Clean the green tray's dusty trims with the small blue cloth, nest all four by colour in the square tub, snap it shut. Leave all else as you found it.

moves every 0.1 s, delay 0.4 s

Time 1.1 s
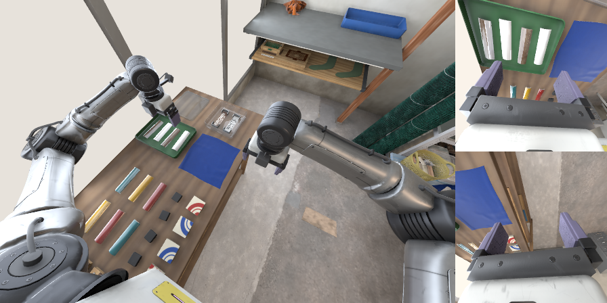C561 R527608300500600500588500453094e593573254 L441612349500600500588500453094e378593305

hold
B500495500
B500482500
B500466500
B500455500
B500454500
B500465500
B500482500
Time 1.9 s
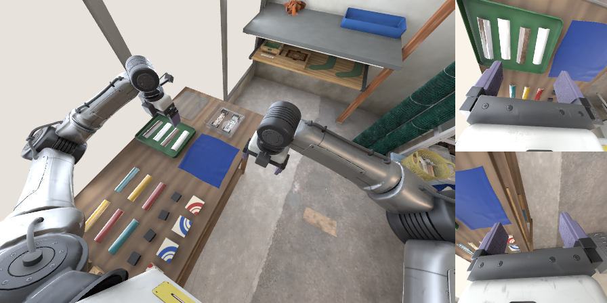C561 R526608300500600500588500453094e593573254 L440611349500600500588501453094e377593305

hold
hold
hold
hold
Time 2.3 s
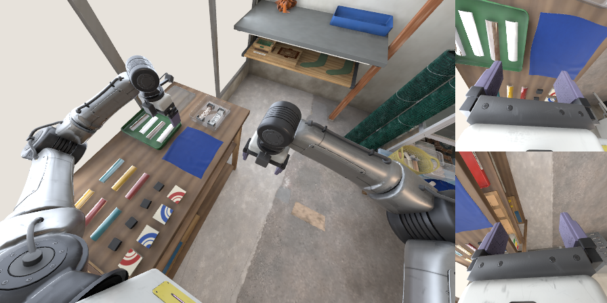C561 R527608300500600500588500453094e593573254 L441612349500600500588500453094e377593305

hold
hold
hold
hold
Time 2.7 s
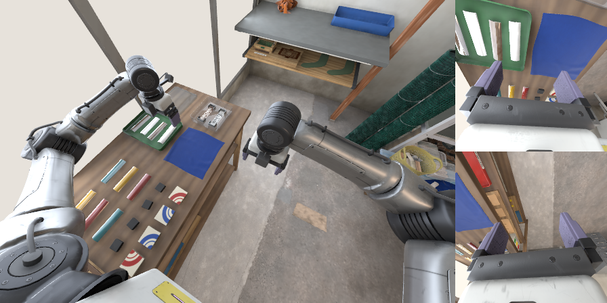C561 R527608300500600500588500453094e593573254 L441612349500600500588500453094e378593305

hold
L513515491500500500487e500497501
L526530482500500500474e501497502
L533538477e507507503
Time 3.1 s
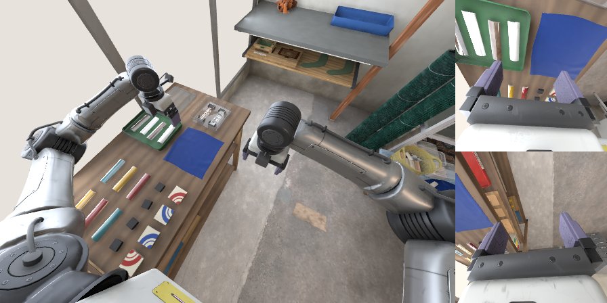C561 R527608300500600500588500453094e593573254 L441612349500600500588500453094e378593305

L533538477500500500461e512516503
L533538477
L531538478500500499468
L525541482
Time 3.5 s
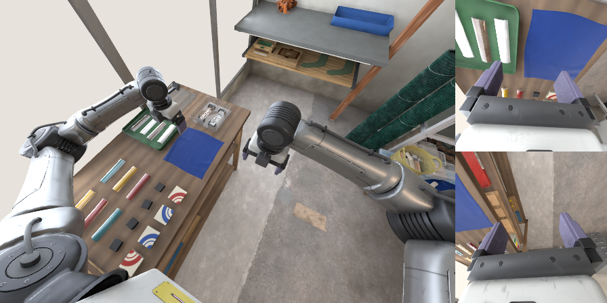C561 R527608300500600500588500453094e593573254 L447619345500600500588500453094e378592305

L517543487
L509533493
L503519498
L500507501
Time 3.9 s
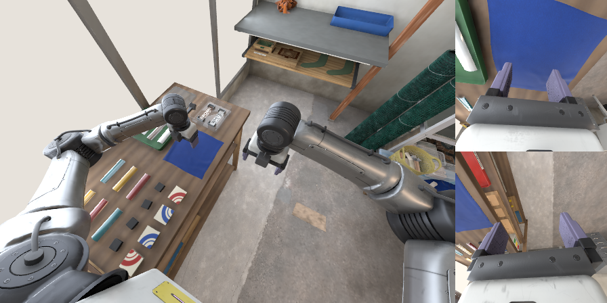C561 R527608300500600500588500453094e593573254 L461638335500600500588500453055e385603306

hold
hold
L499505498500500500490
L498503497500500500490
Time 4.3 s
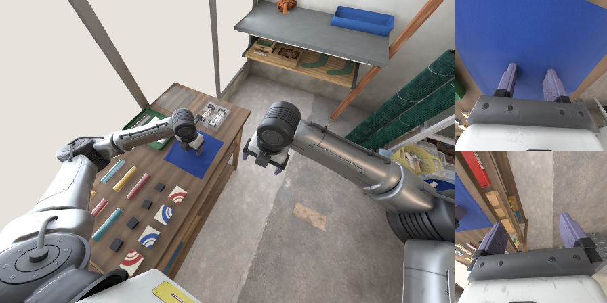C561 R527608300500600500588500453094e593573254 L463645333500600500588500453050e387607305

L498502497500500500490
hold
L498502497499500500490
L499502499499500500490
L499502499500500500490
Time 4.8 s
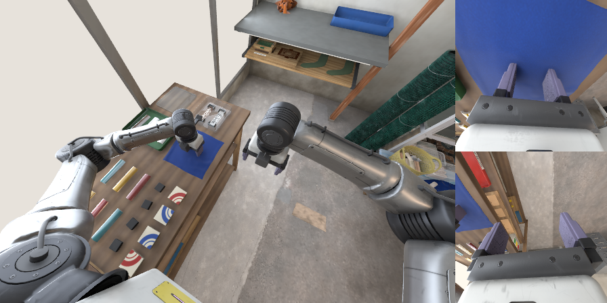C561 R527608300500600500588500453094e593573254 L463645333500600501588500453050e386607305

L499502499500500500490
L499502499500500500490
L500502499499500500490
L500502499500500500490
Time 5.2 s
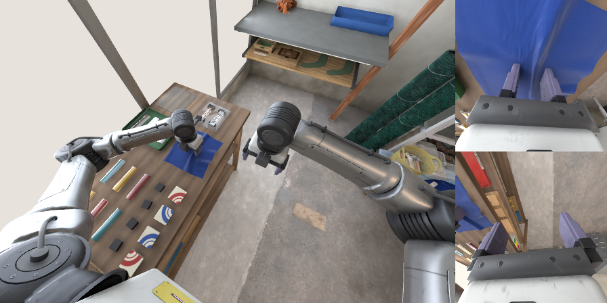C561 R527608300500600500588500453094e593573254 L463645332500600500588500453039e386607305

L500502499500500500490
L500499499500500500493
L499493500499500500495
L497474501
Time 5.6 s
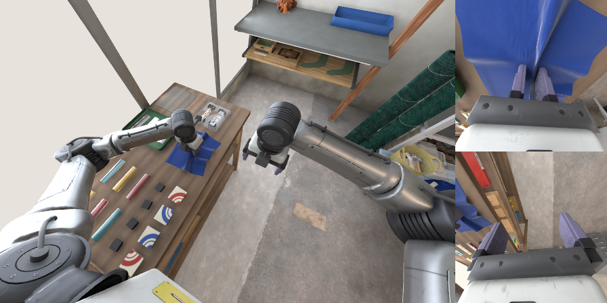C561 R527608300500600500588500453094e593573254 L463645332500600500588500453020e386607305

L491456503
L477454508
L462464512
L451475514
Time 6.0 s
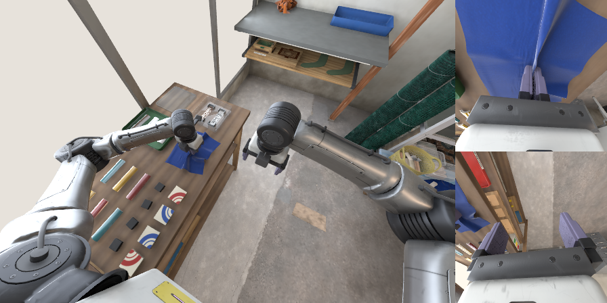C561 R527608300500600500588500453094e593573254 L463643332500600500588500453003e386605306

L447483515
L446495517500501500500
L448506517501502500500
L456516513500503501500
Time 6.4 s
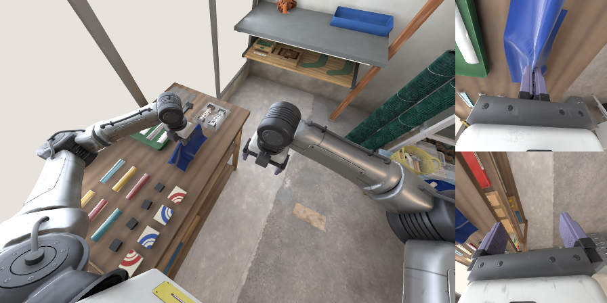C561 R527608300500600500588500453094e593573254 L455628335500600500588500453003e380597305

L467519510
L483514506500501500500
hold
L499501500
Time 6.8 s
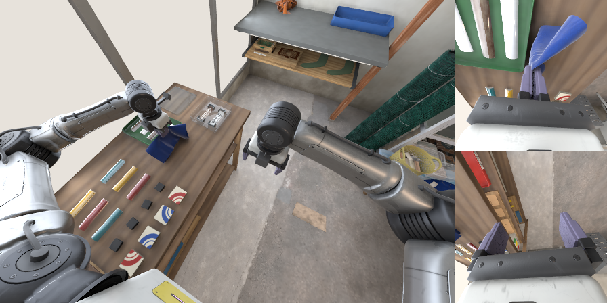C561 R527608300500600500588500453094e593573254 L431626342500600500588500452003e363583294

hold
hold
hold
hold
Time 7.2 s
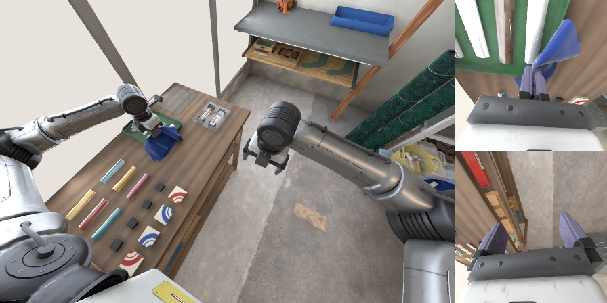C561 R527608300500600500588500453094e593573254 L424630344500600500587500450003e361581292

hold
L489508506
L477517512500501500500
L470523516
L473523515
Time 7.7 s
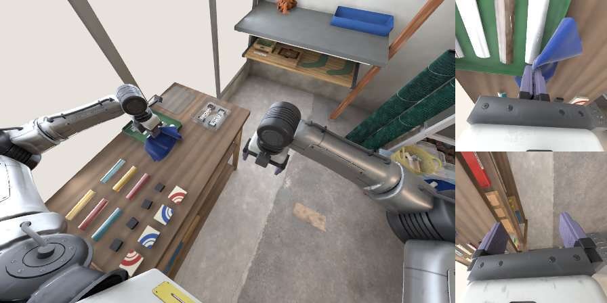C561 R527608300500600500588500453094e593573254 L424631344500600500587500450003e361581292

L482519511
L493514508
L507508518
L518503532
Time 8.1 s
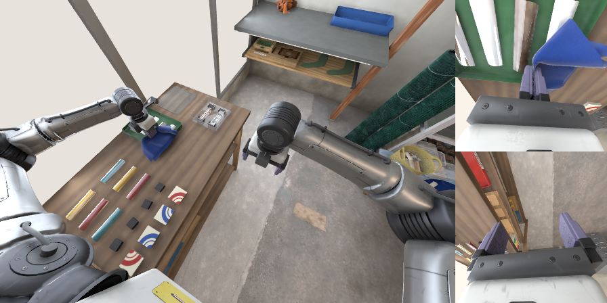C561 R527608300500600500588500453094e593573254 L414638350500600500586500450003e360580291

L525502541
L524502537
L506502507
L486502474
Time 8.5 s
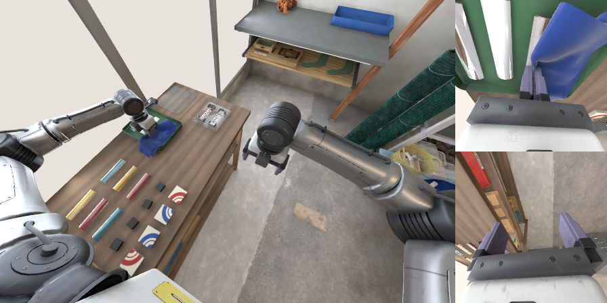C561 R527608300500600500588500453094e594573254 L415642358500600500586500450003e364587294

L472502454
L474502456
L494502487
L516502522e518520516
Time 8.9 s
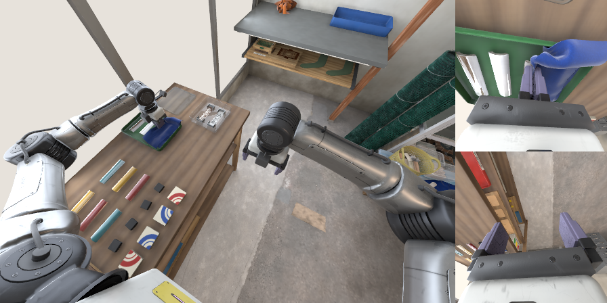C561 R527608300500600500588500453094e593573254 L418642362500600500586500450003e368591297

L529502544
L527502542
L508502511
L488502478
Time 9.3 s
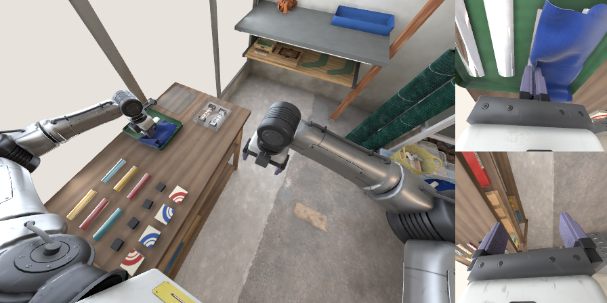C561 R527608300500600500588500453094e594573254 L413642354500600500586500450003e361582291

L474502458
L473500457
L475491476
L476482498
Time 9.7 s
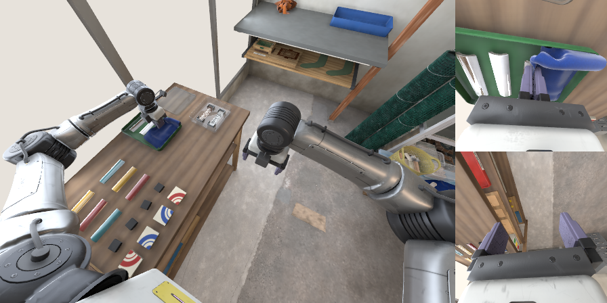C561 R527608300500600500588500453094e593573254 L419642364500600500586500450003e371593300

L470484515
L463494521500501500500
L460504522
L463509520
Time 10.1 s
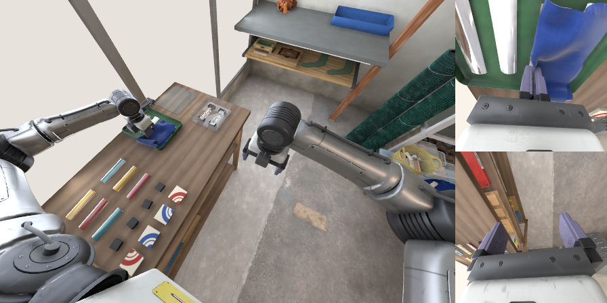C561 R527608300500600500588500453094e593573254 L408638353500600500586500450003e358578289

L474513515
L488514512
L505510520
L518504533
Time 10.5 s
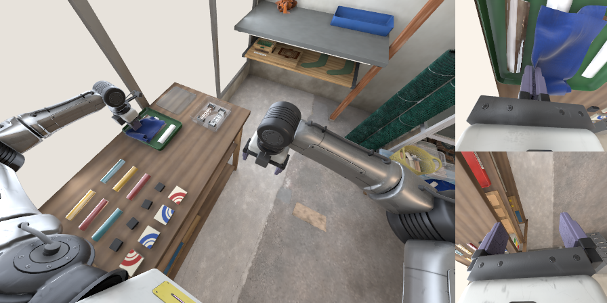C561 R527608300500600500588500453094e593573254 L394638360500600500586500449003e358576289

L525502541
L525502537
L507502506
L486502474
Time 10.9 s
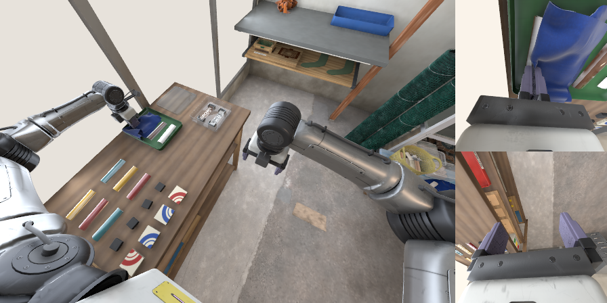C561 R527608300500600500588500453094e594573254 L391642368500600500586500449003e361581291

L471502454
L473502456
L494502488
L516502523e519521518
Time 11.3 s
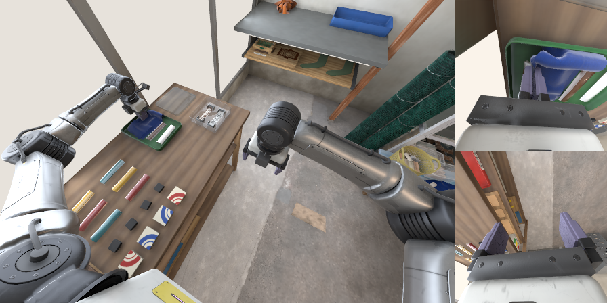C561 R527608300500600500588500453094e593573254 L395642374500600500586500449003e367589297

L530502544
L529502542
L509502511
L488502478
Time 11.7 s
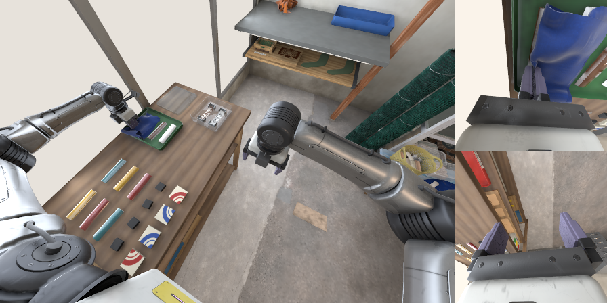C561 R527608300500600500588500453094e594573254 L391642369500600500586500449003e363584293

L473502457
L474502456
L485502472
L496502489
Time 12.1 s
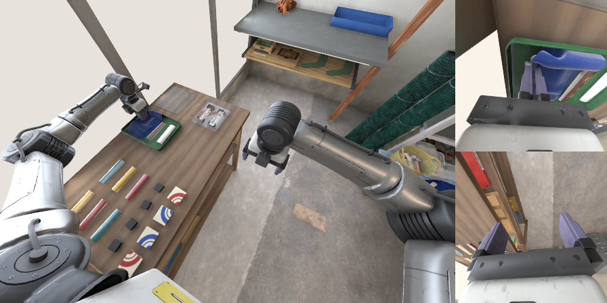C561 R527608300500600500588500453094e593573254 L395642375500600500586500449003e368589297

hold
hold
hold
L509484495
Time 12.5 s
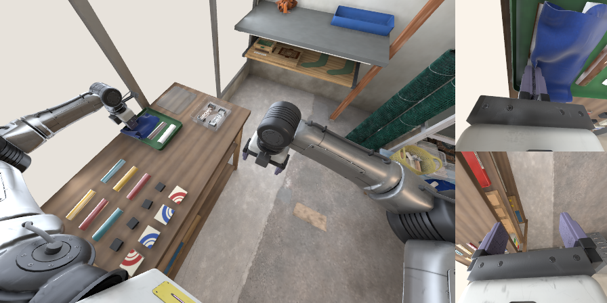C561 R527608300500600500588500453094e593573254 L388641363500600501586500449003e358578289

L520467491500499500500
L534463486500498500500
L544474483499497500500
L552483480499497500500
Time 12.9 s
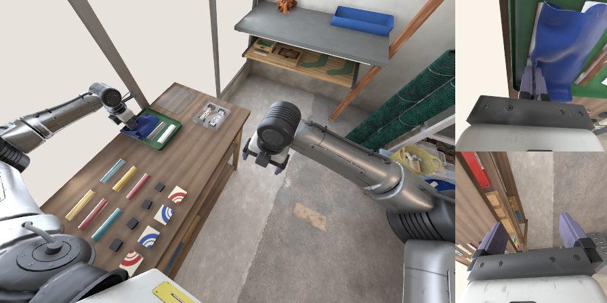C561 R527608300500600500588500453094e593573254 L389641363500600500586500449003e358578289

L554488480
L554493480500499500500
L554497481
L555501481
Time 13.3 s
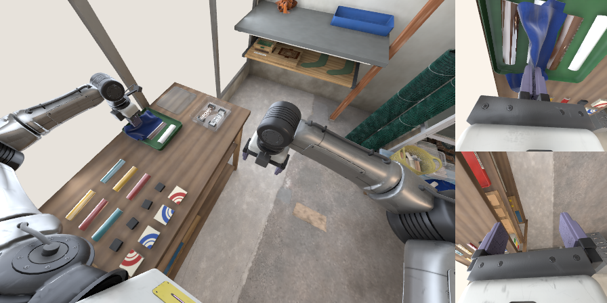C561 R527608300500600500588500453094e593573254 L406628356500600500588500452003e359577290

L555503481
L555506480
L554509479e531526519
L552514479
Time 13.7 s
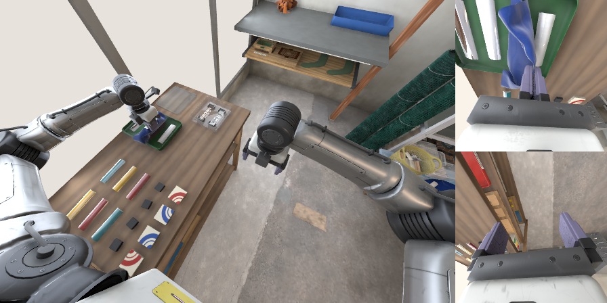C561 R527608300500600500588500453094e593573254 L428626348499600500588501453003e366587296

L550519479
L547525477
L544528477
L536526480
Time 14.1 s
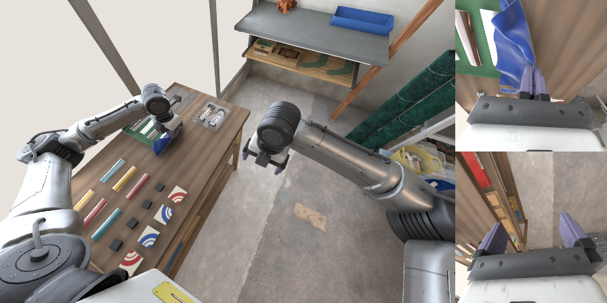C561 R527608300500600500588500453094e593573254 L450630340500600500588500453003e378598304

L527521485
L515512492
hold
hold
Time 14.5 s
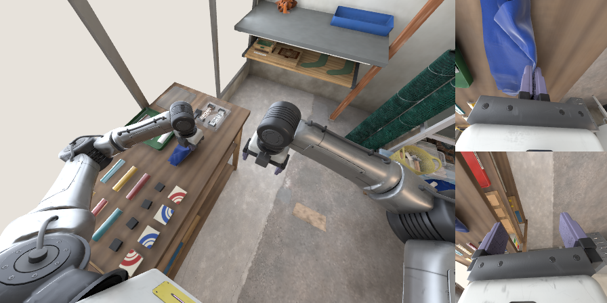C561 R527608300500600500588500453094e593573254 L466639332500600500588500453003e388607306

hold
hold
hold
L499479501e495481509
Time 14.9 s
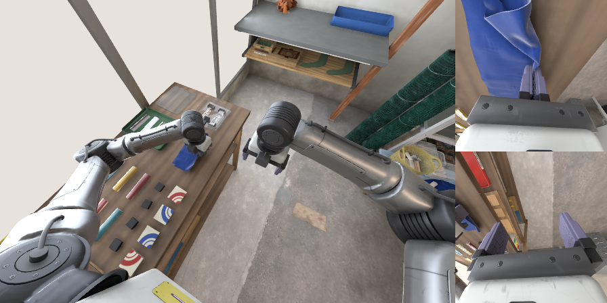C561 R527608300500600500588500453094e593573254 L471643329500600500588500453003e394612307

L495459502e491462516
L481453507e481458510
L466464511
L455477513
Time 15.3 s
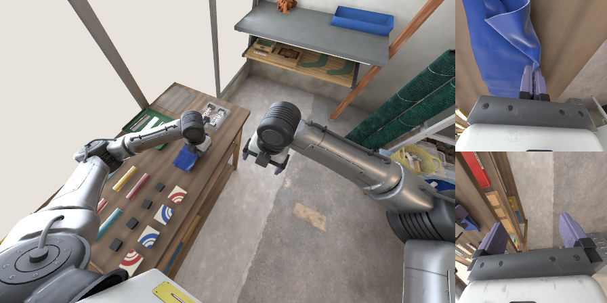C561 R527608300500600500588500453094e593573254 L471643329500600500588500453003e394612307

L451486514
L449493516
L449497517
L449506516500501500500
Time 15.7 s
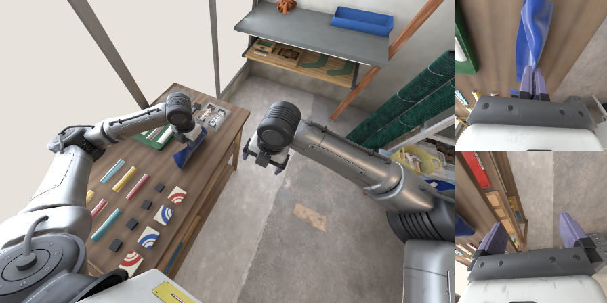C561 R527608300500600500588500453094e593573254 L462626332500600500588500453003e387598310

L450513515500502500500
L452520516500503500500
L455523518
L457527520
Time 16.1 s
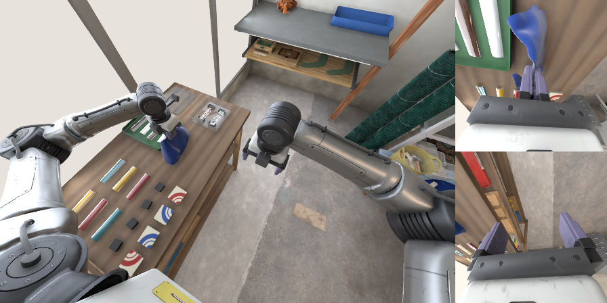C561 R527608300500600500588500453094e593573254 L439624339500600500588500452003e368585299

L461528520
L472526516
L485521513
L503513522
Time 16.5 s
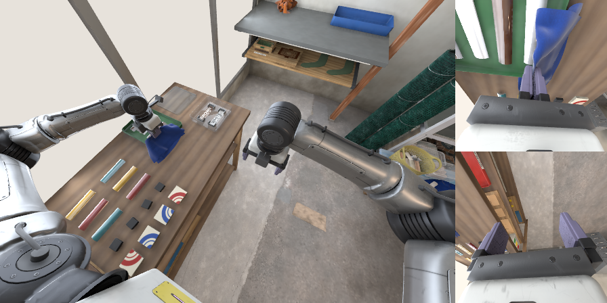C561 R527608300500600500588500453094e593573254 L422632345500600499587499450003e361580293

L517505534
L525503541
L524503536
L507503506
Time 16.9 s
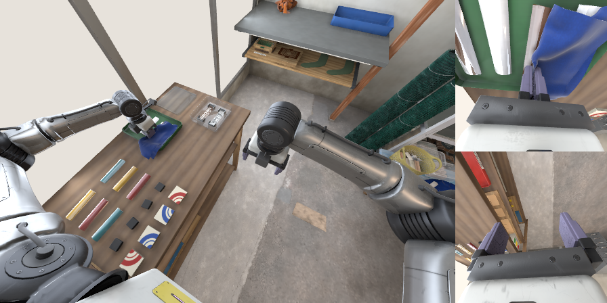C561 R527608300500600500588500453094e593573254 L413642354500600500587500450003e361581292

L487503473
L473503453
L474503455
L494503487
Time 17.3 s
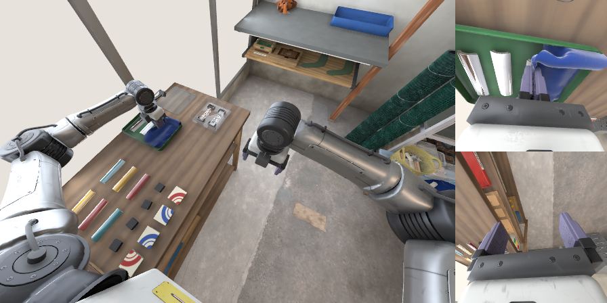C561 R527608300500600500588500453094e593573254 L420642367501600500587499450003e371590300

L516503522
L529503543500501500500
L528503541
L508503509
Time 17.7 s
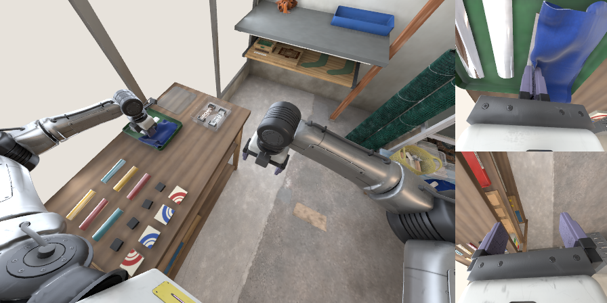C561 R527608300500600500588500453094e594573254 L412642353500600500587500450003e361580291

L487503474
L472503454
L474503455
L494503487
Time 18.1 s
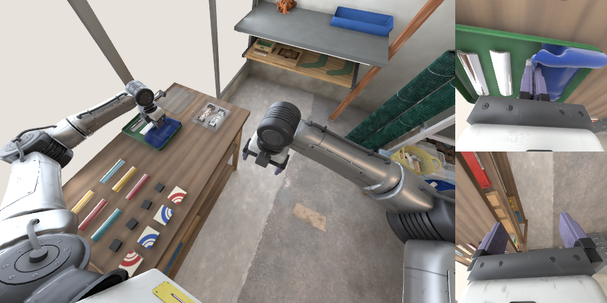C561 R527608300500600500588500453094e593573254 L420642366501600500586500449003e371591300

L516503522
L530503543e536537531
L528503541
L509503511
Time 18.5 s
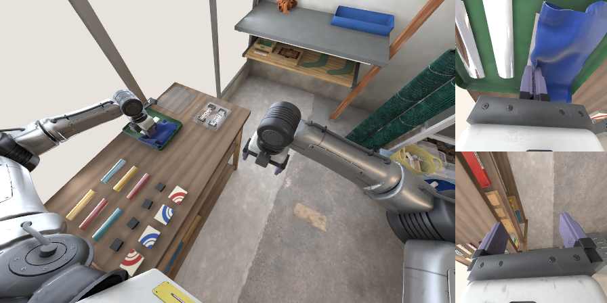C561 R527608300500600500588500453094e594573254 L412642353500600501586501449003e361581291

L488503477
L475503457
L473501456
L475491476
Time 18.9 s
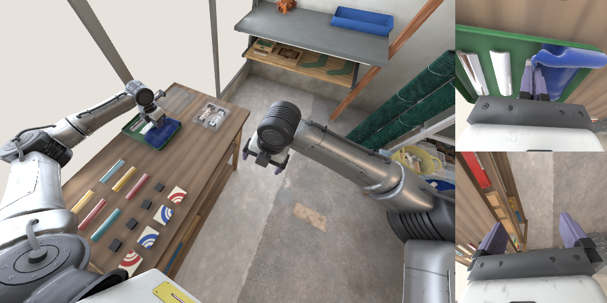C561 R527607300500600500588500453094e593573254 L420641366500600500586500449003e370590300

L476482498
L470484516
L463494522
L459505522
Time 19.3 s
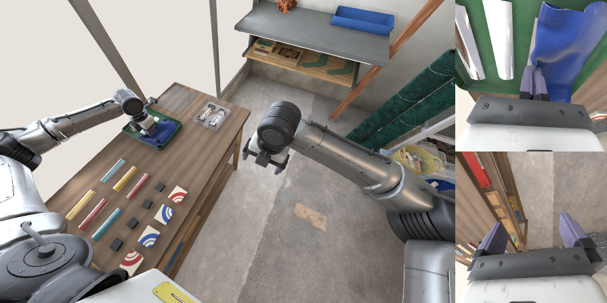C561 R527608300500600500588500453094e593573254 L411641352500600501586500449003e361582292

L463510519500501500500
L475513514
L487514509
L496510504
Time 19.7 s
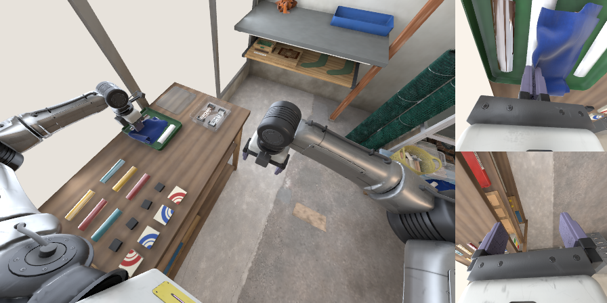C561 R527607300500600500588500453094e593573254 L398637358500600500586500449003e358575289

hold
hold
hold
L510503515
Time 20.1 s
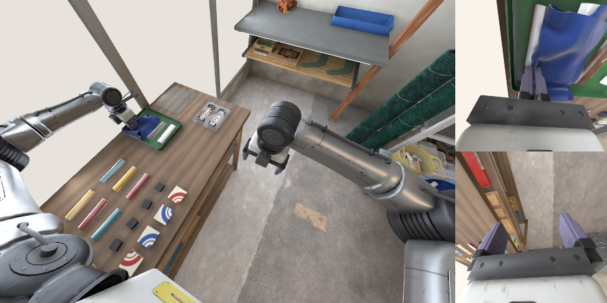C561 R527607300500600500588500453094e593573254 L389641364501600500586500448003e359578290

L520503531
L528503541
L525503537
L507503507
L486503474
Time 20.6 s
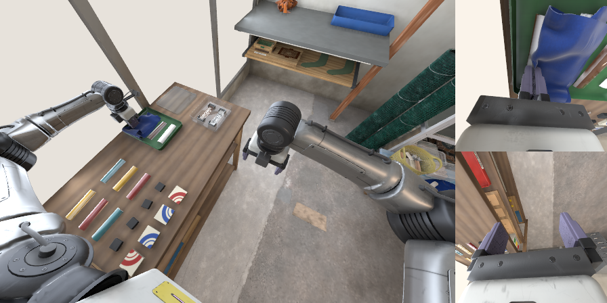C561 R527608300500600500588500453094e594573254 L391641368500600500586500448003e360580291

L472503453
L474503455
L494503487
L516503523e519521518
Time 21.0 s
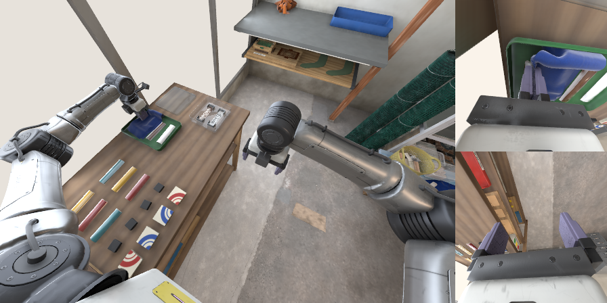C561 R527607300500600500588500453094e593573254 L395641374500600501586500448003e367588297

L531503544e539537536
L529503541
L509503509
L486503475
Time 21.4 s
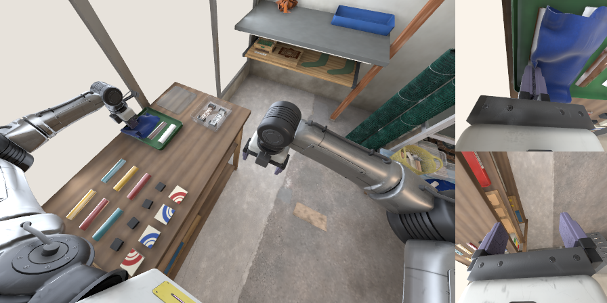C561 R527608300500600500588500453094e594573254 L391641369500600500586500448003e362583293

L472503454
L474503456
L495503487
L517503522
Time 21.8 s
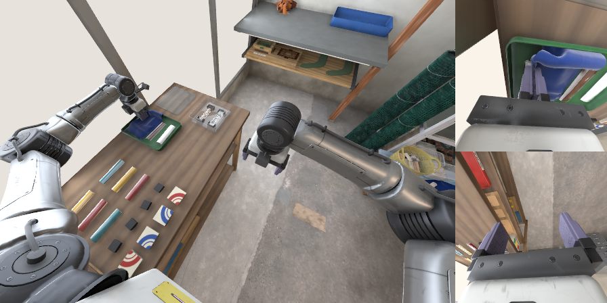C561 R527608300500600500588500453094e593573254 L395642374500600501586500448003e367587297

L530503543
L528503542
L509503511
L488503478
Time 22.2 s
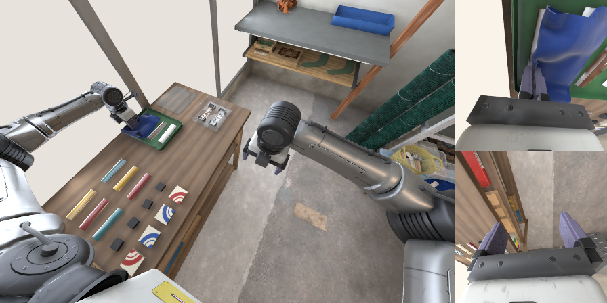C561 R527608300500600500588500453094e594573254 L391641369500600500586500448003e363583293

L474503457
L475503456
L485503471499500500500
L496503488
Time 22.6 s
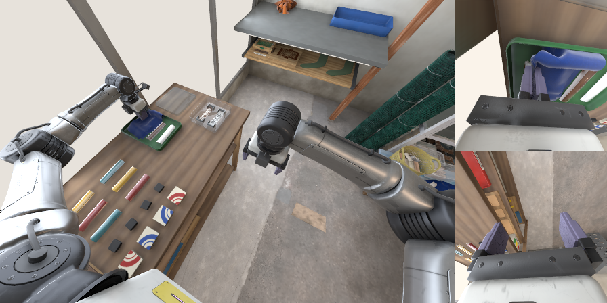C561 R527608300500600500588500453094e593573253 L396642377500600500586500448003e371591300

hold
hold
hold
L510485494500499500500
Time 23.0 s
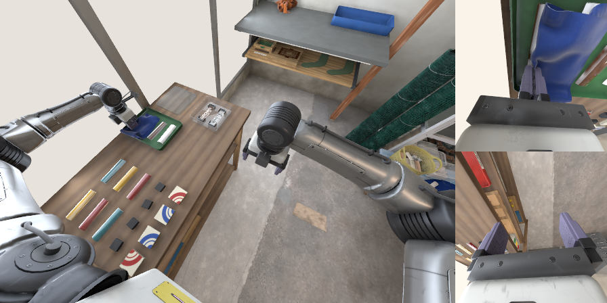C561 R527608300500600500588500453094e593573254 L388641364500600500586500449003e359578289

L521468490
L534463486500498500500
L544472483500497500500
L551482481500497500500
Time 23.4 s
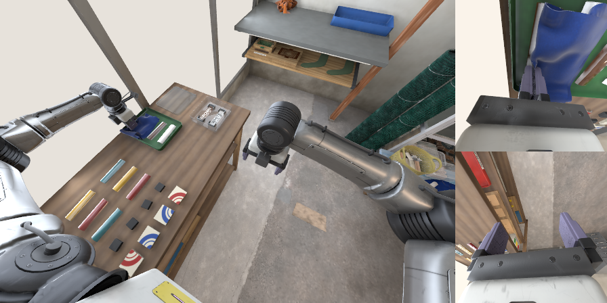C561 R527608300500600500588500453094e593573254 L390640363500600500586500449003e358577289

L554487480499498500500
L555493480
L555497480e516519516
L554501481e519521517
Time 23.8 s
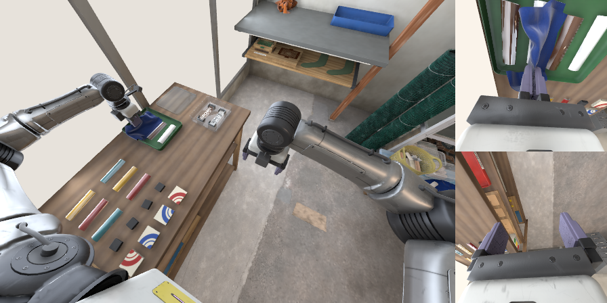C561 R527608300500600500588500453094e593573254 L403628357500600501587501451003e358575289

L554503480e524525519
L555506480e528530519
L554509480
L552514479
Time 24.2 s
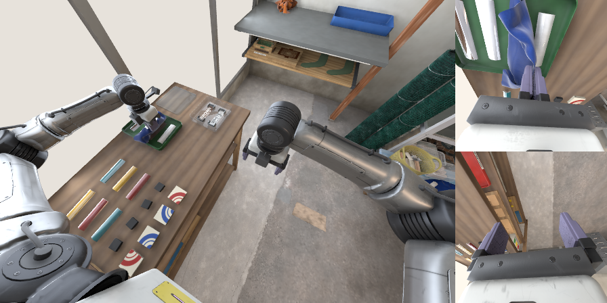C561 R527608300500600500588500453094e593573254 L425626349499600500588500453003e363582294

L550519478
L547525477
L544528478
L536526481
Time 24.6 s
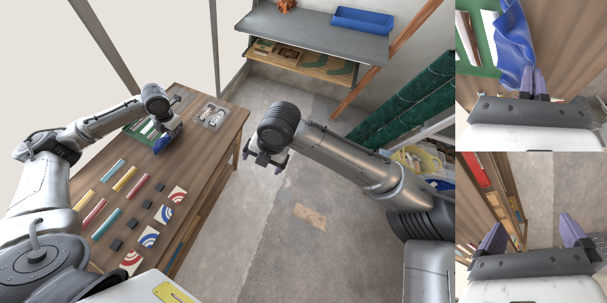C561 R527608300500600500588500453094e593573254 L450630340500600500588500453003e378597304

L528521485
L515512492
L505505497
hold
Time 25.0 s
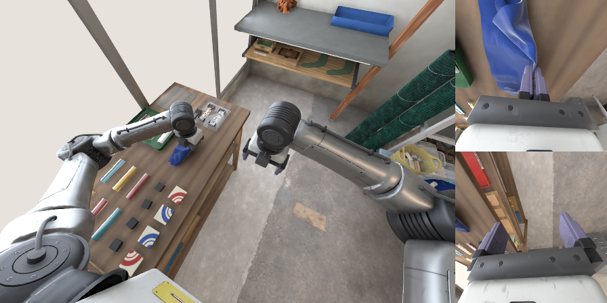C561 R527608300500600500588500453094e593573254 L466639332500600500588500452003e388605307

hold
hold
hold
L498478501e497485507
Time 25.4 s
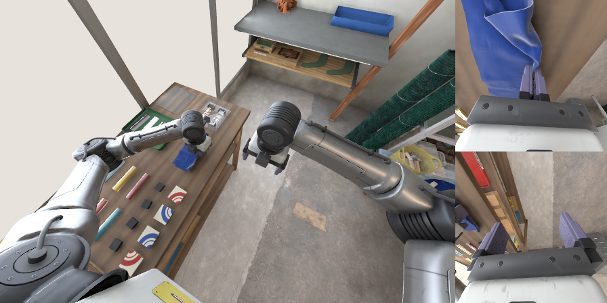C561 R527608300500600500588500453094e593573254 L471643329500600500588500453003e394611307

L494458503e492465514
L480454510e480456510
L464467515e468463497
L452479517500499500500
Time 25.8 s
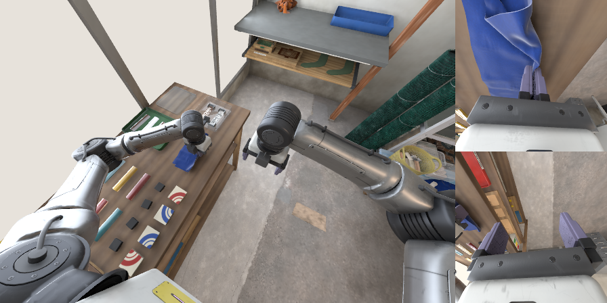C561 R527608300500600500588500453094e593573254 L471643329500600499588500452003e394611307

L448487517
L447491519500500500500
L448493520
L448497521
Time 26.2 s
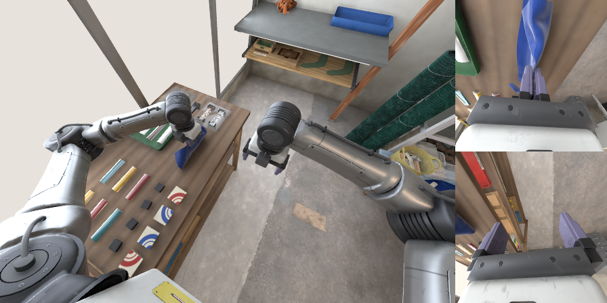C561 R527608300500600500588500453094e593573254 L459626334500600500588500453003e383594308

L447501520500501500500
L447506519500502500500
L448510520500502500500
L449513520500502500500
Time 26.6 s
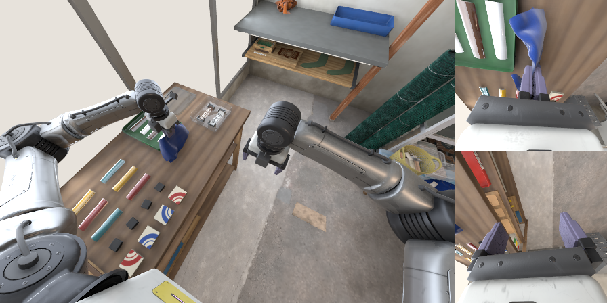C561 R527608300500600500588500453094e593573254 L437623342500600500588500453003e368584299

L449515520501502500500
L450518520501502500500
L452520522
L455523524500501501500
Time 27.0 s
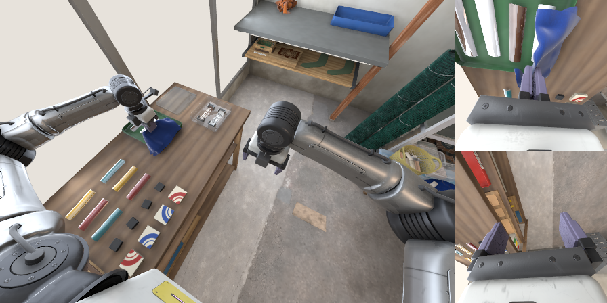C561 R527608300500600500588500453094e593573254 L419626349501600499587499451003e361577293

L459525524
L470524518
L482519514
L499512518
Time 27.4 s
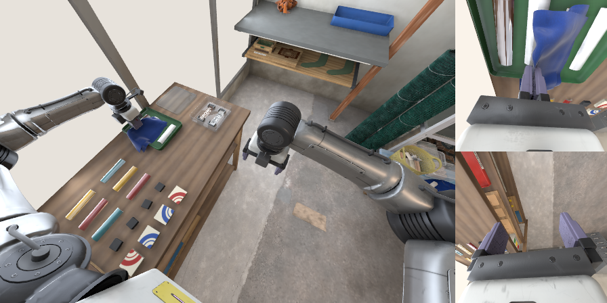C561 R527608300500600500588500453094e593573254 L398633358501600500586499449003e357573289

L511505526
L518503531
L519504532
L519504531
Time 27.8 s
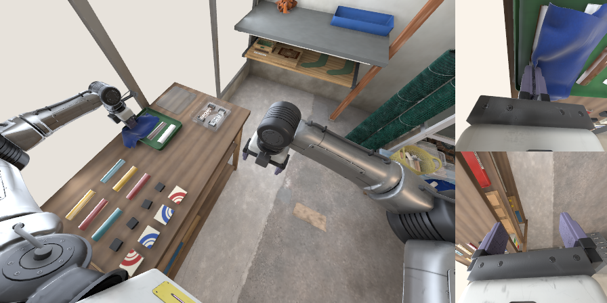C561 R527608300500600500588500453094e593573254 L387642365500600500586500448003e359577290

L516504527
L505504505
L492503481
L481503464
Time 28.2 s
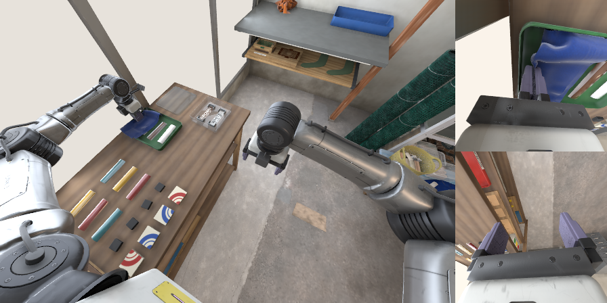C561 R527608300500600500588500453094e593573254 L393642378500600500586500448003e368586298

L479502461
L480502463
L484499470
L496499493
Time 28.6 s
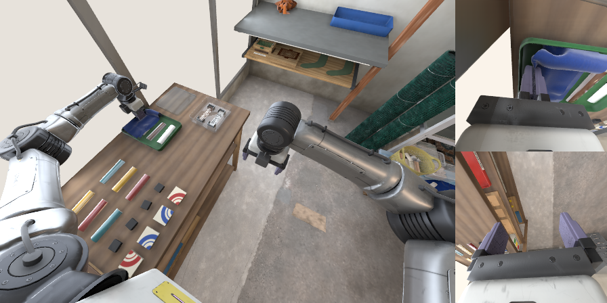C561 R527608300500600500588500453094e593573254 L393642378500600500586500448003e371588301

L511499517
L522500533
L524500537
L522500536
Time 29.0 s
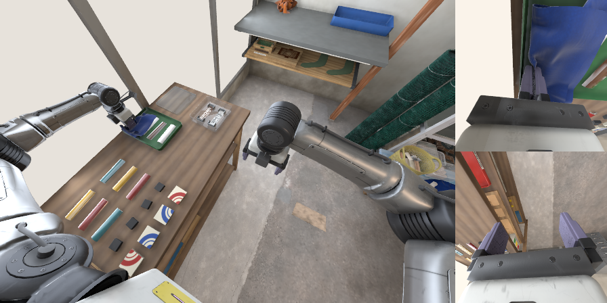C561 R527608300500600500588500453094e594573254 L385643365499600500586501448003e359578290

L519500532e534514528
L513500521
L506500509
hold
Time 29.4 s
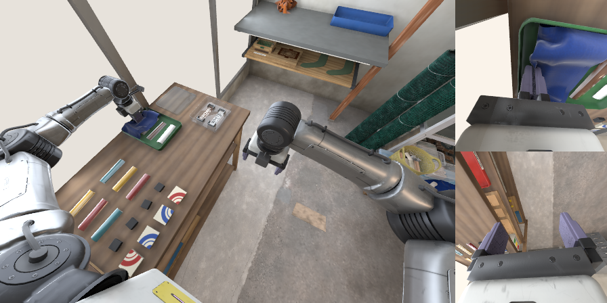C561 R527608300500600500588500453094e593573254 L394643379500600500586500448003e371589301

hold
hold
hold
L500500501
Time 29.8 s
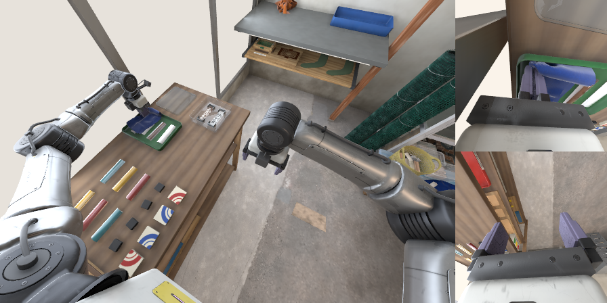C561 R527608300500600500588500453094e593573254 L397643384500600500586500448003e377591305

hold
hold
hold
L494499485504500507500
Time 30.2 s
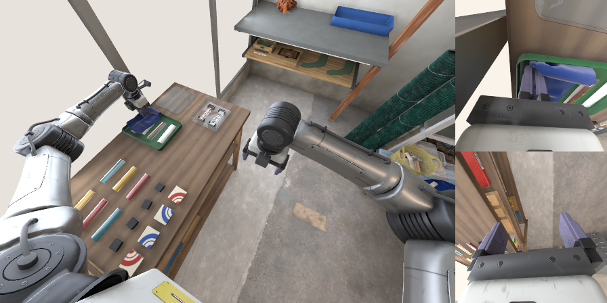C561 R527608300500600500588500453094e593573254 L397643384500600500586500448003e377591305

L489498470508500513500
L485498459510500517500
L486499458510500517500
L487500460510500517500
L490501466510500516500
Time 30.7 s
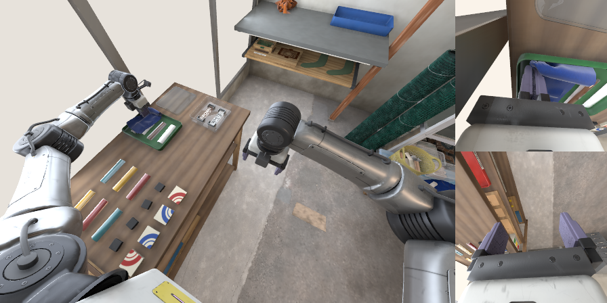C561 R527608300500600500588500453094e593573254 L396642381494600504585507448003e370588300

L500501490506500511500
L513501516
L521500534500500501500
L523499538
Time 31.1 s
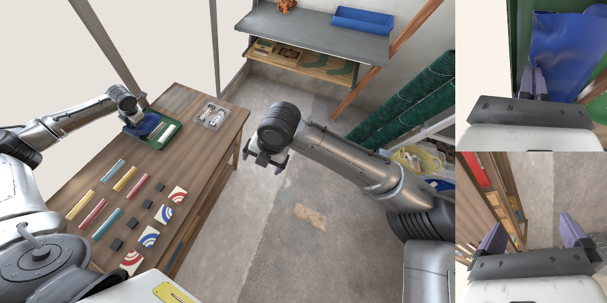C561 R527608300500600500588500453094e593573254 L391642366473595516581532451003e360580292

L522500536501500501500
L518500530
L505500508
L490500484
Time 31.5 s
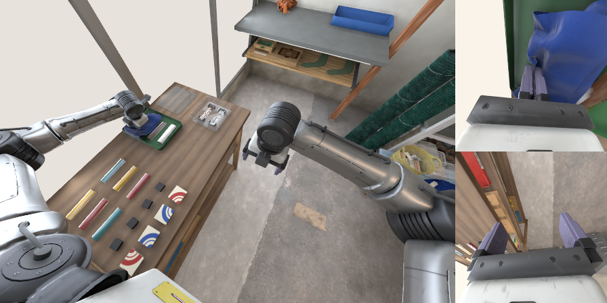C561 R527608300500600500588500453094e593573254 L395642371464591522578542453003e366587297

L480500469
L479500466
L481500467
L483500470
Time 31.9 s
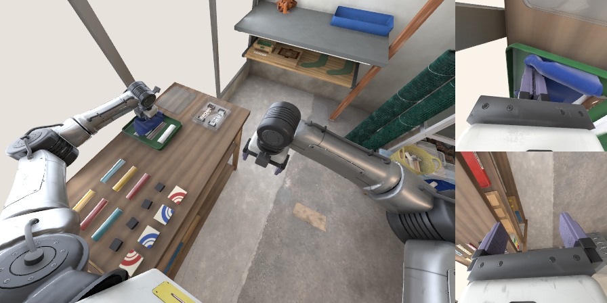C561 R527608300500600500588500453094e593573254 L401642380463590522577543453003e373591301

L488500480
hold
hold
hold
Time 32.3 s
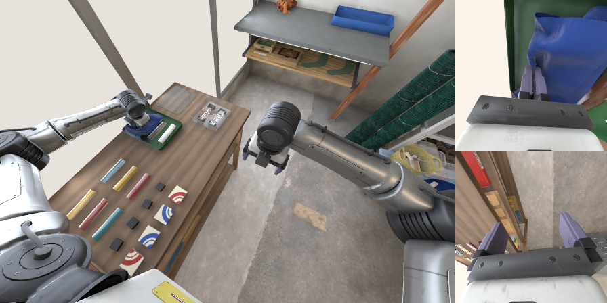C561 R527608300500600500588500453094e593573254 L392642365463590523577543453003e360580291

hold
hold
L509483496498499497500
L522467492495499492500
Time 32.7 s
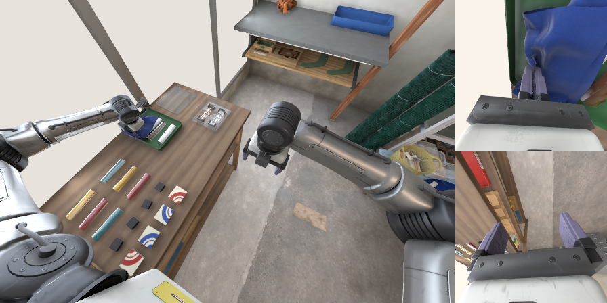C561 R527608300500600500588500453094e593573254 L390642362463590522577543453003e358578289

L536463486491498484500
L546473482488497478500
L553481480487497477500
L556487480488498479500
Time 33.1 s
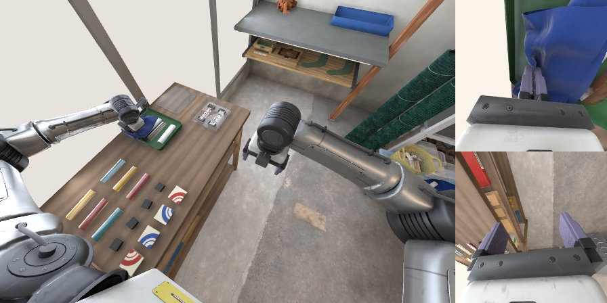C561 R527608300500600500588500453094e593573254 L392638361466592520579540453003e358576289

L556492481492499487500e512514513
L555497482e516516517
L554501482e521521520
L553504483
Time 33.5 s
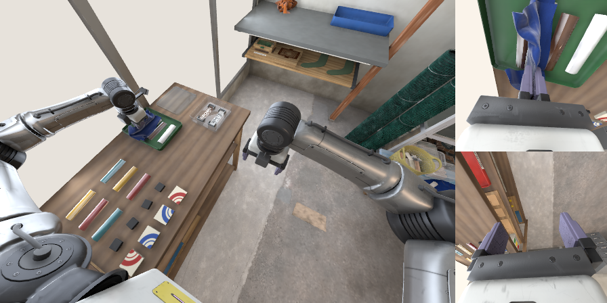C561 R527608300500600500588500453094e593573254 L408628355488599507587513452003e359576291

L553507482
L551510482
L550515480
L547519479500500499500
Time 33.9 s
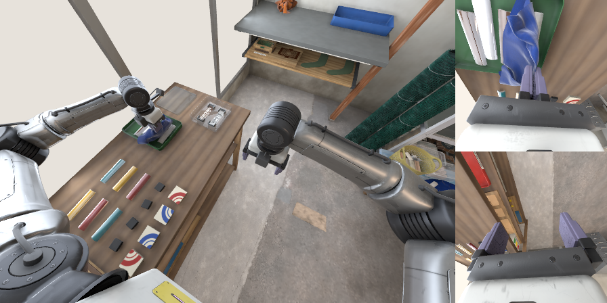C561 R527608300500600500588500453094e593573254 L430626347500600500588500453003e365582297

L545524478
L541527479
L535525482
L526520486
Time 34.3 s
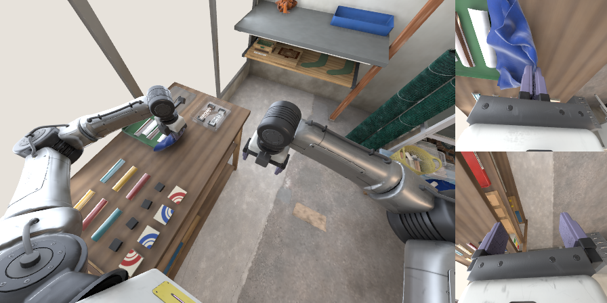C561 R527607300500600500588500453094e593573254 L453631338500600500588500453003e381596306

L514512492
hold
hold
hold
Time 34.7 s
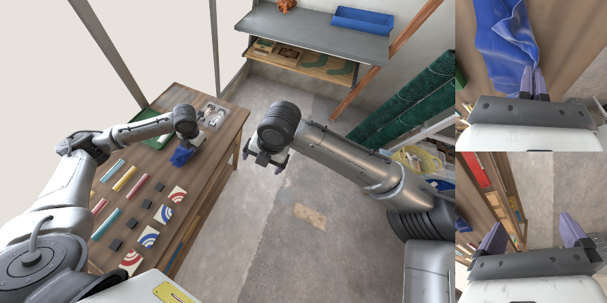C561 R527607300500600500588500453094e593573254 L469641330500600500588500453003e392605309

hold
hold
L500500500500500500519
hold
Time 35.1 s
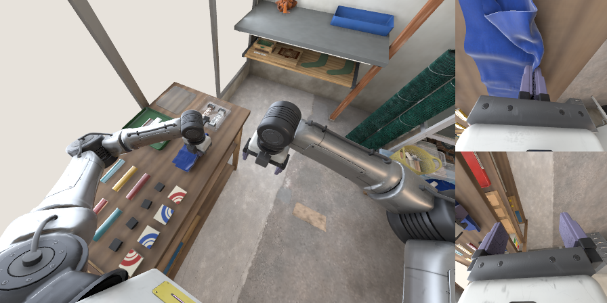C561 R527607300500600500588500453094e593573254 L471643329500600500588500453003e393606309

hold
hold
hold
hold
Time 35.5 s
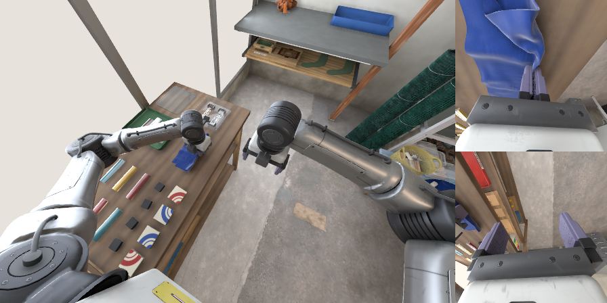C561 R527607300500600500588500453094e593573254 L471643329500600500588500453003e392606309

L497490502500500500521
L492472505
L479465512
L465476519
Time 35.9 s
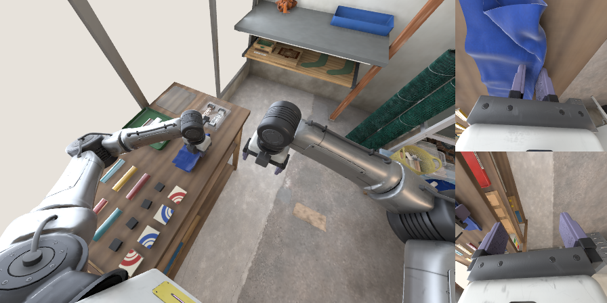C561 R527607300500600500588500453094e593573254 L471643329500600500588500453022e392606309

L454490523
L450496524
L450497525
L452498526
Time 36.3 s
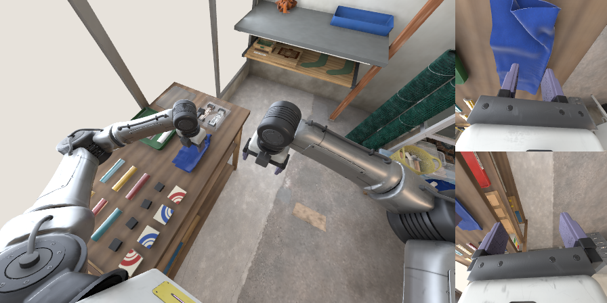C561 R527607300500600500588500453094e593573254 L466633332500600500588500453043e390602310

L452500525500500500494
L451502525
L451504525500500501487
L452506525
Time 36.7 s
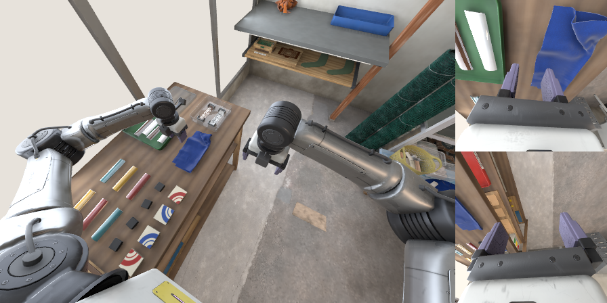C561 R527607300500600500588500453094e593573254 L446631342501600500588500453043e376593304

L452507525500500500487
L452507525
L457508522501500500497
L468512516
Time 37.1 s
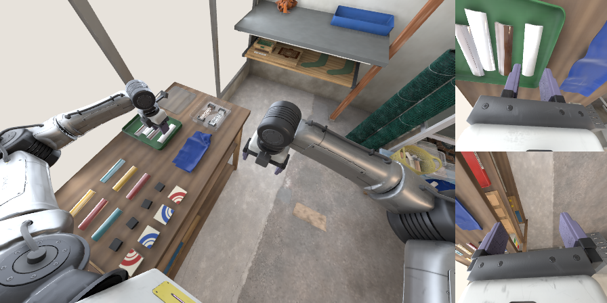C561 R527607300500600500588500453094e593573254 L424632354500600499588500453030e366585297

L481512510
hold
L499502501
hold
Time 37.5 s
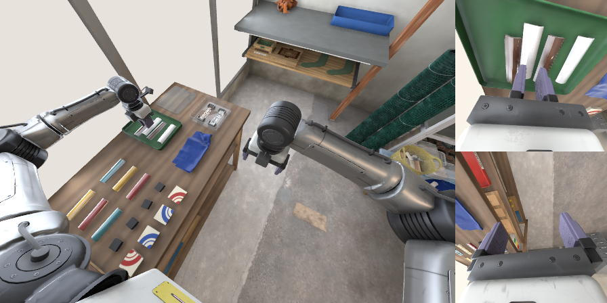C561 R527607300500600500588500453094e593573254 L408635362501600500588499452021e363582294

hold
L501505501
L502510502
L502512502
L500509501500500500511
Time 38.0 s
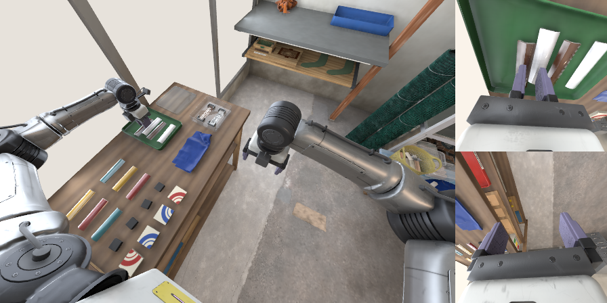C561 R527607300500600500588500453094e593573254 L405638364500600500588500452021e363582294

L495505504
L491502508500500500523
L489502510
L489502509
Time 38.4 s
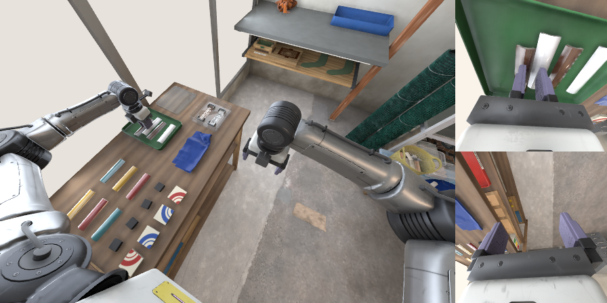C561 R527607300500600500588500453094e593573254 L405641365500600500588500453021e364584295

L493502506
L498499501
L507488494500501500500
L517477488e496487499
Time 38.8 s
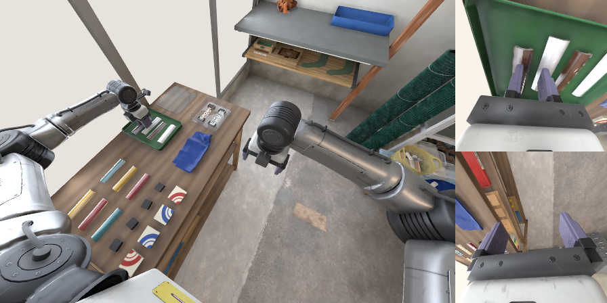C561 R527607300500600500588500453094e593573254 L401642368500600500588500452038e365585295

L528479481500501500500
L535490476500502500500
L531503477
L522509483
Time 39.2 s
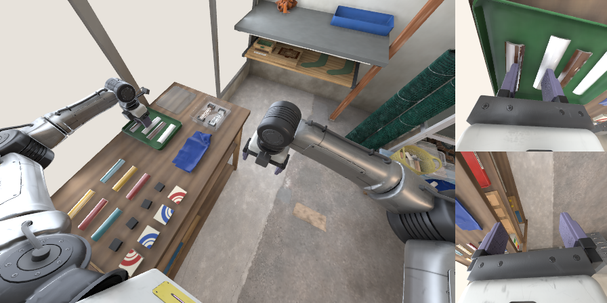C561 R527607300500600500588500453094e593573254 L403637366500600500588500452044e364583295

L511508492
hold
hold
hold
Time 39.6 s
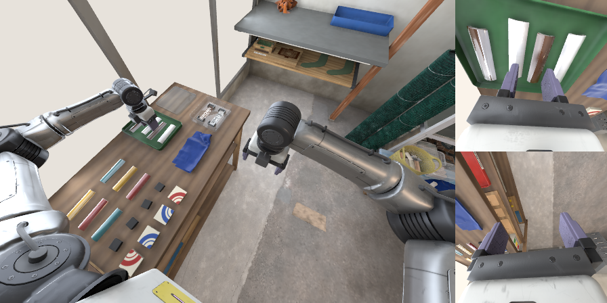C561 R527608300500600500588500453094e593573254 L414636359500600500587500450044e364582295

L502506502500501500496
L504511504
L504513504
L502511502500500499500
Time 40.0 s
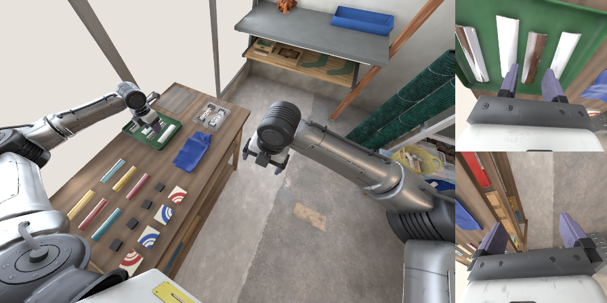C561 R527608300500600500588500453094e593573254 L416637357500600500587500450044e364583295

L500510500
L499508500
L500504500
hold
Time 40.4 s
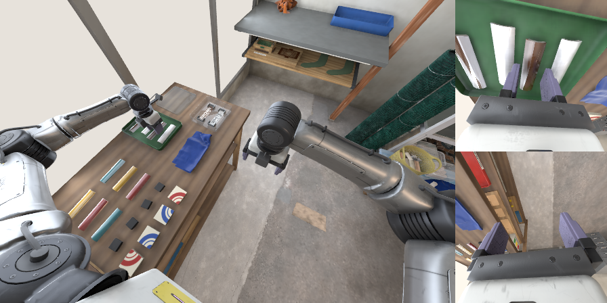C561 R527608300500600500588500453094e593573254 L417642359500600500586500450040e365586296

hold
L500500500500500500483
hold
hold
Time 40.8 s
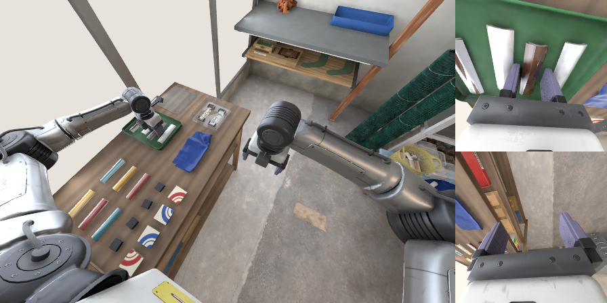C561 R527608300500600500588500453094e593573254 L417644359501600500586499450040e366586296

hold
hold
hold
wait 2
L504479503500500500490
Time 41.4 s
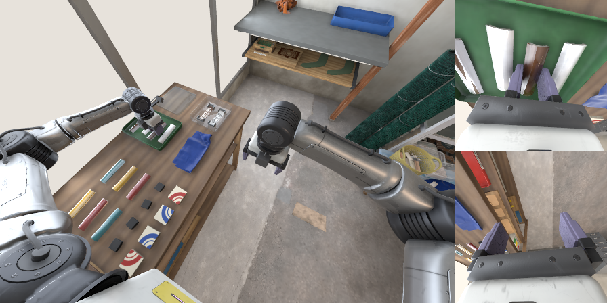C561 R527608300500600500588500453094e593573254 L417644359501600500586499450028e366586296

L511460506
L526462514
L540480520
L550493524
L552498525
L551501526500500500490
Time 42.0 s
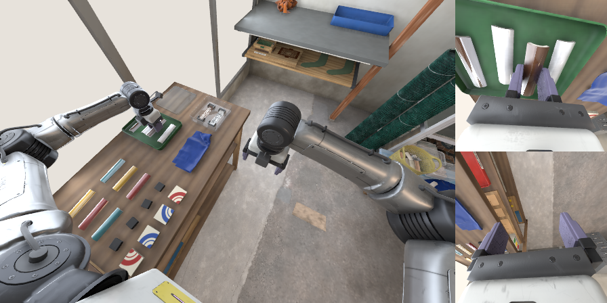C561 R527608300500600500588500453094e593573254 L419636360501600500586500450029e366585297

L550501525500500500490
L551501525500501501490
L551501525
L551501525501500500500
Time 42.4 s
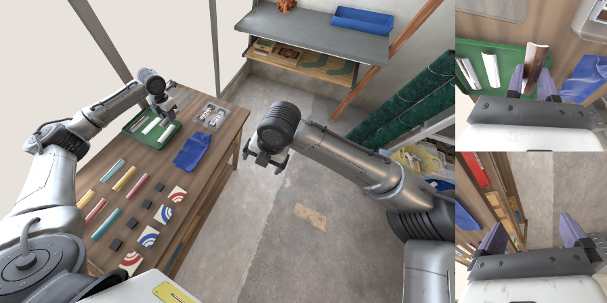C561 R527608300500600500588500453094e593573254 L440631370501600499586499450028e387595311

L548501524
L536504518
L521507511
L508507505
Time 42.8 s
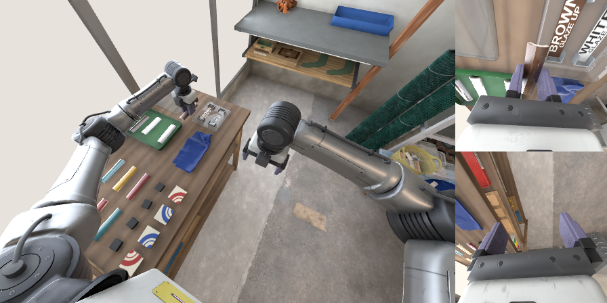C561 R527608300500600500588500453094e593573254 L460631380500600499586500449028e410596320

hold
hold
hold
hold
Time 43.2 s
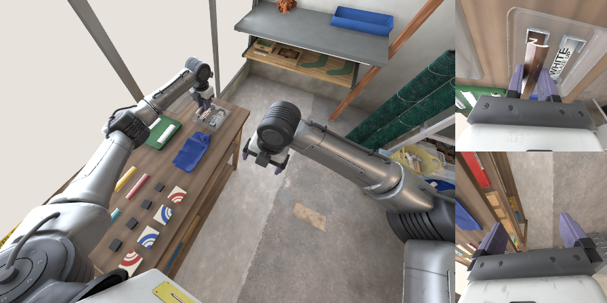C561 R527608300500600500588500453094e593573254 L474633386500600500586500449028e423596323

hold
hold
hold
L499508501
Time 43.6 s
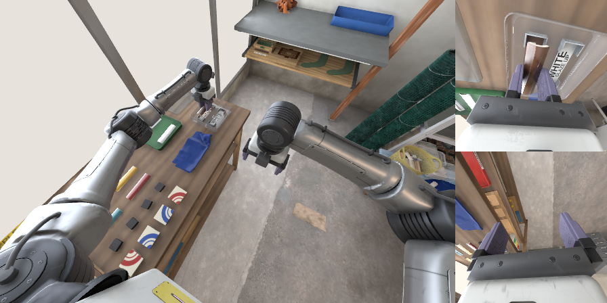C561 R527608300500600500588500453094e593573254 L474634387500600500586500449028e423596323

L498516501
L499518500500499501500
L500513500
L500511500500500500500e500501500
L500511500
L500509500
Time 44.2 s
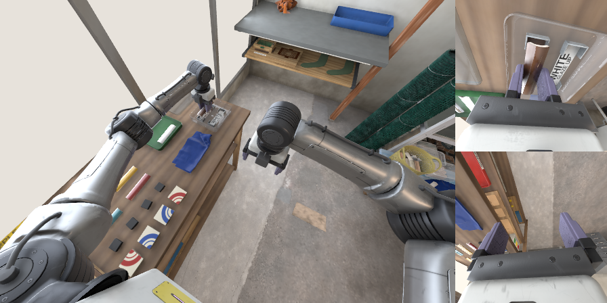C561 R527608300500600500588500453094e593573254 L473638387500600500586500449028e423598323

L500508500
L500505500
hold
hold
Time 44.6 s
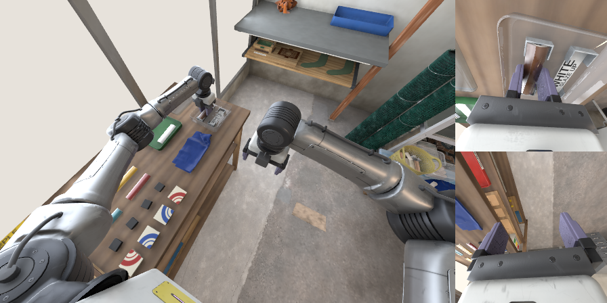C561 R527608300500600500588500453094e593573254 L473642387500600500586500450028e423598322

L500500501
L501498502
L501500502
L501502501
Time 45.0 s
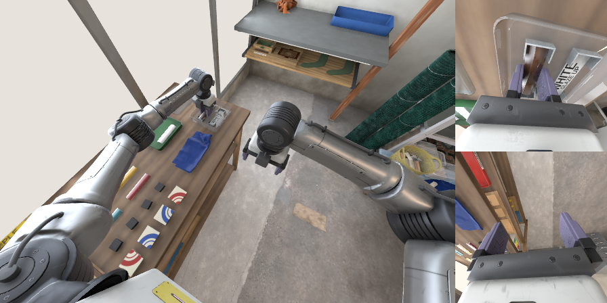C561 R527608300500600500588500453094e593573254 L473644387500600499586500450028e424599322

L500503500
hold
hold
L500503500501500500515
hold
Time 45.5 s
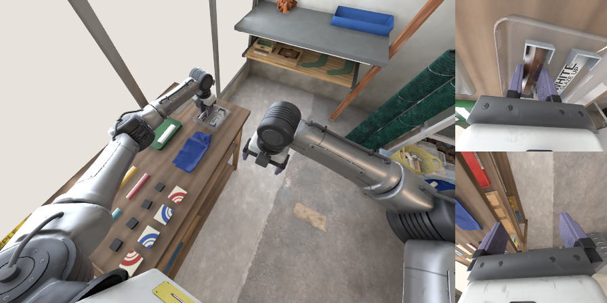C561 R527608300500600500588500453094e593573254 L473643387500600499586500450028e424599322

hold
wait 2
L500499500
L499488499
L497468497
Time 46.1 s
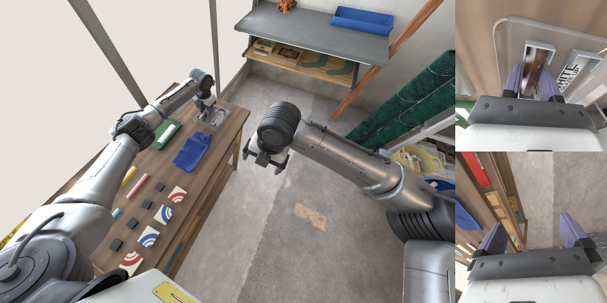C561 R527608300500600500588500453094e593573254 L473644387500600500586500450043e424599322

L487462491500499500500
L472474481500498500500
L460490471499498500500
L455499466499498500500
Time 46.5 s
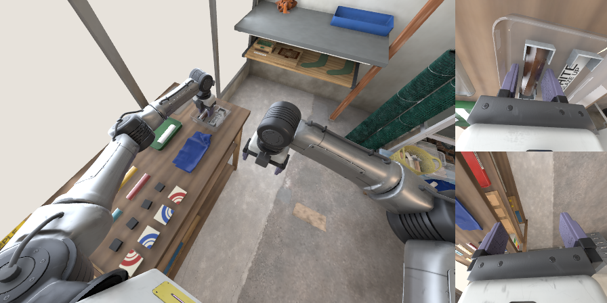C561 R527608300500600500588500453094e593573254 L473643387500600500586500450043e424599322

L455502466499497500500
L456502468e446495477
L456501468499498500500e447489475
L455502467499498500500
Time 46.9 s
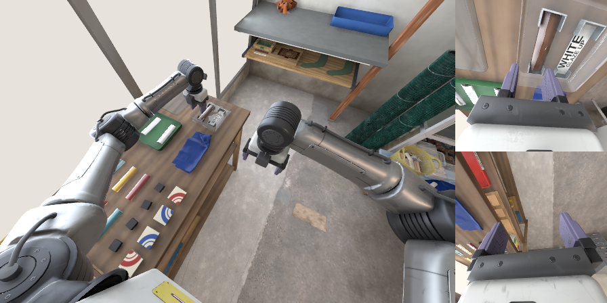C561 R527608300500600500588500453094e593573254 L462632379500600500587500452043e404597318

L456503468500497500500
L459504470500497500500
L468507476
L480513485
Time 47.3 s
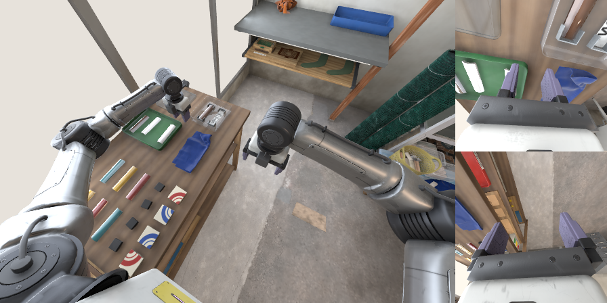C561 R527608300500600500588500453094e593573254 L444632366500600500589500454043e382594308

L491514493
hold
hold
hold
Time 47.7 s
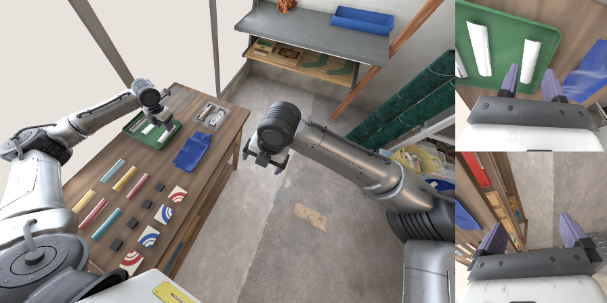C561 R527608300500600500588500453094e593573254 L429634355500600501590500457043e368588299

L501510503499499500500
L502518504
L503520503
L502513501
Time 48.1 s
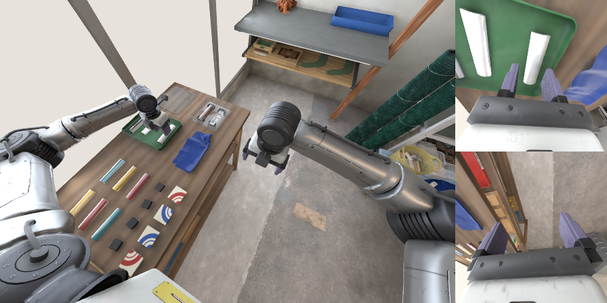C561 R527608300500600500588500453094e593573254 L427637354500600500590500457043e368588298

L500507501
hold
hold
L500500500500500500479
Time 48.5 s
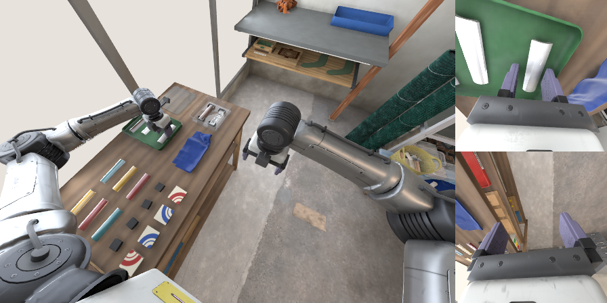C561 R527608300500600500588500453094e593573254 L428643355500600499591500458043e369591299

hold
hold
hold
hold
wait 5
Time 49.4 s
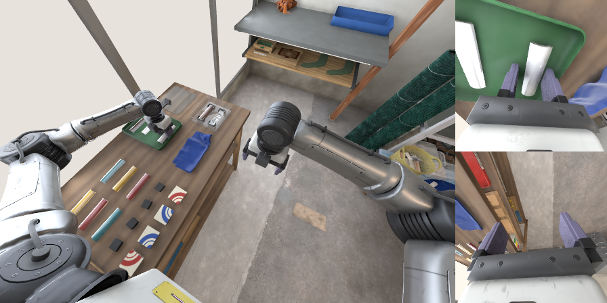C561 R527608300500600500588500453094e593573254 L428644355500600499591500458043e370591299

hold
hold
L504479502500500500490
L511460505
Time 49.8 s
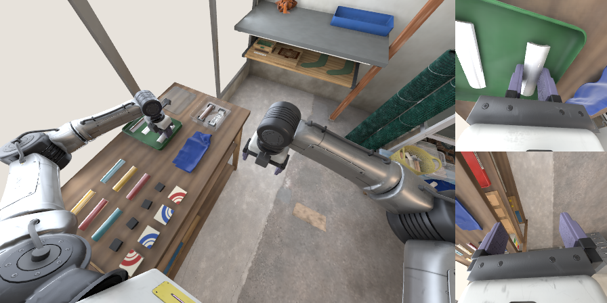C561 R527608300500600500588500453094e593573254 L428644355500600499591500458028e370591299

L527461512500501500500
L542479517500502500500
L553493520500503500500
L554499521
L553501521500502500500
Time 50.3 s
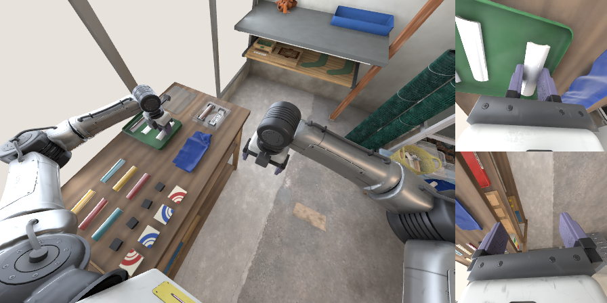C561 R527608300500600500588500453094e593573254 L431634356500600500591500458028e373591302

L552501522500503500500
L552501522501503500500
L553501522501502500500e553499519
L553501521501502500500
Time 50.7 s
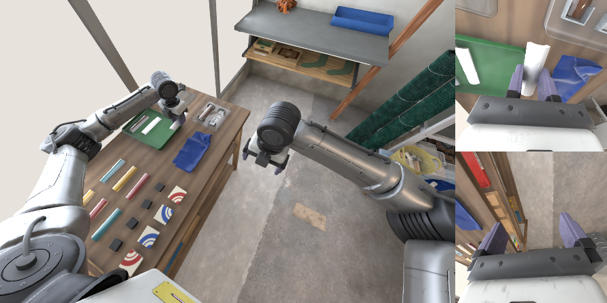C561 R527608300500600500588500453094e593573254 L449631363500600499589500455028e387597311

L550501520500502500500
L538504515500502499500
L523507510
L508507504
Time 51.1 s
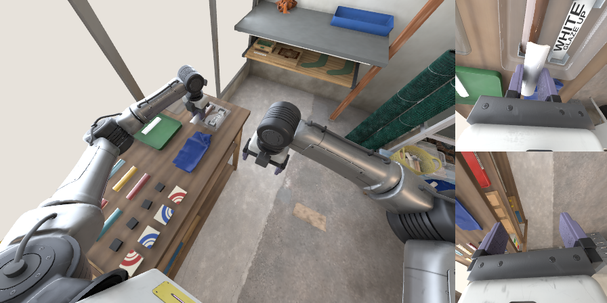C561 R527608300500600500588500453094e593573254 L470632372500600499588500452028e410599319

L501503501
hold
hold
hold
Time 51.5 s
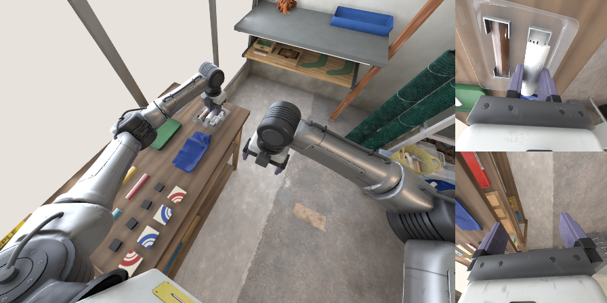C561 R527608300500600500588500453094e593573254 L486633378500600499587499450028e427597323

hold
hold
hold
L501508500501500501500
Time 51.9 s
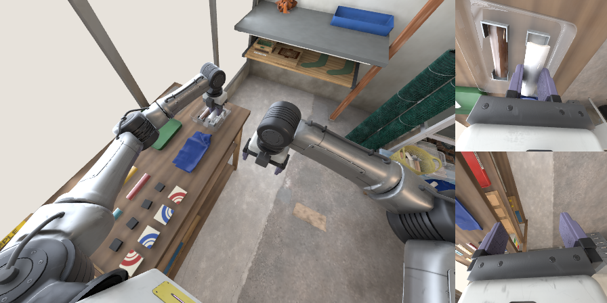C561 R527608300500600500588500453094e593573254 L487634379501600499587499450028e428598323

L501516500
L501518499
L500514499
L500511500
L500511501
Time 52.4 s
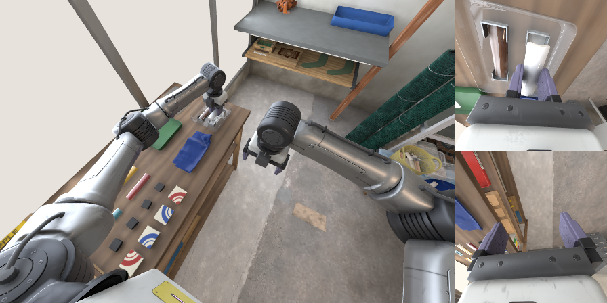C561 R527608300500600500588500453094e593573254 L487636379500600500587500450028e428599323

L500510501
L500509500
hold
L500502500
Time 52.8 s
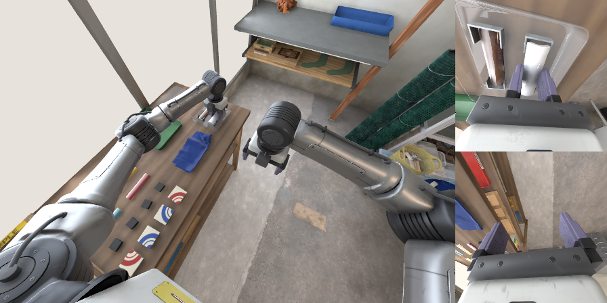C561 R527608300500600500588500453094e593573254 L487641378499600500587501450028e429601322

hold
hold
hold
hold
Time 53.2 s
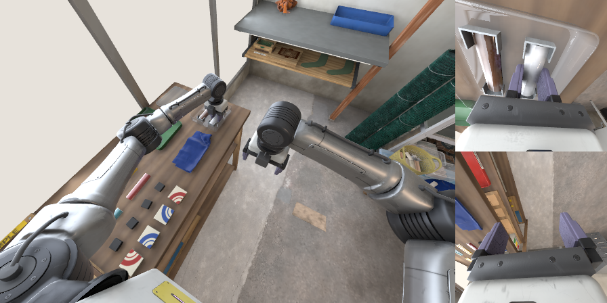C561 R527608300500600500588500453094e593573254 L487644378500600500587500450028e429602322

L500499500500500500515
hold
hold
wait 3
L498489500
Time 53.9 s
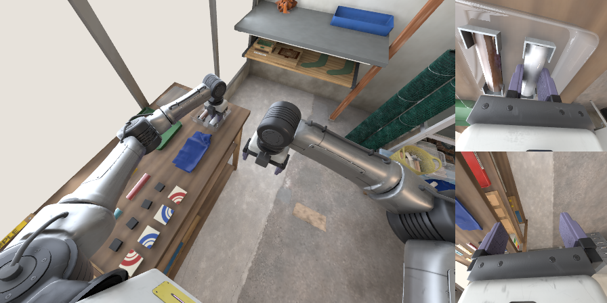C561 R527608300500600500588500453094e593573254 L487644378500600500587500450028e429602321

L495469499
L483462498
L466473495
L451491492e452496493
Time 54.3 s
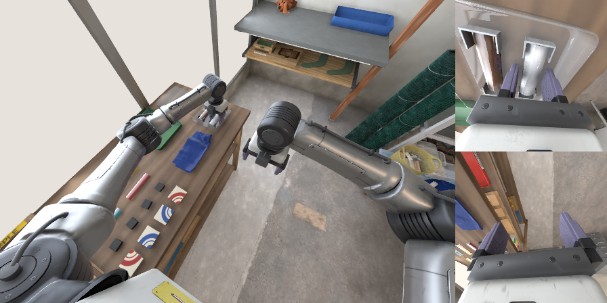C561 R527608300500600500588500453094e593573254 L487644378500600500587500450043e429602321

L444499489
L444501490
L446501491
L446501491
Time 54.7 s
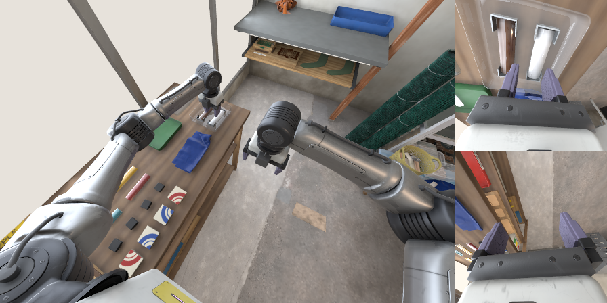C561 R527608300500600500588500453094e593573254 L478632377500600501587501450043e416598321

L445501491
L445501491
L446501491
L446501491
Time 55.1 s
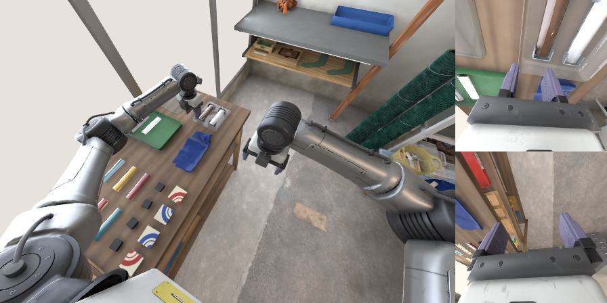C561 R527608300500600500588500453094e593573254 L458632374500600500587500450043e400597317

L446501491
L448501491
L451502492
L462506494
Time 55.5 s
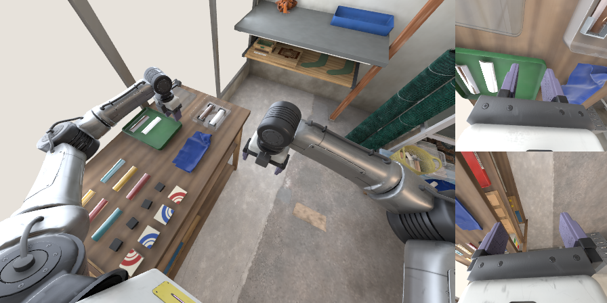C561 R527608300500600500588500453094e593573254 L433632370500600500587500450043e378592306

L476513496
L489514498
L497508499
hold
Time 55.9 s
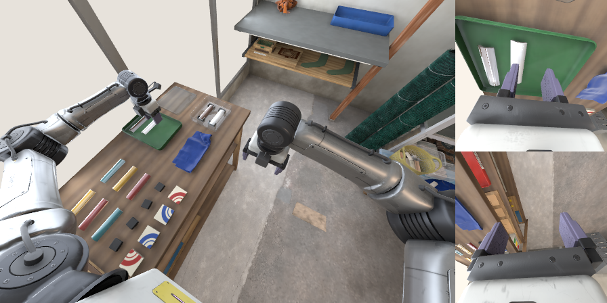C561 R527608300500600500588500453094e593573254 L412633366500600500587500450043e366585297

hold
L500509502
L502518504
L502519503
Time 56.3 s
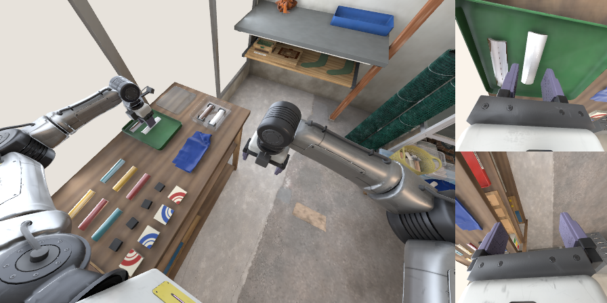C561 R527608300500600500588500453094e593573254 L408637365500600500587500450043e365584296

L501513502
L499507501
hold
hold
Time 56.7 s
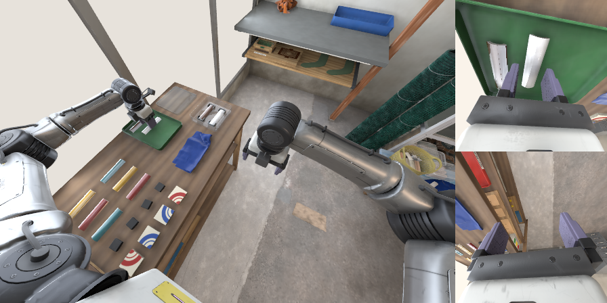C561 R527608300500600500588500453094e593573254 L408641366500600500587500450043e366586297

L501500499500500500479
hold
L500500500
hold
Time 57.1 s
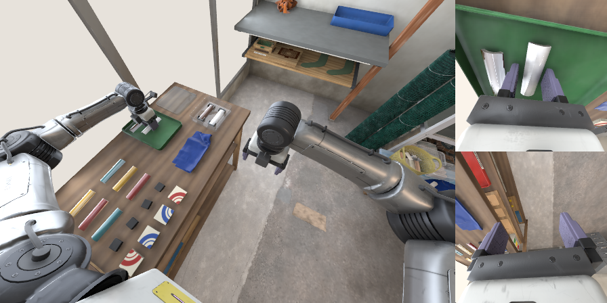C561 R527608300500600500588500453094e593573254 L408644367500600500587500450043e367588297

hold
hold
hold
hold
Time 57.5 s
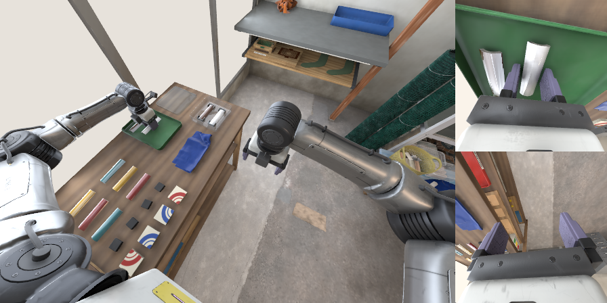C561 R527608300500600500588500453094e593573254 L408644367500600500587500450034e367588297

L504479501
L511461502500500500490
L525462505e510495512
L540478507
L551491508
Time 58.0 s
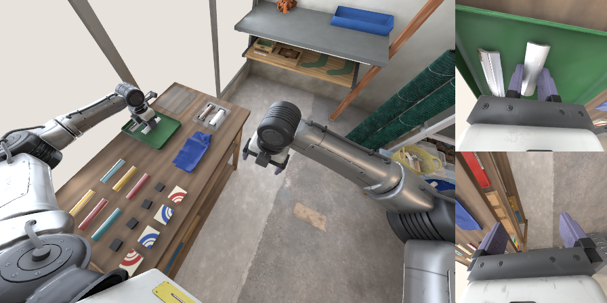C561 R527608300500600500588500453094e593573254 L409642367500600500587500450028e367587297

L554498508
L554501508
L553501508
L552501508
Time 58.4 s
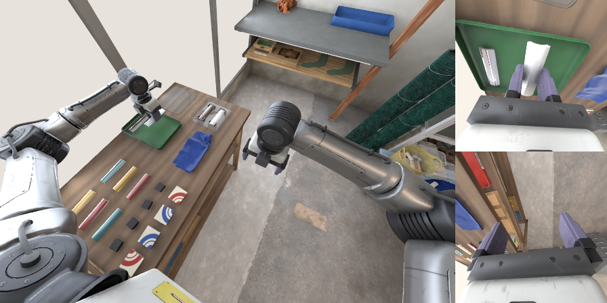C561 R527608300500600500588500453094e593573254 L420631369500600500587500450028e371587301

L553501508
L553501509
L553501509
L553500508
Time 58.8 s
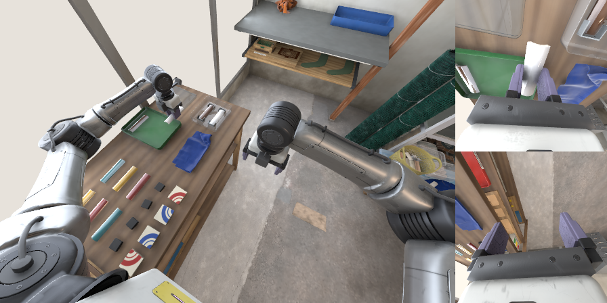C561 R527608300500600500588500453094e593573254 L442631372500600500587500450028e386594310

L552500508
L551501508
L547501507
L535504505
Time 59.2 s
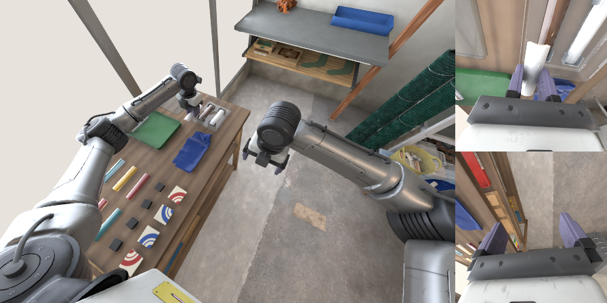C561 R527608300500600500588500453094e593573254 L463632375500600500587500450028e403598318

L520507503
L508506502
hold
hold
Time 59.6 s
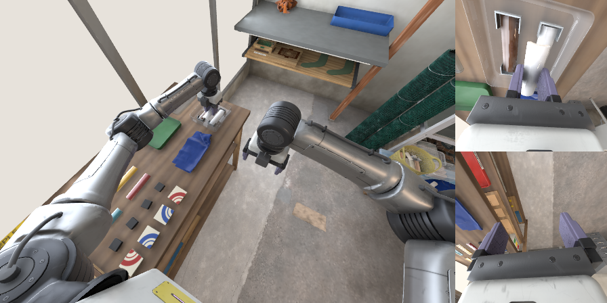C561 R527608300500600500588500453094e593573254 L483632378500600500587500450028e423598322

hold
hold
hold
L499500499
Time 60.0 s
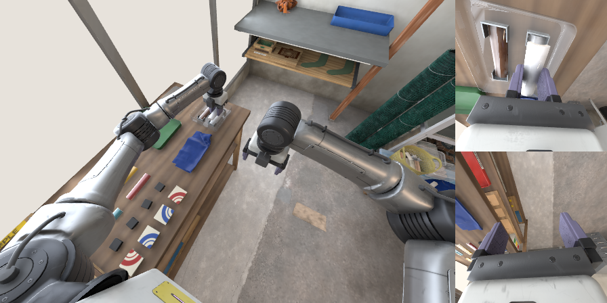C561 R527608300500600500588500453094e593573254 L487634379500600500587500450028e428598323

hold
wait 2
L501508499
L501515499
L501518499
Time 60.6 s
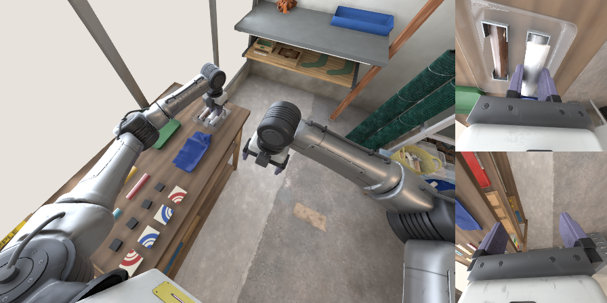C561 R527608300500600500588500453094e593573254 L487634378500600500587500450028e428598323

L500514500
L500512500
L500510500
L500508500
hold
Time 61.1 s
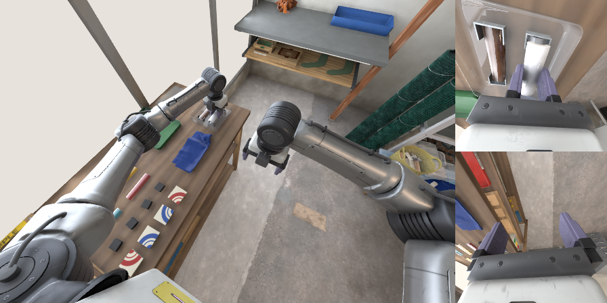C561 R527608300500600500588500453094e593573254 L487639378500600500587500450028e428601322

hold
hold
L500501500499500500515
hold
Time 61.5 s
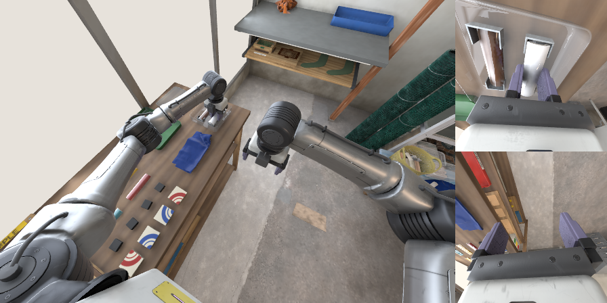C561 R527608300500600500588500453094e593573254 L487642378499600499587500450028e429602321

hold
hold
hold
L500499500
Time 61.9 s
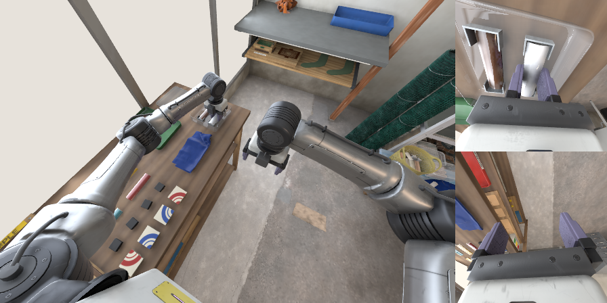C561 R527608300500600500588500453094e593573254 L487642378500600500587500450028e428602321

L499496500
L494480499e491489503
L487464499
L469468498
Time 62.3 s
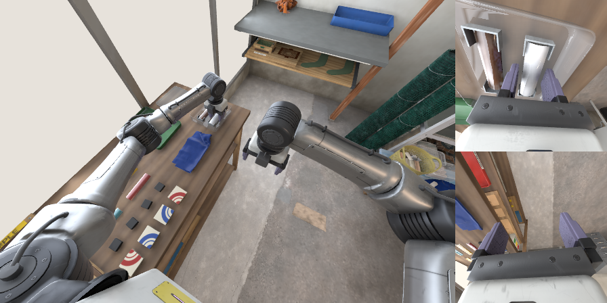C561 R527608300500600500588500453094e593573254 L487643378500600500587500450043e429602321

L453486495
L443500492
L443502492
L444501494
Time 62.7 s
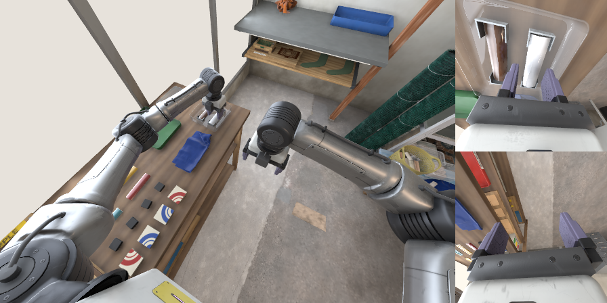C561 R527608300500600500588500453094e593573254 L484634378500600500587500450043e422598322

L444500495
L443501494
L443502493
L444501494
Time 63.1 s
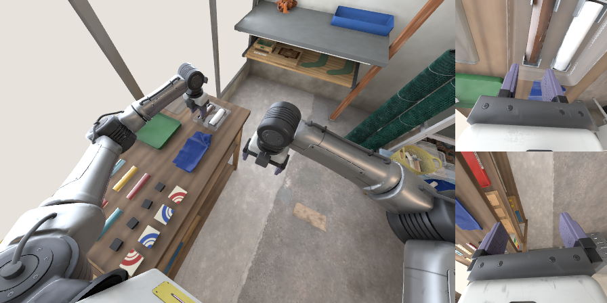C561 R527608300500600500588500453094e593573254 L464632376500600500587500450043e407598319

L444501494
L444500494
L444501493
L444501494
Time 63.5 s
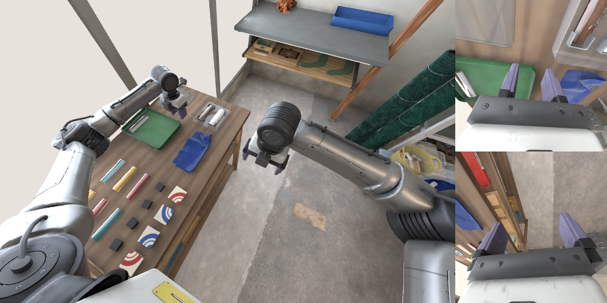C561 R527608300500600500588500453094e593573254 L438633373500600500587500450043e384594309

L445501494
L448502495
L455504495
L469510496
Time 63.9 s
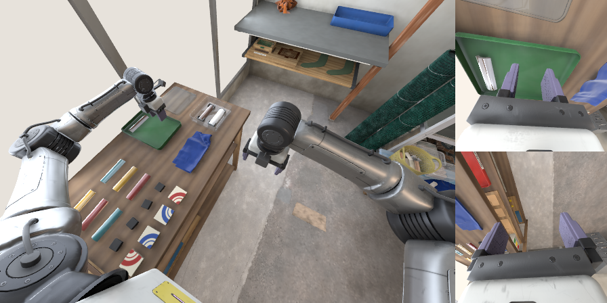C561 R527608300500600500588500453094e593573254 L415633370500600500587500450043e370588300

L482514498
L493512499
hold
hold
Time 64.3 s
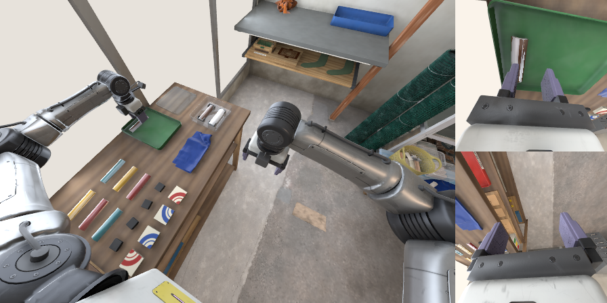C561 R527608300500600500588500453094e593573254 L395634368500600500587500450043e362581294

hold
L501508503500499500500
L502516505
L502518504500499500500
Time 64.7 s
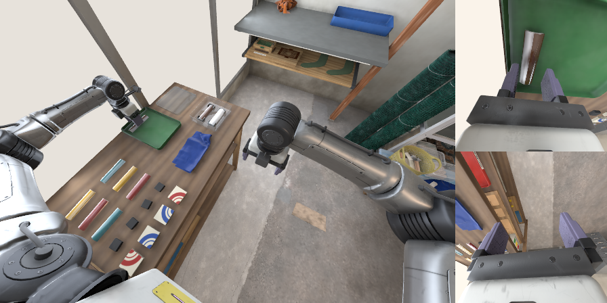C561 R527608300500600500588500453094e593573254 L392638368500600500587500450043e362581293

L501513502e503501504
L500507500e501499502
hold
L500500500
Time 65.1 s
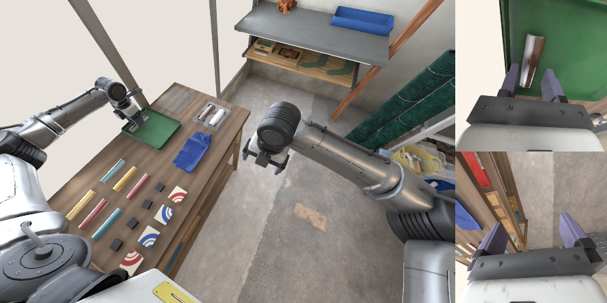C561 R527608300500600500588500453094e593573254 L393641369500600500587500451043e363583294

L500500500500500500479
hold
L500500500
hold
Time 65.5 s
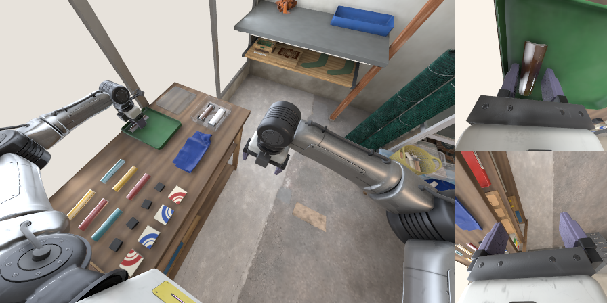C561 R527608300500600500588500453094e593573254 L393644369500600500587500451043e364584295

hold
hold
hold
hold
L504479501500500500490
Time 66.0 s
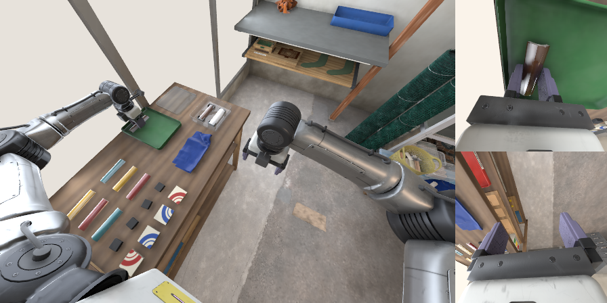C561 R527608300500600500588500453094e593573254 L393644370500600500587500451029e364584295

L511461503
L526461507
L541478509
L553492510
L555498511500501500500
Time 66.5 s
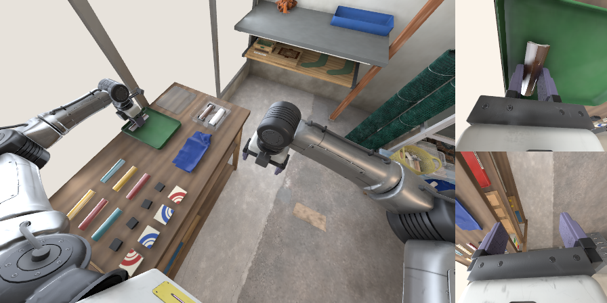C561 R527608300500600500588500453094e593573254 L395637370500600500587500451028e364582295

L554501512
L553501512
L553501512
L554501511
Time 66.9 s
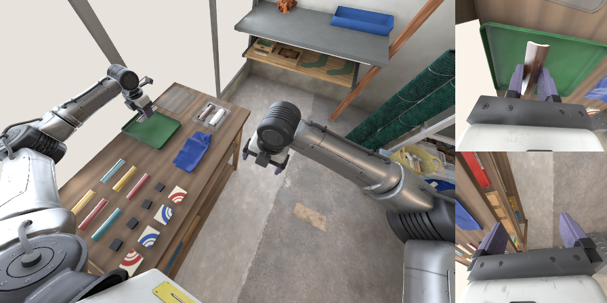C561 R527608300500600500588500453094e593573254 L414631374500600500587500451028e373588303

L554501511
L554501511
L554500512
L553500512500501500500
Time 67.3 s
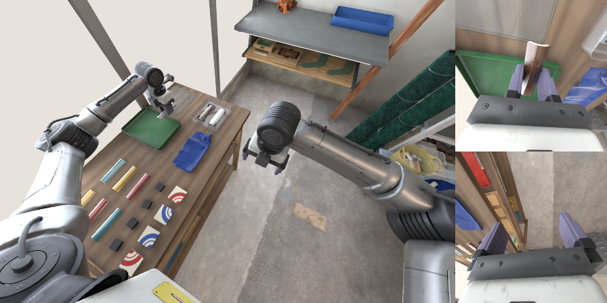C561 R527608300500600500588500453094e593573254 L435631378500600500587500450028e389594312

L552500511e546497515
L548502510
L535504508
L521507505
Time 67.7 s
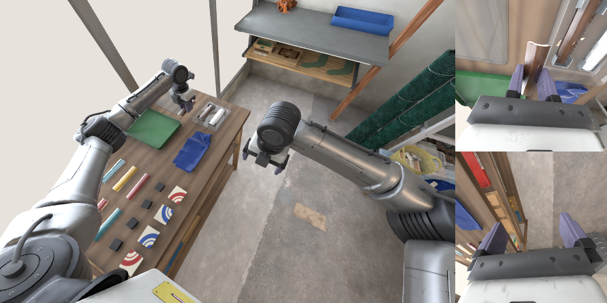C561 R527608300500600500588500453094e593573254 L457631383500600500587500450028e407596320

L509506502
L502503500
hold
hold
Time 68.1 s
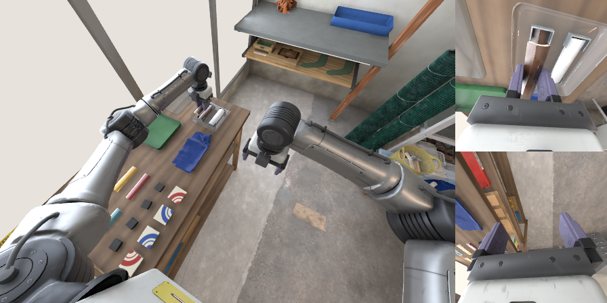C561 R527608300500600500588500453094e593573254 L472633386500600500586500450028e422596323

L500508500
L500516500
L500518499
L500513500
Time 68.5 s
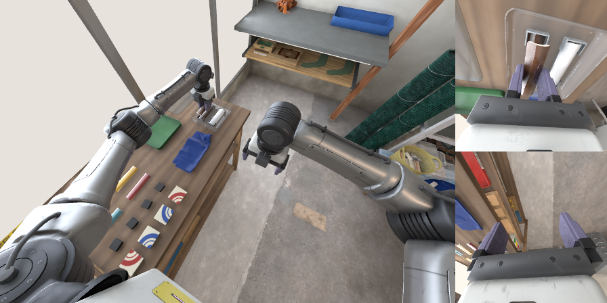C561 R527608300500600500588500453094e593573254 L473634386500600500586500450028e422596323

L499511500
L500510500
L500507500
hold
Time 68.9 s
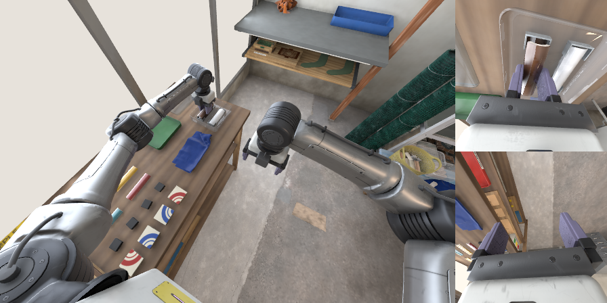C561 R527608300500600500588500453094e593573254 L473640386500600500586500450028e423598322

hold
hold
R509506510500502500487 L500500500500500500515
R517512520500505500473 L501497500
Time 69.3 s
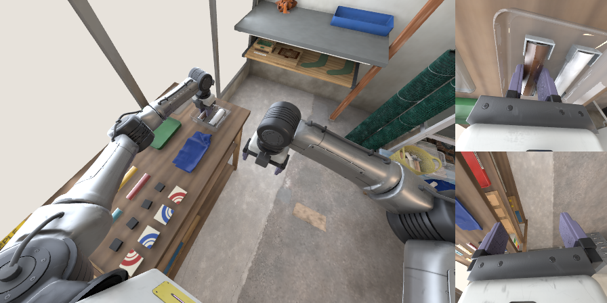C561 R527608300500600500588500453094e593573254 L473643386500600500586500450028e423600322

R523515526500507500500 L504480499
R522514526500507500460 L510464498500501500505
R522514526500506500500 L524468495501504500500
R521515526500506500464 L540484491500506500482
R522515525501506500500 L551496488500508500500
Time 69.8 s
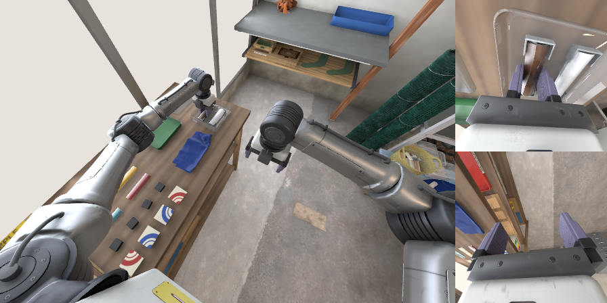C561 R530610304500600500587500450094e594574254 L473643386500600500586500450029e423600322

R523515524501506500469 L553500488500508500481
R522514525500506500500 L551501489500508500500e538495501
R521514526500507500473 L550501489500508500491
R521514526501507499500 L550500489500508500500
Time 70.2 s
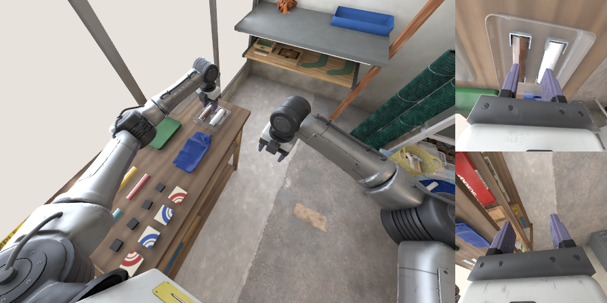C561 R539616314500600499582500442058e593577253 L482632384500600500584500446036e428596323

R522515525501506499478e490502506 L551500488500507500492
R522515525500506500500e487500508 L552500488500507500500
R520513524500506500500 L548501489500507500500
R513508516 L531500493500505500500
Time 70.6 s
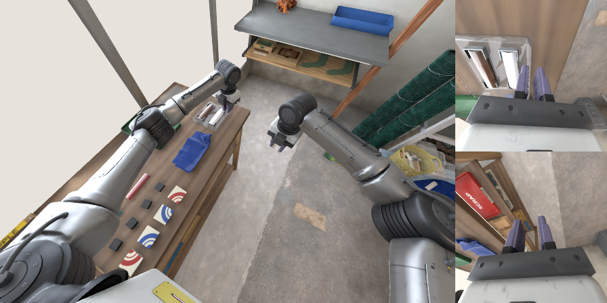C561 R549622326499600500575500434018e590580256 L506631379500600500576500435008e448593323

hold
R499501500501500500500 L499500500
hold
hold
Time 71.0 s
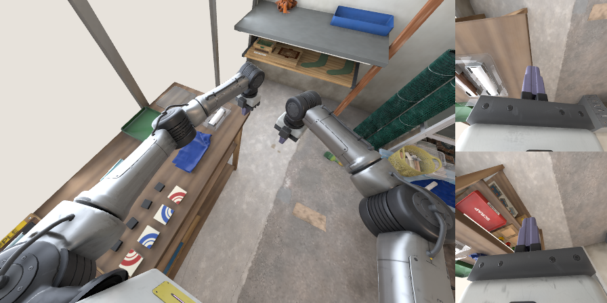C561 R558628336500600499569500428000e584580259 L526632374500600500570500428000e465590320

hold
hold
L500500500
Le503505497
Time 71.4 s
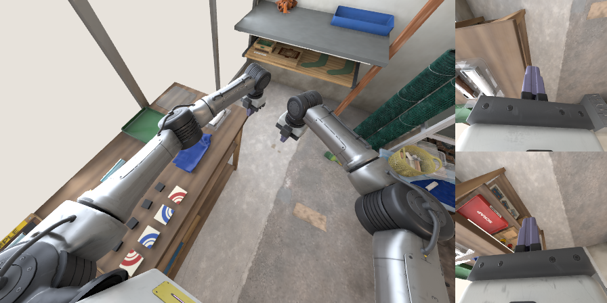C561 R558629336500600500569500428000e585580259 L527632374500600500569500428000e466590320

Le506511494
Le508513493
R500500500 Le507511493
Le507510493
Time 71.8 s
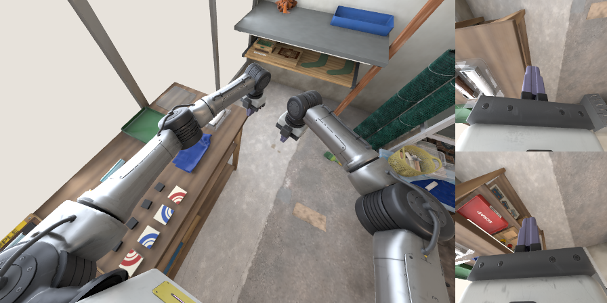C561 R558629336500600500569500428000e585580259 L527632374500600500569500428000e466590320

Le508510492
hold
hold
hold
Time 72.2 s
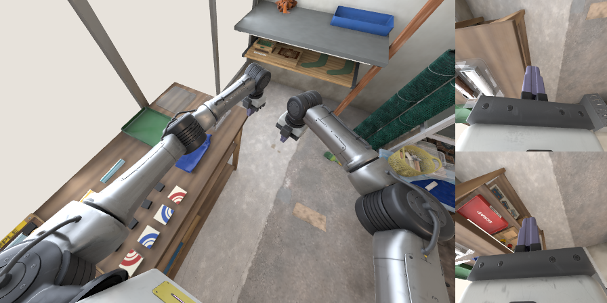C561 R558629336500600500569500428000e585580259 L527632374500600500569500428000e469595317

hold
B500503502
B500512508
B500525516
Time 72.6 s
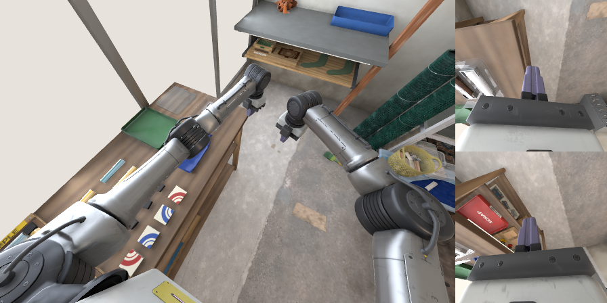C561 R558629336500600500569500428000e585580259 L527632374500600500569500428000e471597316

B500539525
B501551532
B503559538
B504564542
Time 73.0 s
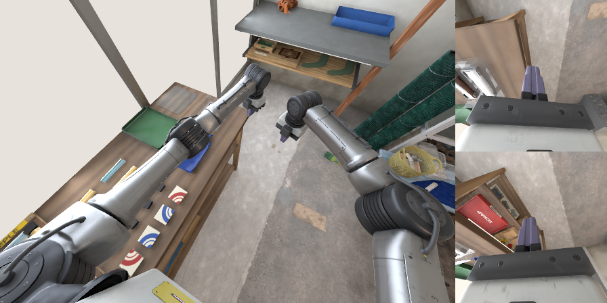C561 R559629336500600500569500428000e584580259 L527632374500600500569500428000e470597316

B506567543
B508566543
B510562540
B510554536
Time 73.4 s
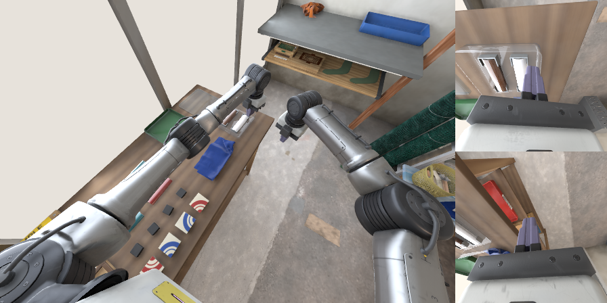C561 R558629336500600500569500428000e585580259 L527632374500600500569500428000e470597316

B509545530
B508533522
B506520514
hold
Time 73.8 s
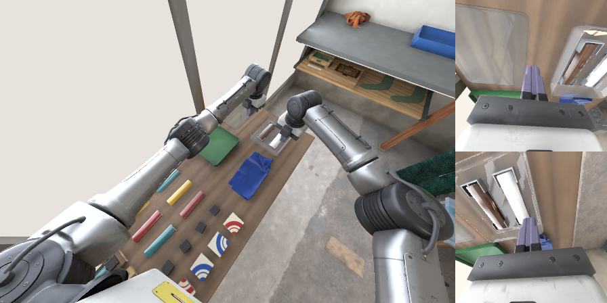C561 R558629337500600500569500428000e582580262 L526632374500600500569500428000e467597317

hold
hold
hold
hold
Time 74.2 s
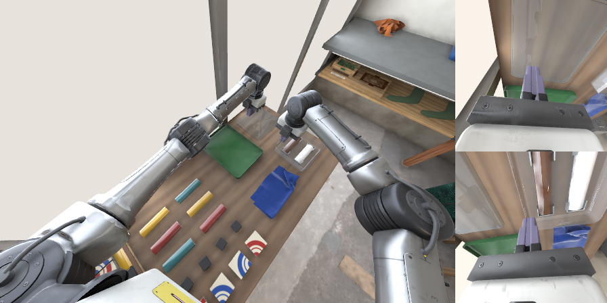C561 R558629337500600500569500428000e585580259 L526632374500600500569500428000e471597315

hold
hold
hold
L501514500
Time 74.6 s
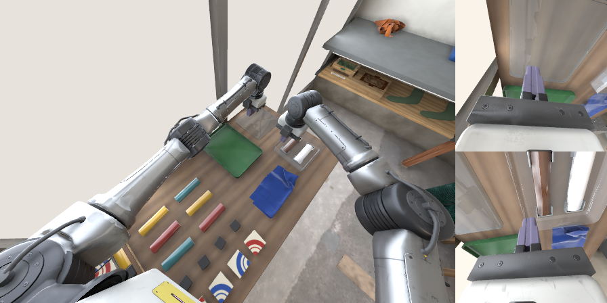C561 R558629336500600500569500428000e585580259 L527632374500600500569500428000e470597316

L501526500
L501529499
L501521499
L501513500
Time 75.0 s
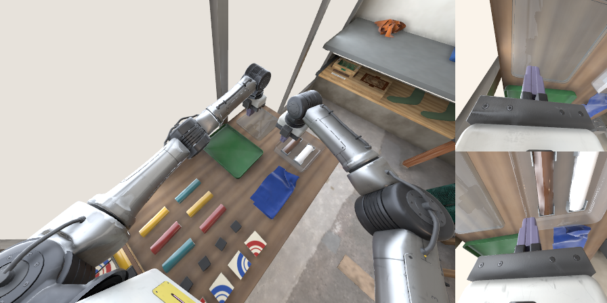C561 R558629336500600500569500428000e585580259 L527632374500600500569500428000e471597316

L500508499
L501504490
L500504479
L500504471
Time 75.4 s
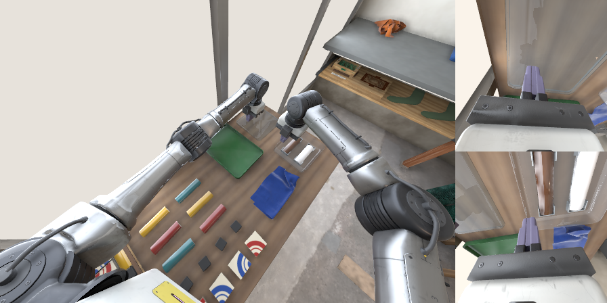C561 R558629336500600500569500428000e585580259 L527641374500600500569500428000e472599314

L499504472
L499502482
R499500502 L499499494
R495503509 L496489507
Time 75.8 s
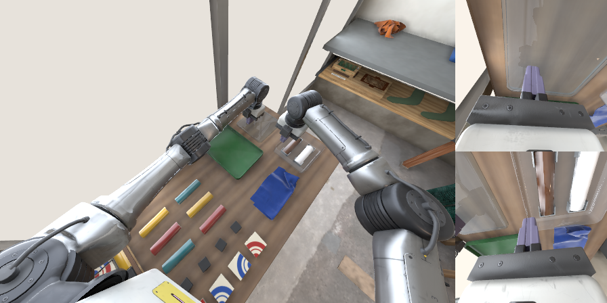C561 R558629337500600500569500428000e584580259 L528643370500600500569500428000e469604313

R491507518 L493479518
R490511521 L489480532
R491513519 L488491539
R496516511 L490500531
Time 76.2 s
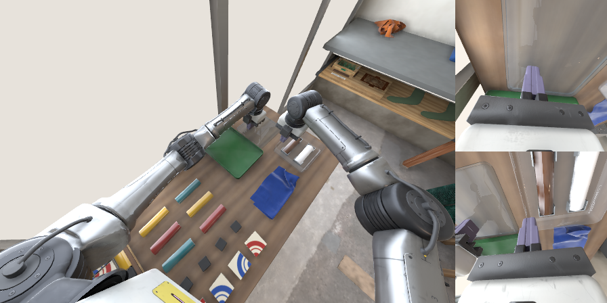C561 R558629337500600500569500428000e584580259 L527642363500600500569500428000e465610312

R499517503 L494504517
R501512499 L497504507
R500505499500500500500
hold
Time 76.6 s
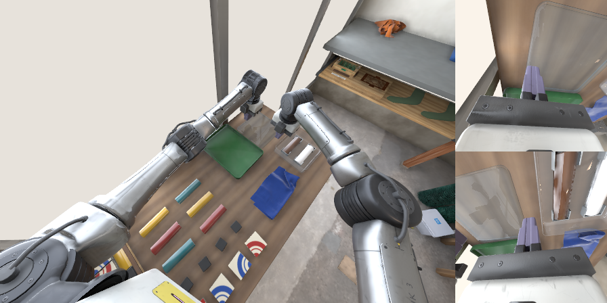C561 R554633344500600500569500428000e572582265 L523636376500600500569500428000e469598316

hold
R500507501 L500508498
R500515501500499500500 L501516497500499499500
R500520500 L501520497
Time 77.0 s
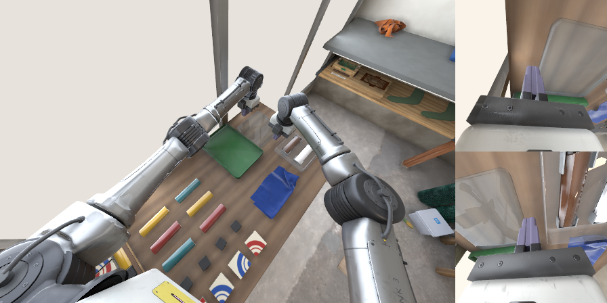C561 R555637345500600500569500428000e571584265 L522637379500600500569500428000e470596316

R500517501 L501518498
R498511503 L503512497
R495504505 L505505496
L504500497
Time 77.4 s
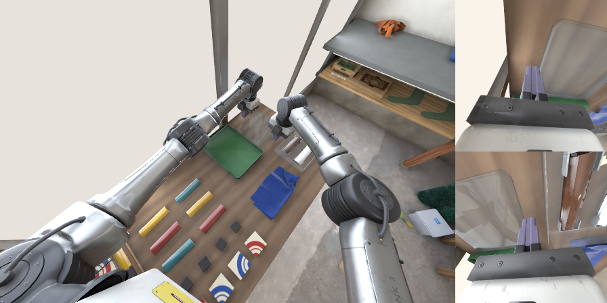C561 R554641345500600500570500428000e569586265 L522641378501600500570500428000e470598315

hold
R497500502
hold
hold
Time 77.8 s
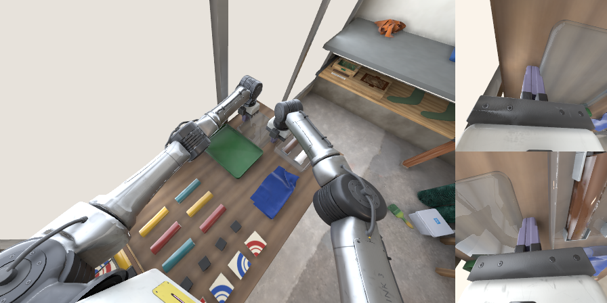C561 R554645346500600500570500428000e566587266 L523645377501600500570500428000e470600315

R498484501 L504484496
R501470499 L506470495
R508463495e526481494 L513463490
R516469489 L522469484
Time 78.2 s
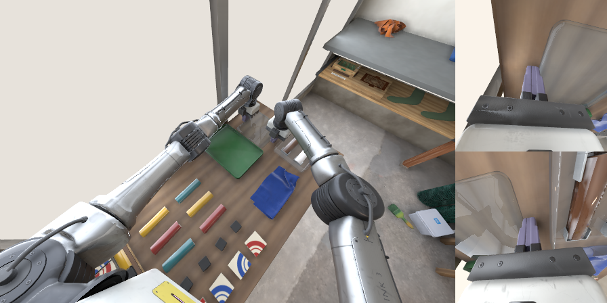C561 R554645346500600499570499428000e565587266 L523645377500600500570500429000e470600315

R526480479 L532482475
R532492473 L538493469
R536499470500501501500 L542499465
R536499470e542500472 L542500466500502500500
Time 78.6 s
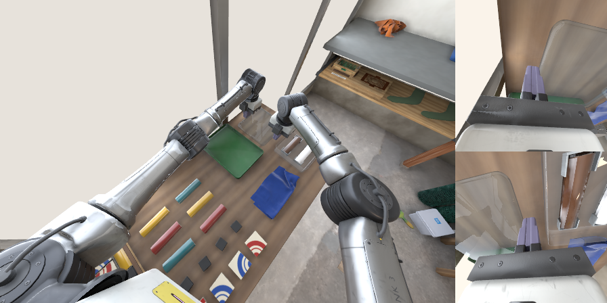C561 R555636345501600500570499428000e571583265 L524636376500600501570500429000e470598315

R535498471 L542500467
R536498471 L542499467
R536499471 L542499466
R534500472 L540500467
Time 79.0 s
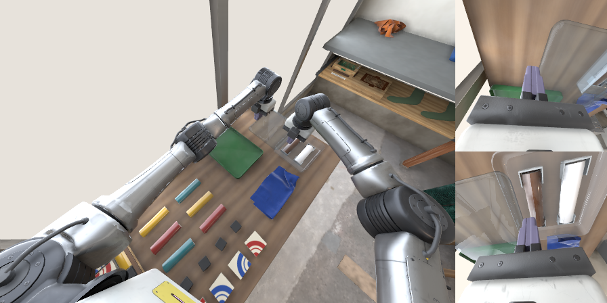C561 R570632333501600499569499428000e593582253 L539632365500600501570500429000e479598311

R525502479 L531502474
R515503487 L521503483
R505502496 L511503492
L505501496
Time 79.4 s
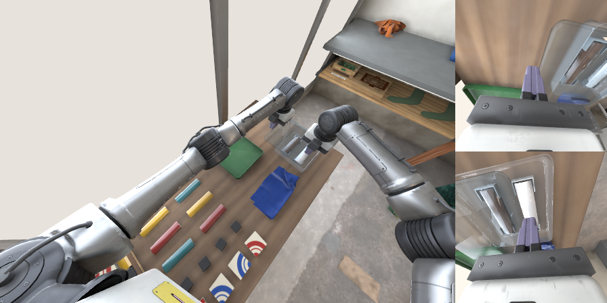C561 R585632321501600499569499428000e606582240 L554632352499600501570501428000e490596304

hold
L503499497
hold
hold
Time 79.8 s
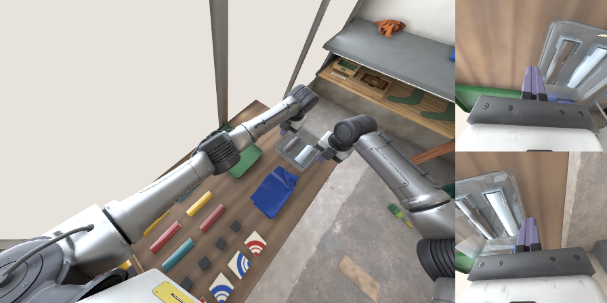C561 R592633315501600499569499428000e610583236 L561633347499600501569501428000e494594301

R497499502
hold
hold
R500502502501501505500 L507498498499502503500
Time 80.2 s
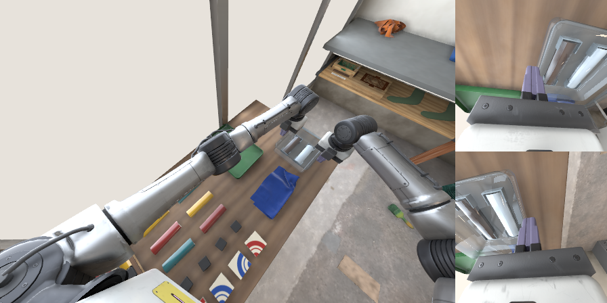C561 R592633315501600499569499428000e610583236 L561633347499600501569501428000e494594301

R503505502501502508500 L510498498499502506500
R503506502501501507500 L510498497500501505500
R500505501e500502500 L505502496
R494503500e501498499 L500503495500501501500
R491501500 L497502495
R492499502 L498500497
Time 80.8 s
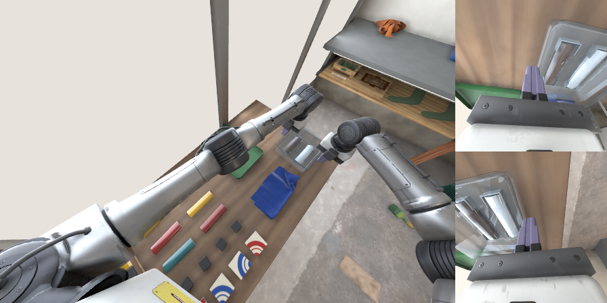C561 R593635315494600500568504427000e610585235 L563633347493600501568505427000e501585298

R494499504 L499501499
R494500504501500499500 L499503499499500497500
R495501503501500496500 L500507498499500494500
R495501502500500495500 L500509498499501494500
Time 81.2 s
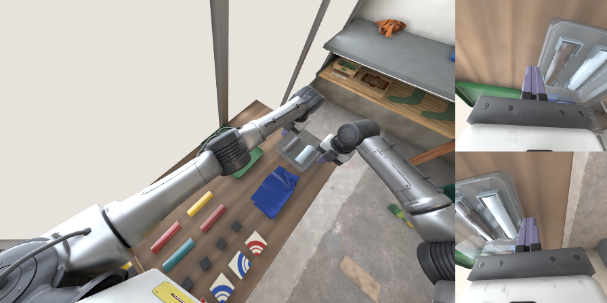C561 R592636315493600500568504427000e611585235 L562633347492600502568507427000e500587298

R496501502500500496500 L501507497499501494500
L502504497
R498500502501500499500 L503501497
R498499502
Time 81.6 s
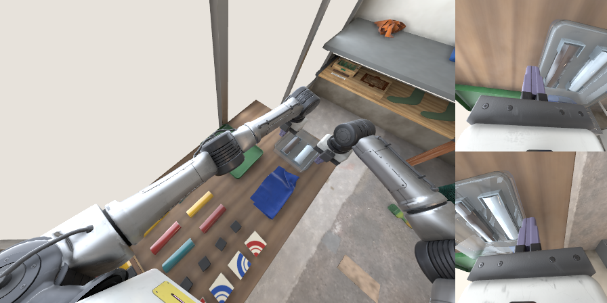C561 R591636315497600500568502427000e610585236 L561635347496600501569504427000e496592300

hold
hold
R499498501 L501498499
R500495499 L498496501
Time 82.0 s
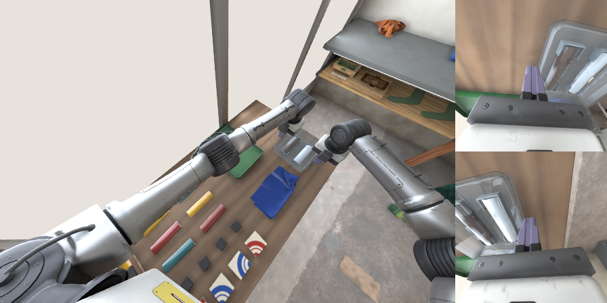C561 R591637315501600499568499427000e609584236 L561637347500600501568501427000e493596301

R501491498 L497492501
R501488499 L498488501
R496490505 L504490496500499500500
R490495511 L511495489
R489502511 L511502488
R494506506 L505506494
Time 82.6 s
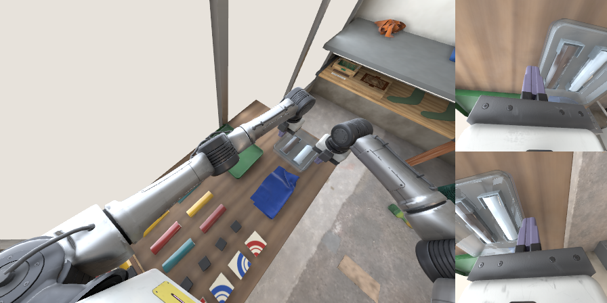C561 R591635315500600500568500427000e610584236 L560635348500600501568500427000e493596302

R498508501 L501508499
R500508500 L500508500
R500508500 L500508500
R500509499 L500510499
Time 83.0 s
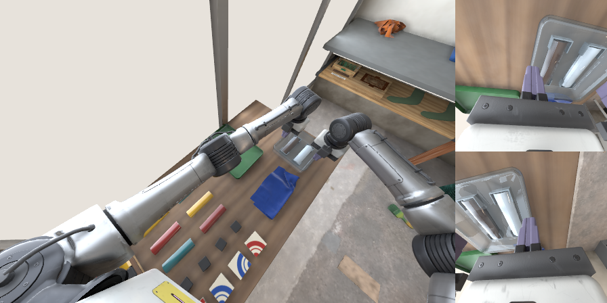C561 R588633318500600500568500427000e608583239 L563633345500600501569500427000e494596300

R500509499 L500510499
hold
hold
R500491499 L499492500e496497505
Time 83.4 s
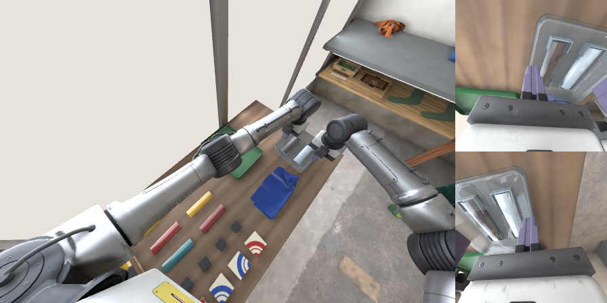C561 R588635319500600500568500427000e607584239 L563635344500600500569500427000e495596300

R501474498500499500522 L498475501500500499522
R504462495 L495462505
R508463493500500500540 L494463508500500499540
R511467490500501500540e511481489 L491467511500500500540
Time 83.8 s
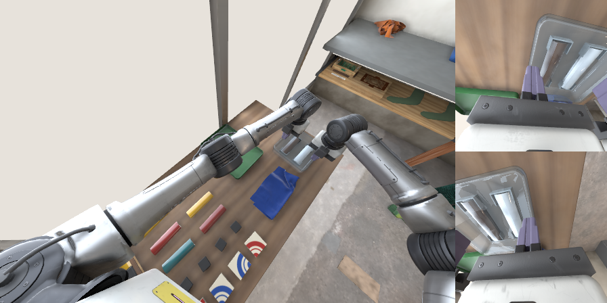C561 R588635319500600500568500427000e607584239 L563635344500600500569500427000e495596300

R510470489500500500540 L489470510500500500540
R511470488500500500540 L488470511500500500540
R510472489500500500540 L489472511500500500540
R507481493500500500540 L493481508500500500540
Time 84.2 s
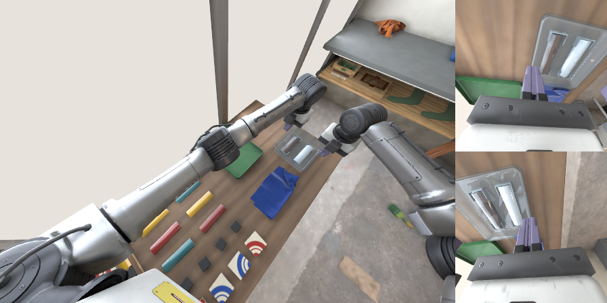C561 R590621316500600500568500427004e609578237 L561621346501600500569500427000e493591303

R503493497499500500535 L498493503500500501538
hold
R500501500500500500500 L500501499500500500500
hold
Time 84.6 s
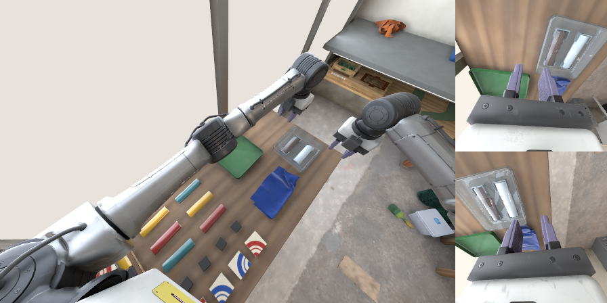C561 R594609312500600501568500427044e614571233 L556609351501600501569500427041e491585307

hold
hold
hold
L501500500
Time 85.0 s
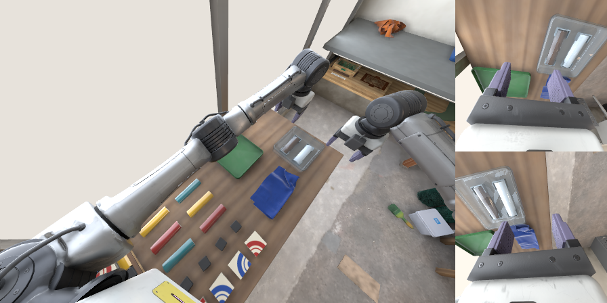C561 R594609312500600500568500427070e614571233 L556609351500600500569500427070e491584307

hold
hold
hold
hold
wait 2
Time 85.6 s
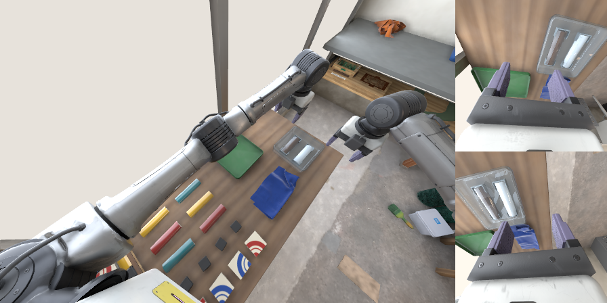C561 R594609312500600500568500427070e614571233 L557609351500600500569500427070e491584307

hold
hold
hold
hold
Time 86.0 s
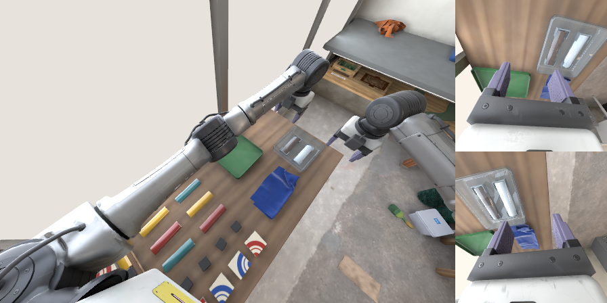C561 R594609312500600500568500427070e614571233 L557609351500600500569500427070e491584307

hold
hold
hold
hold
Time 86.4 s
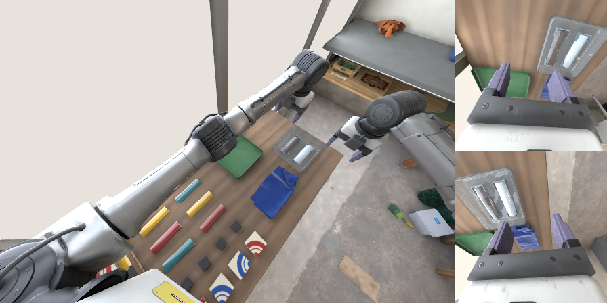C561 R594609312500600500568500427070e614571233 L557609351500600500569500427070e491584307

done
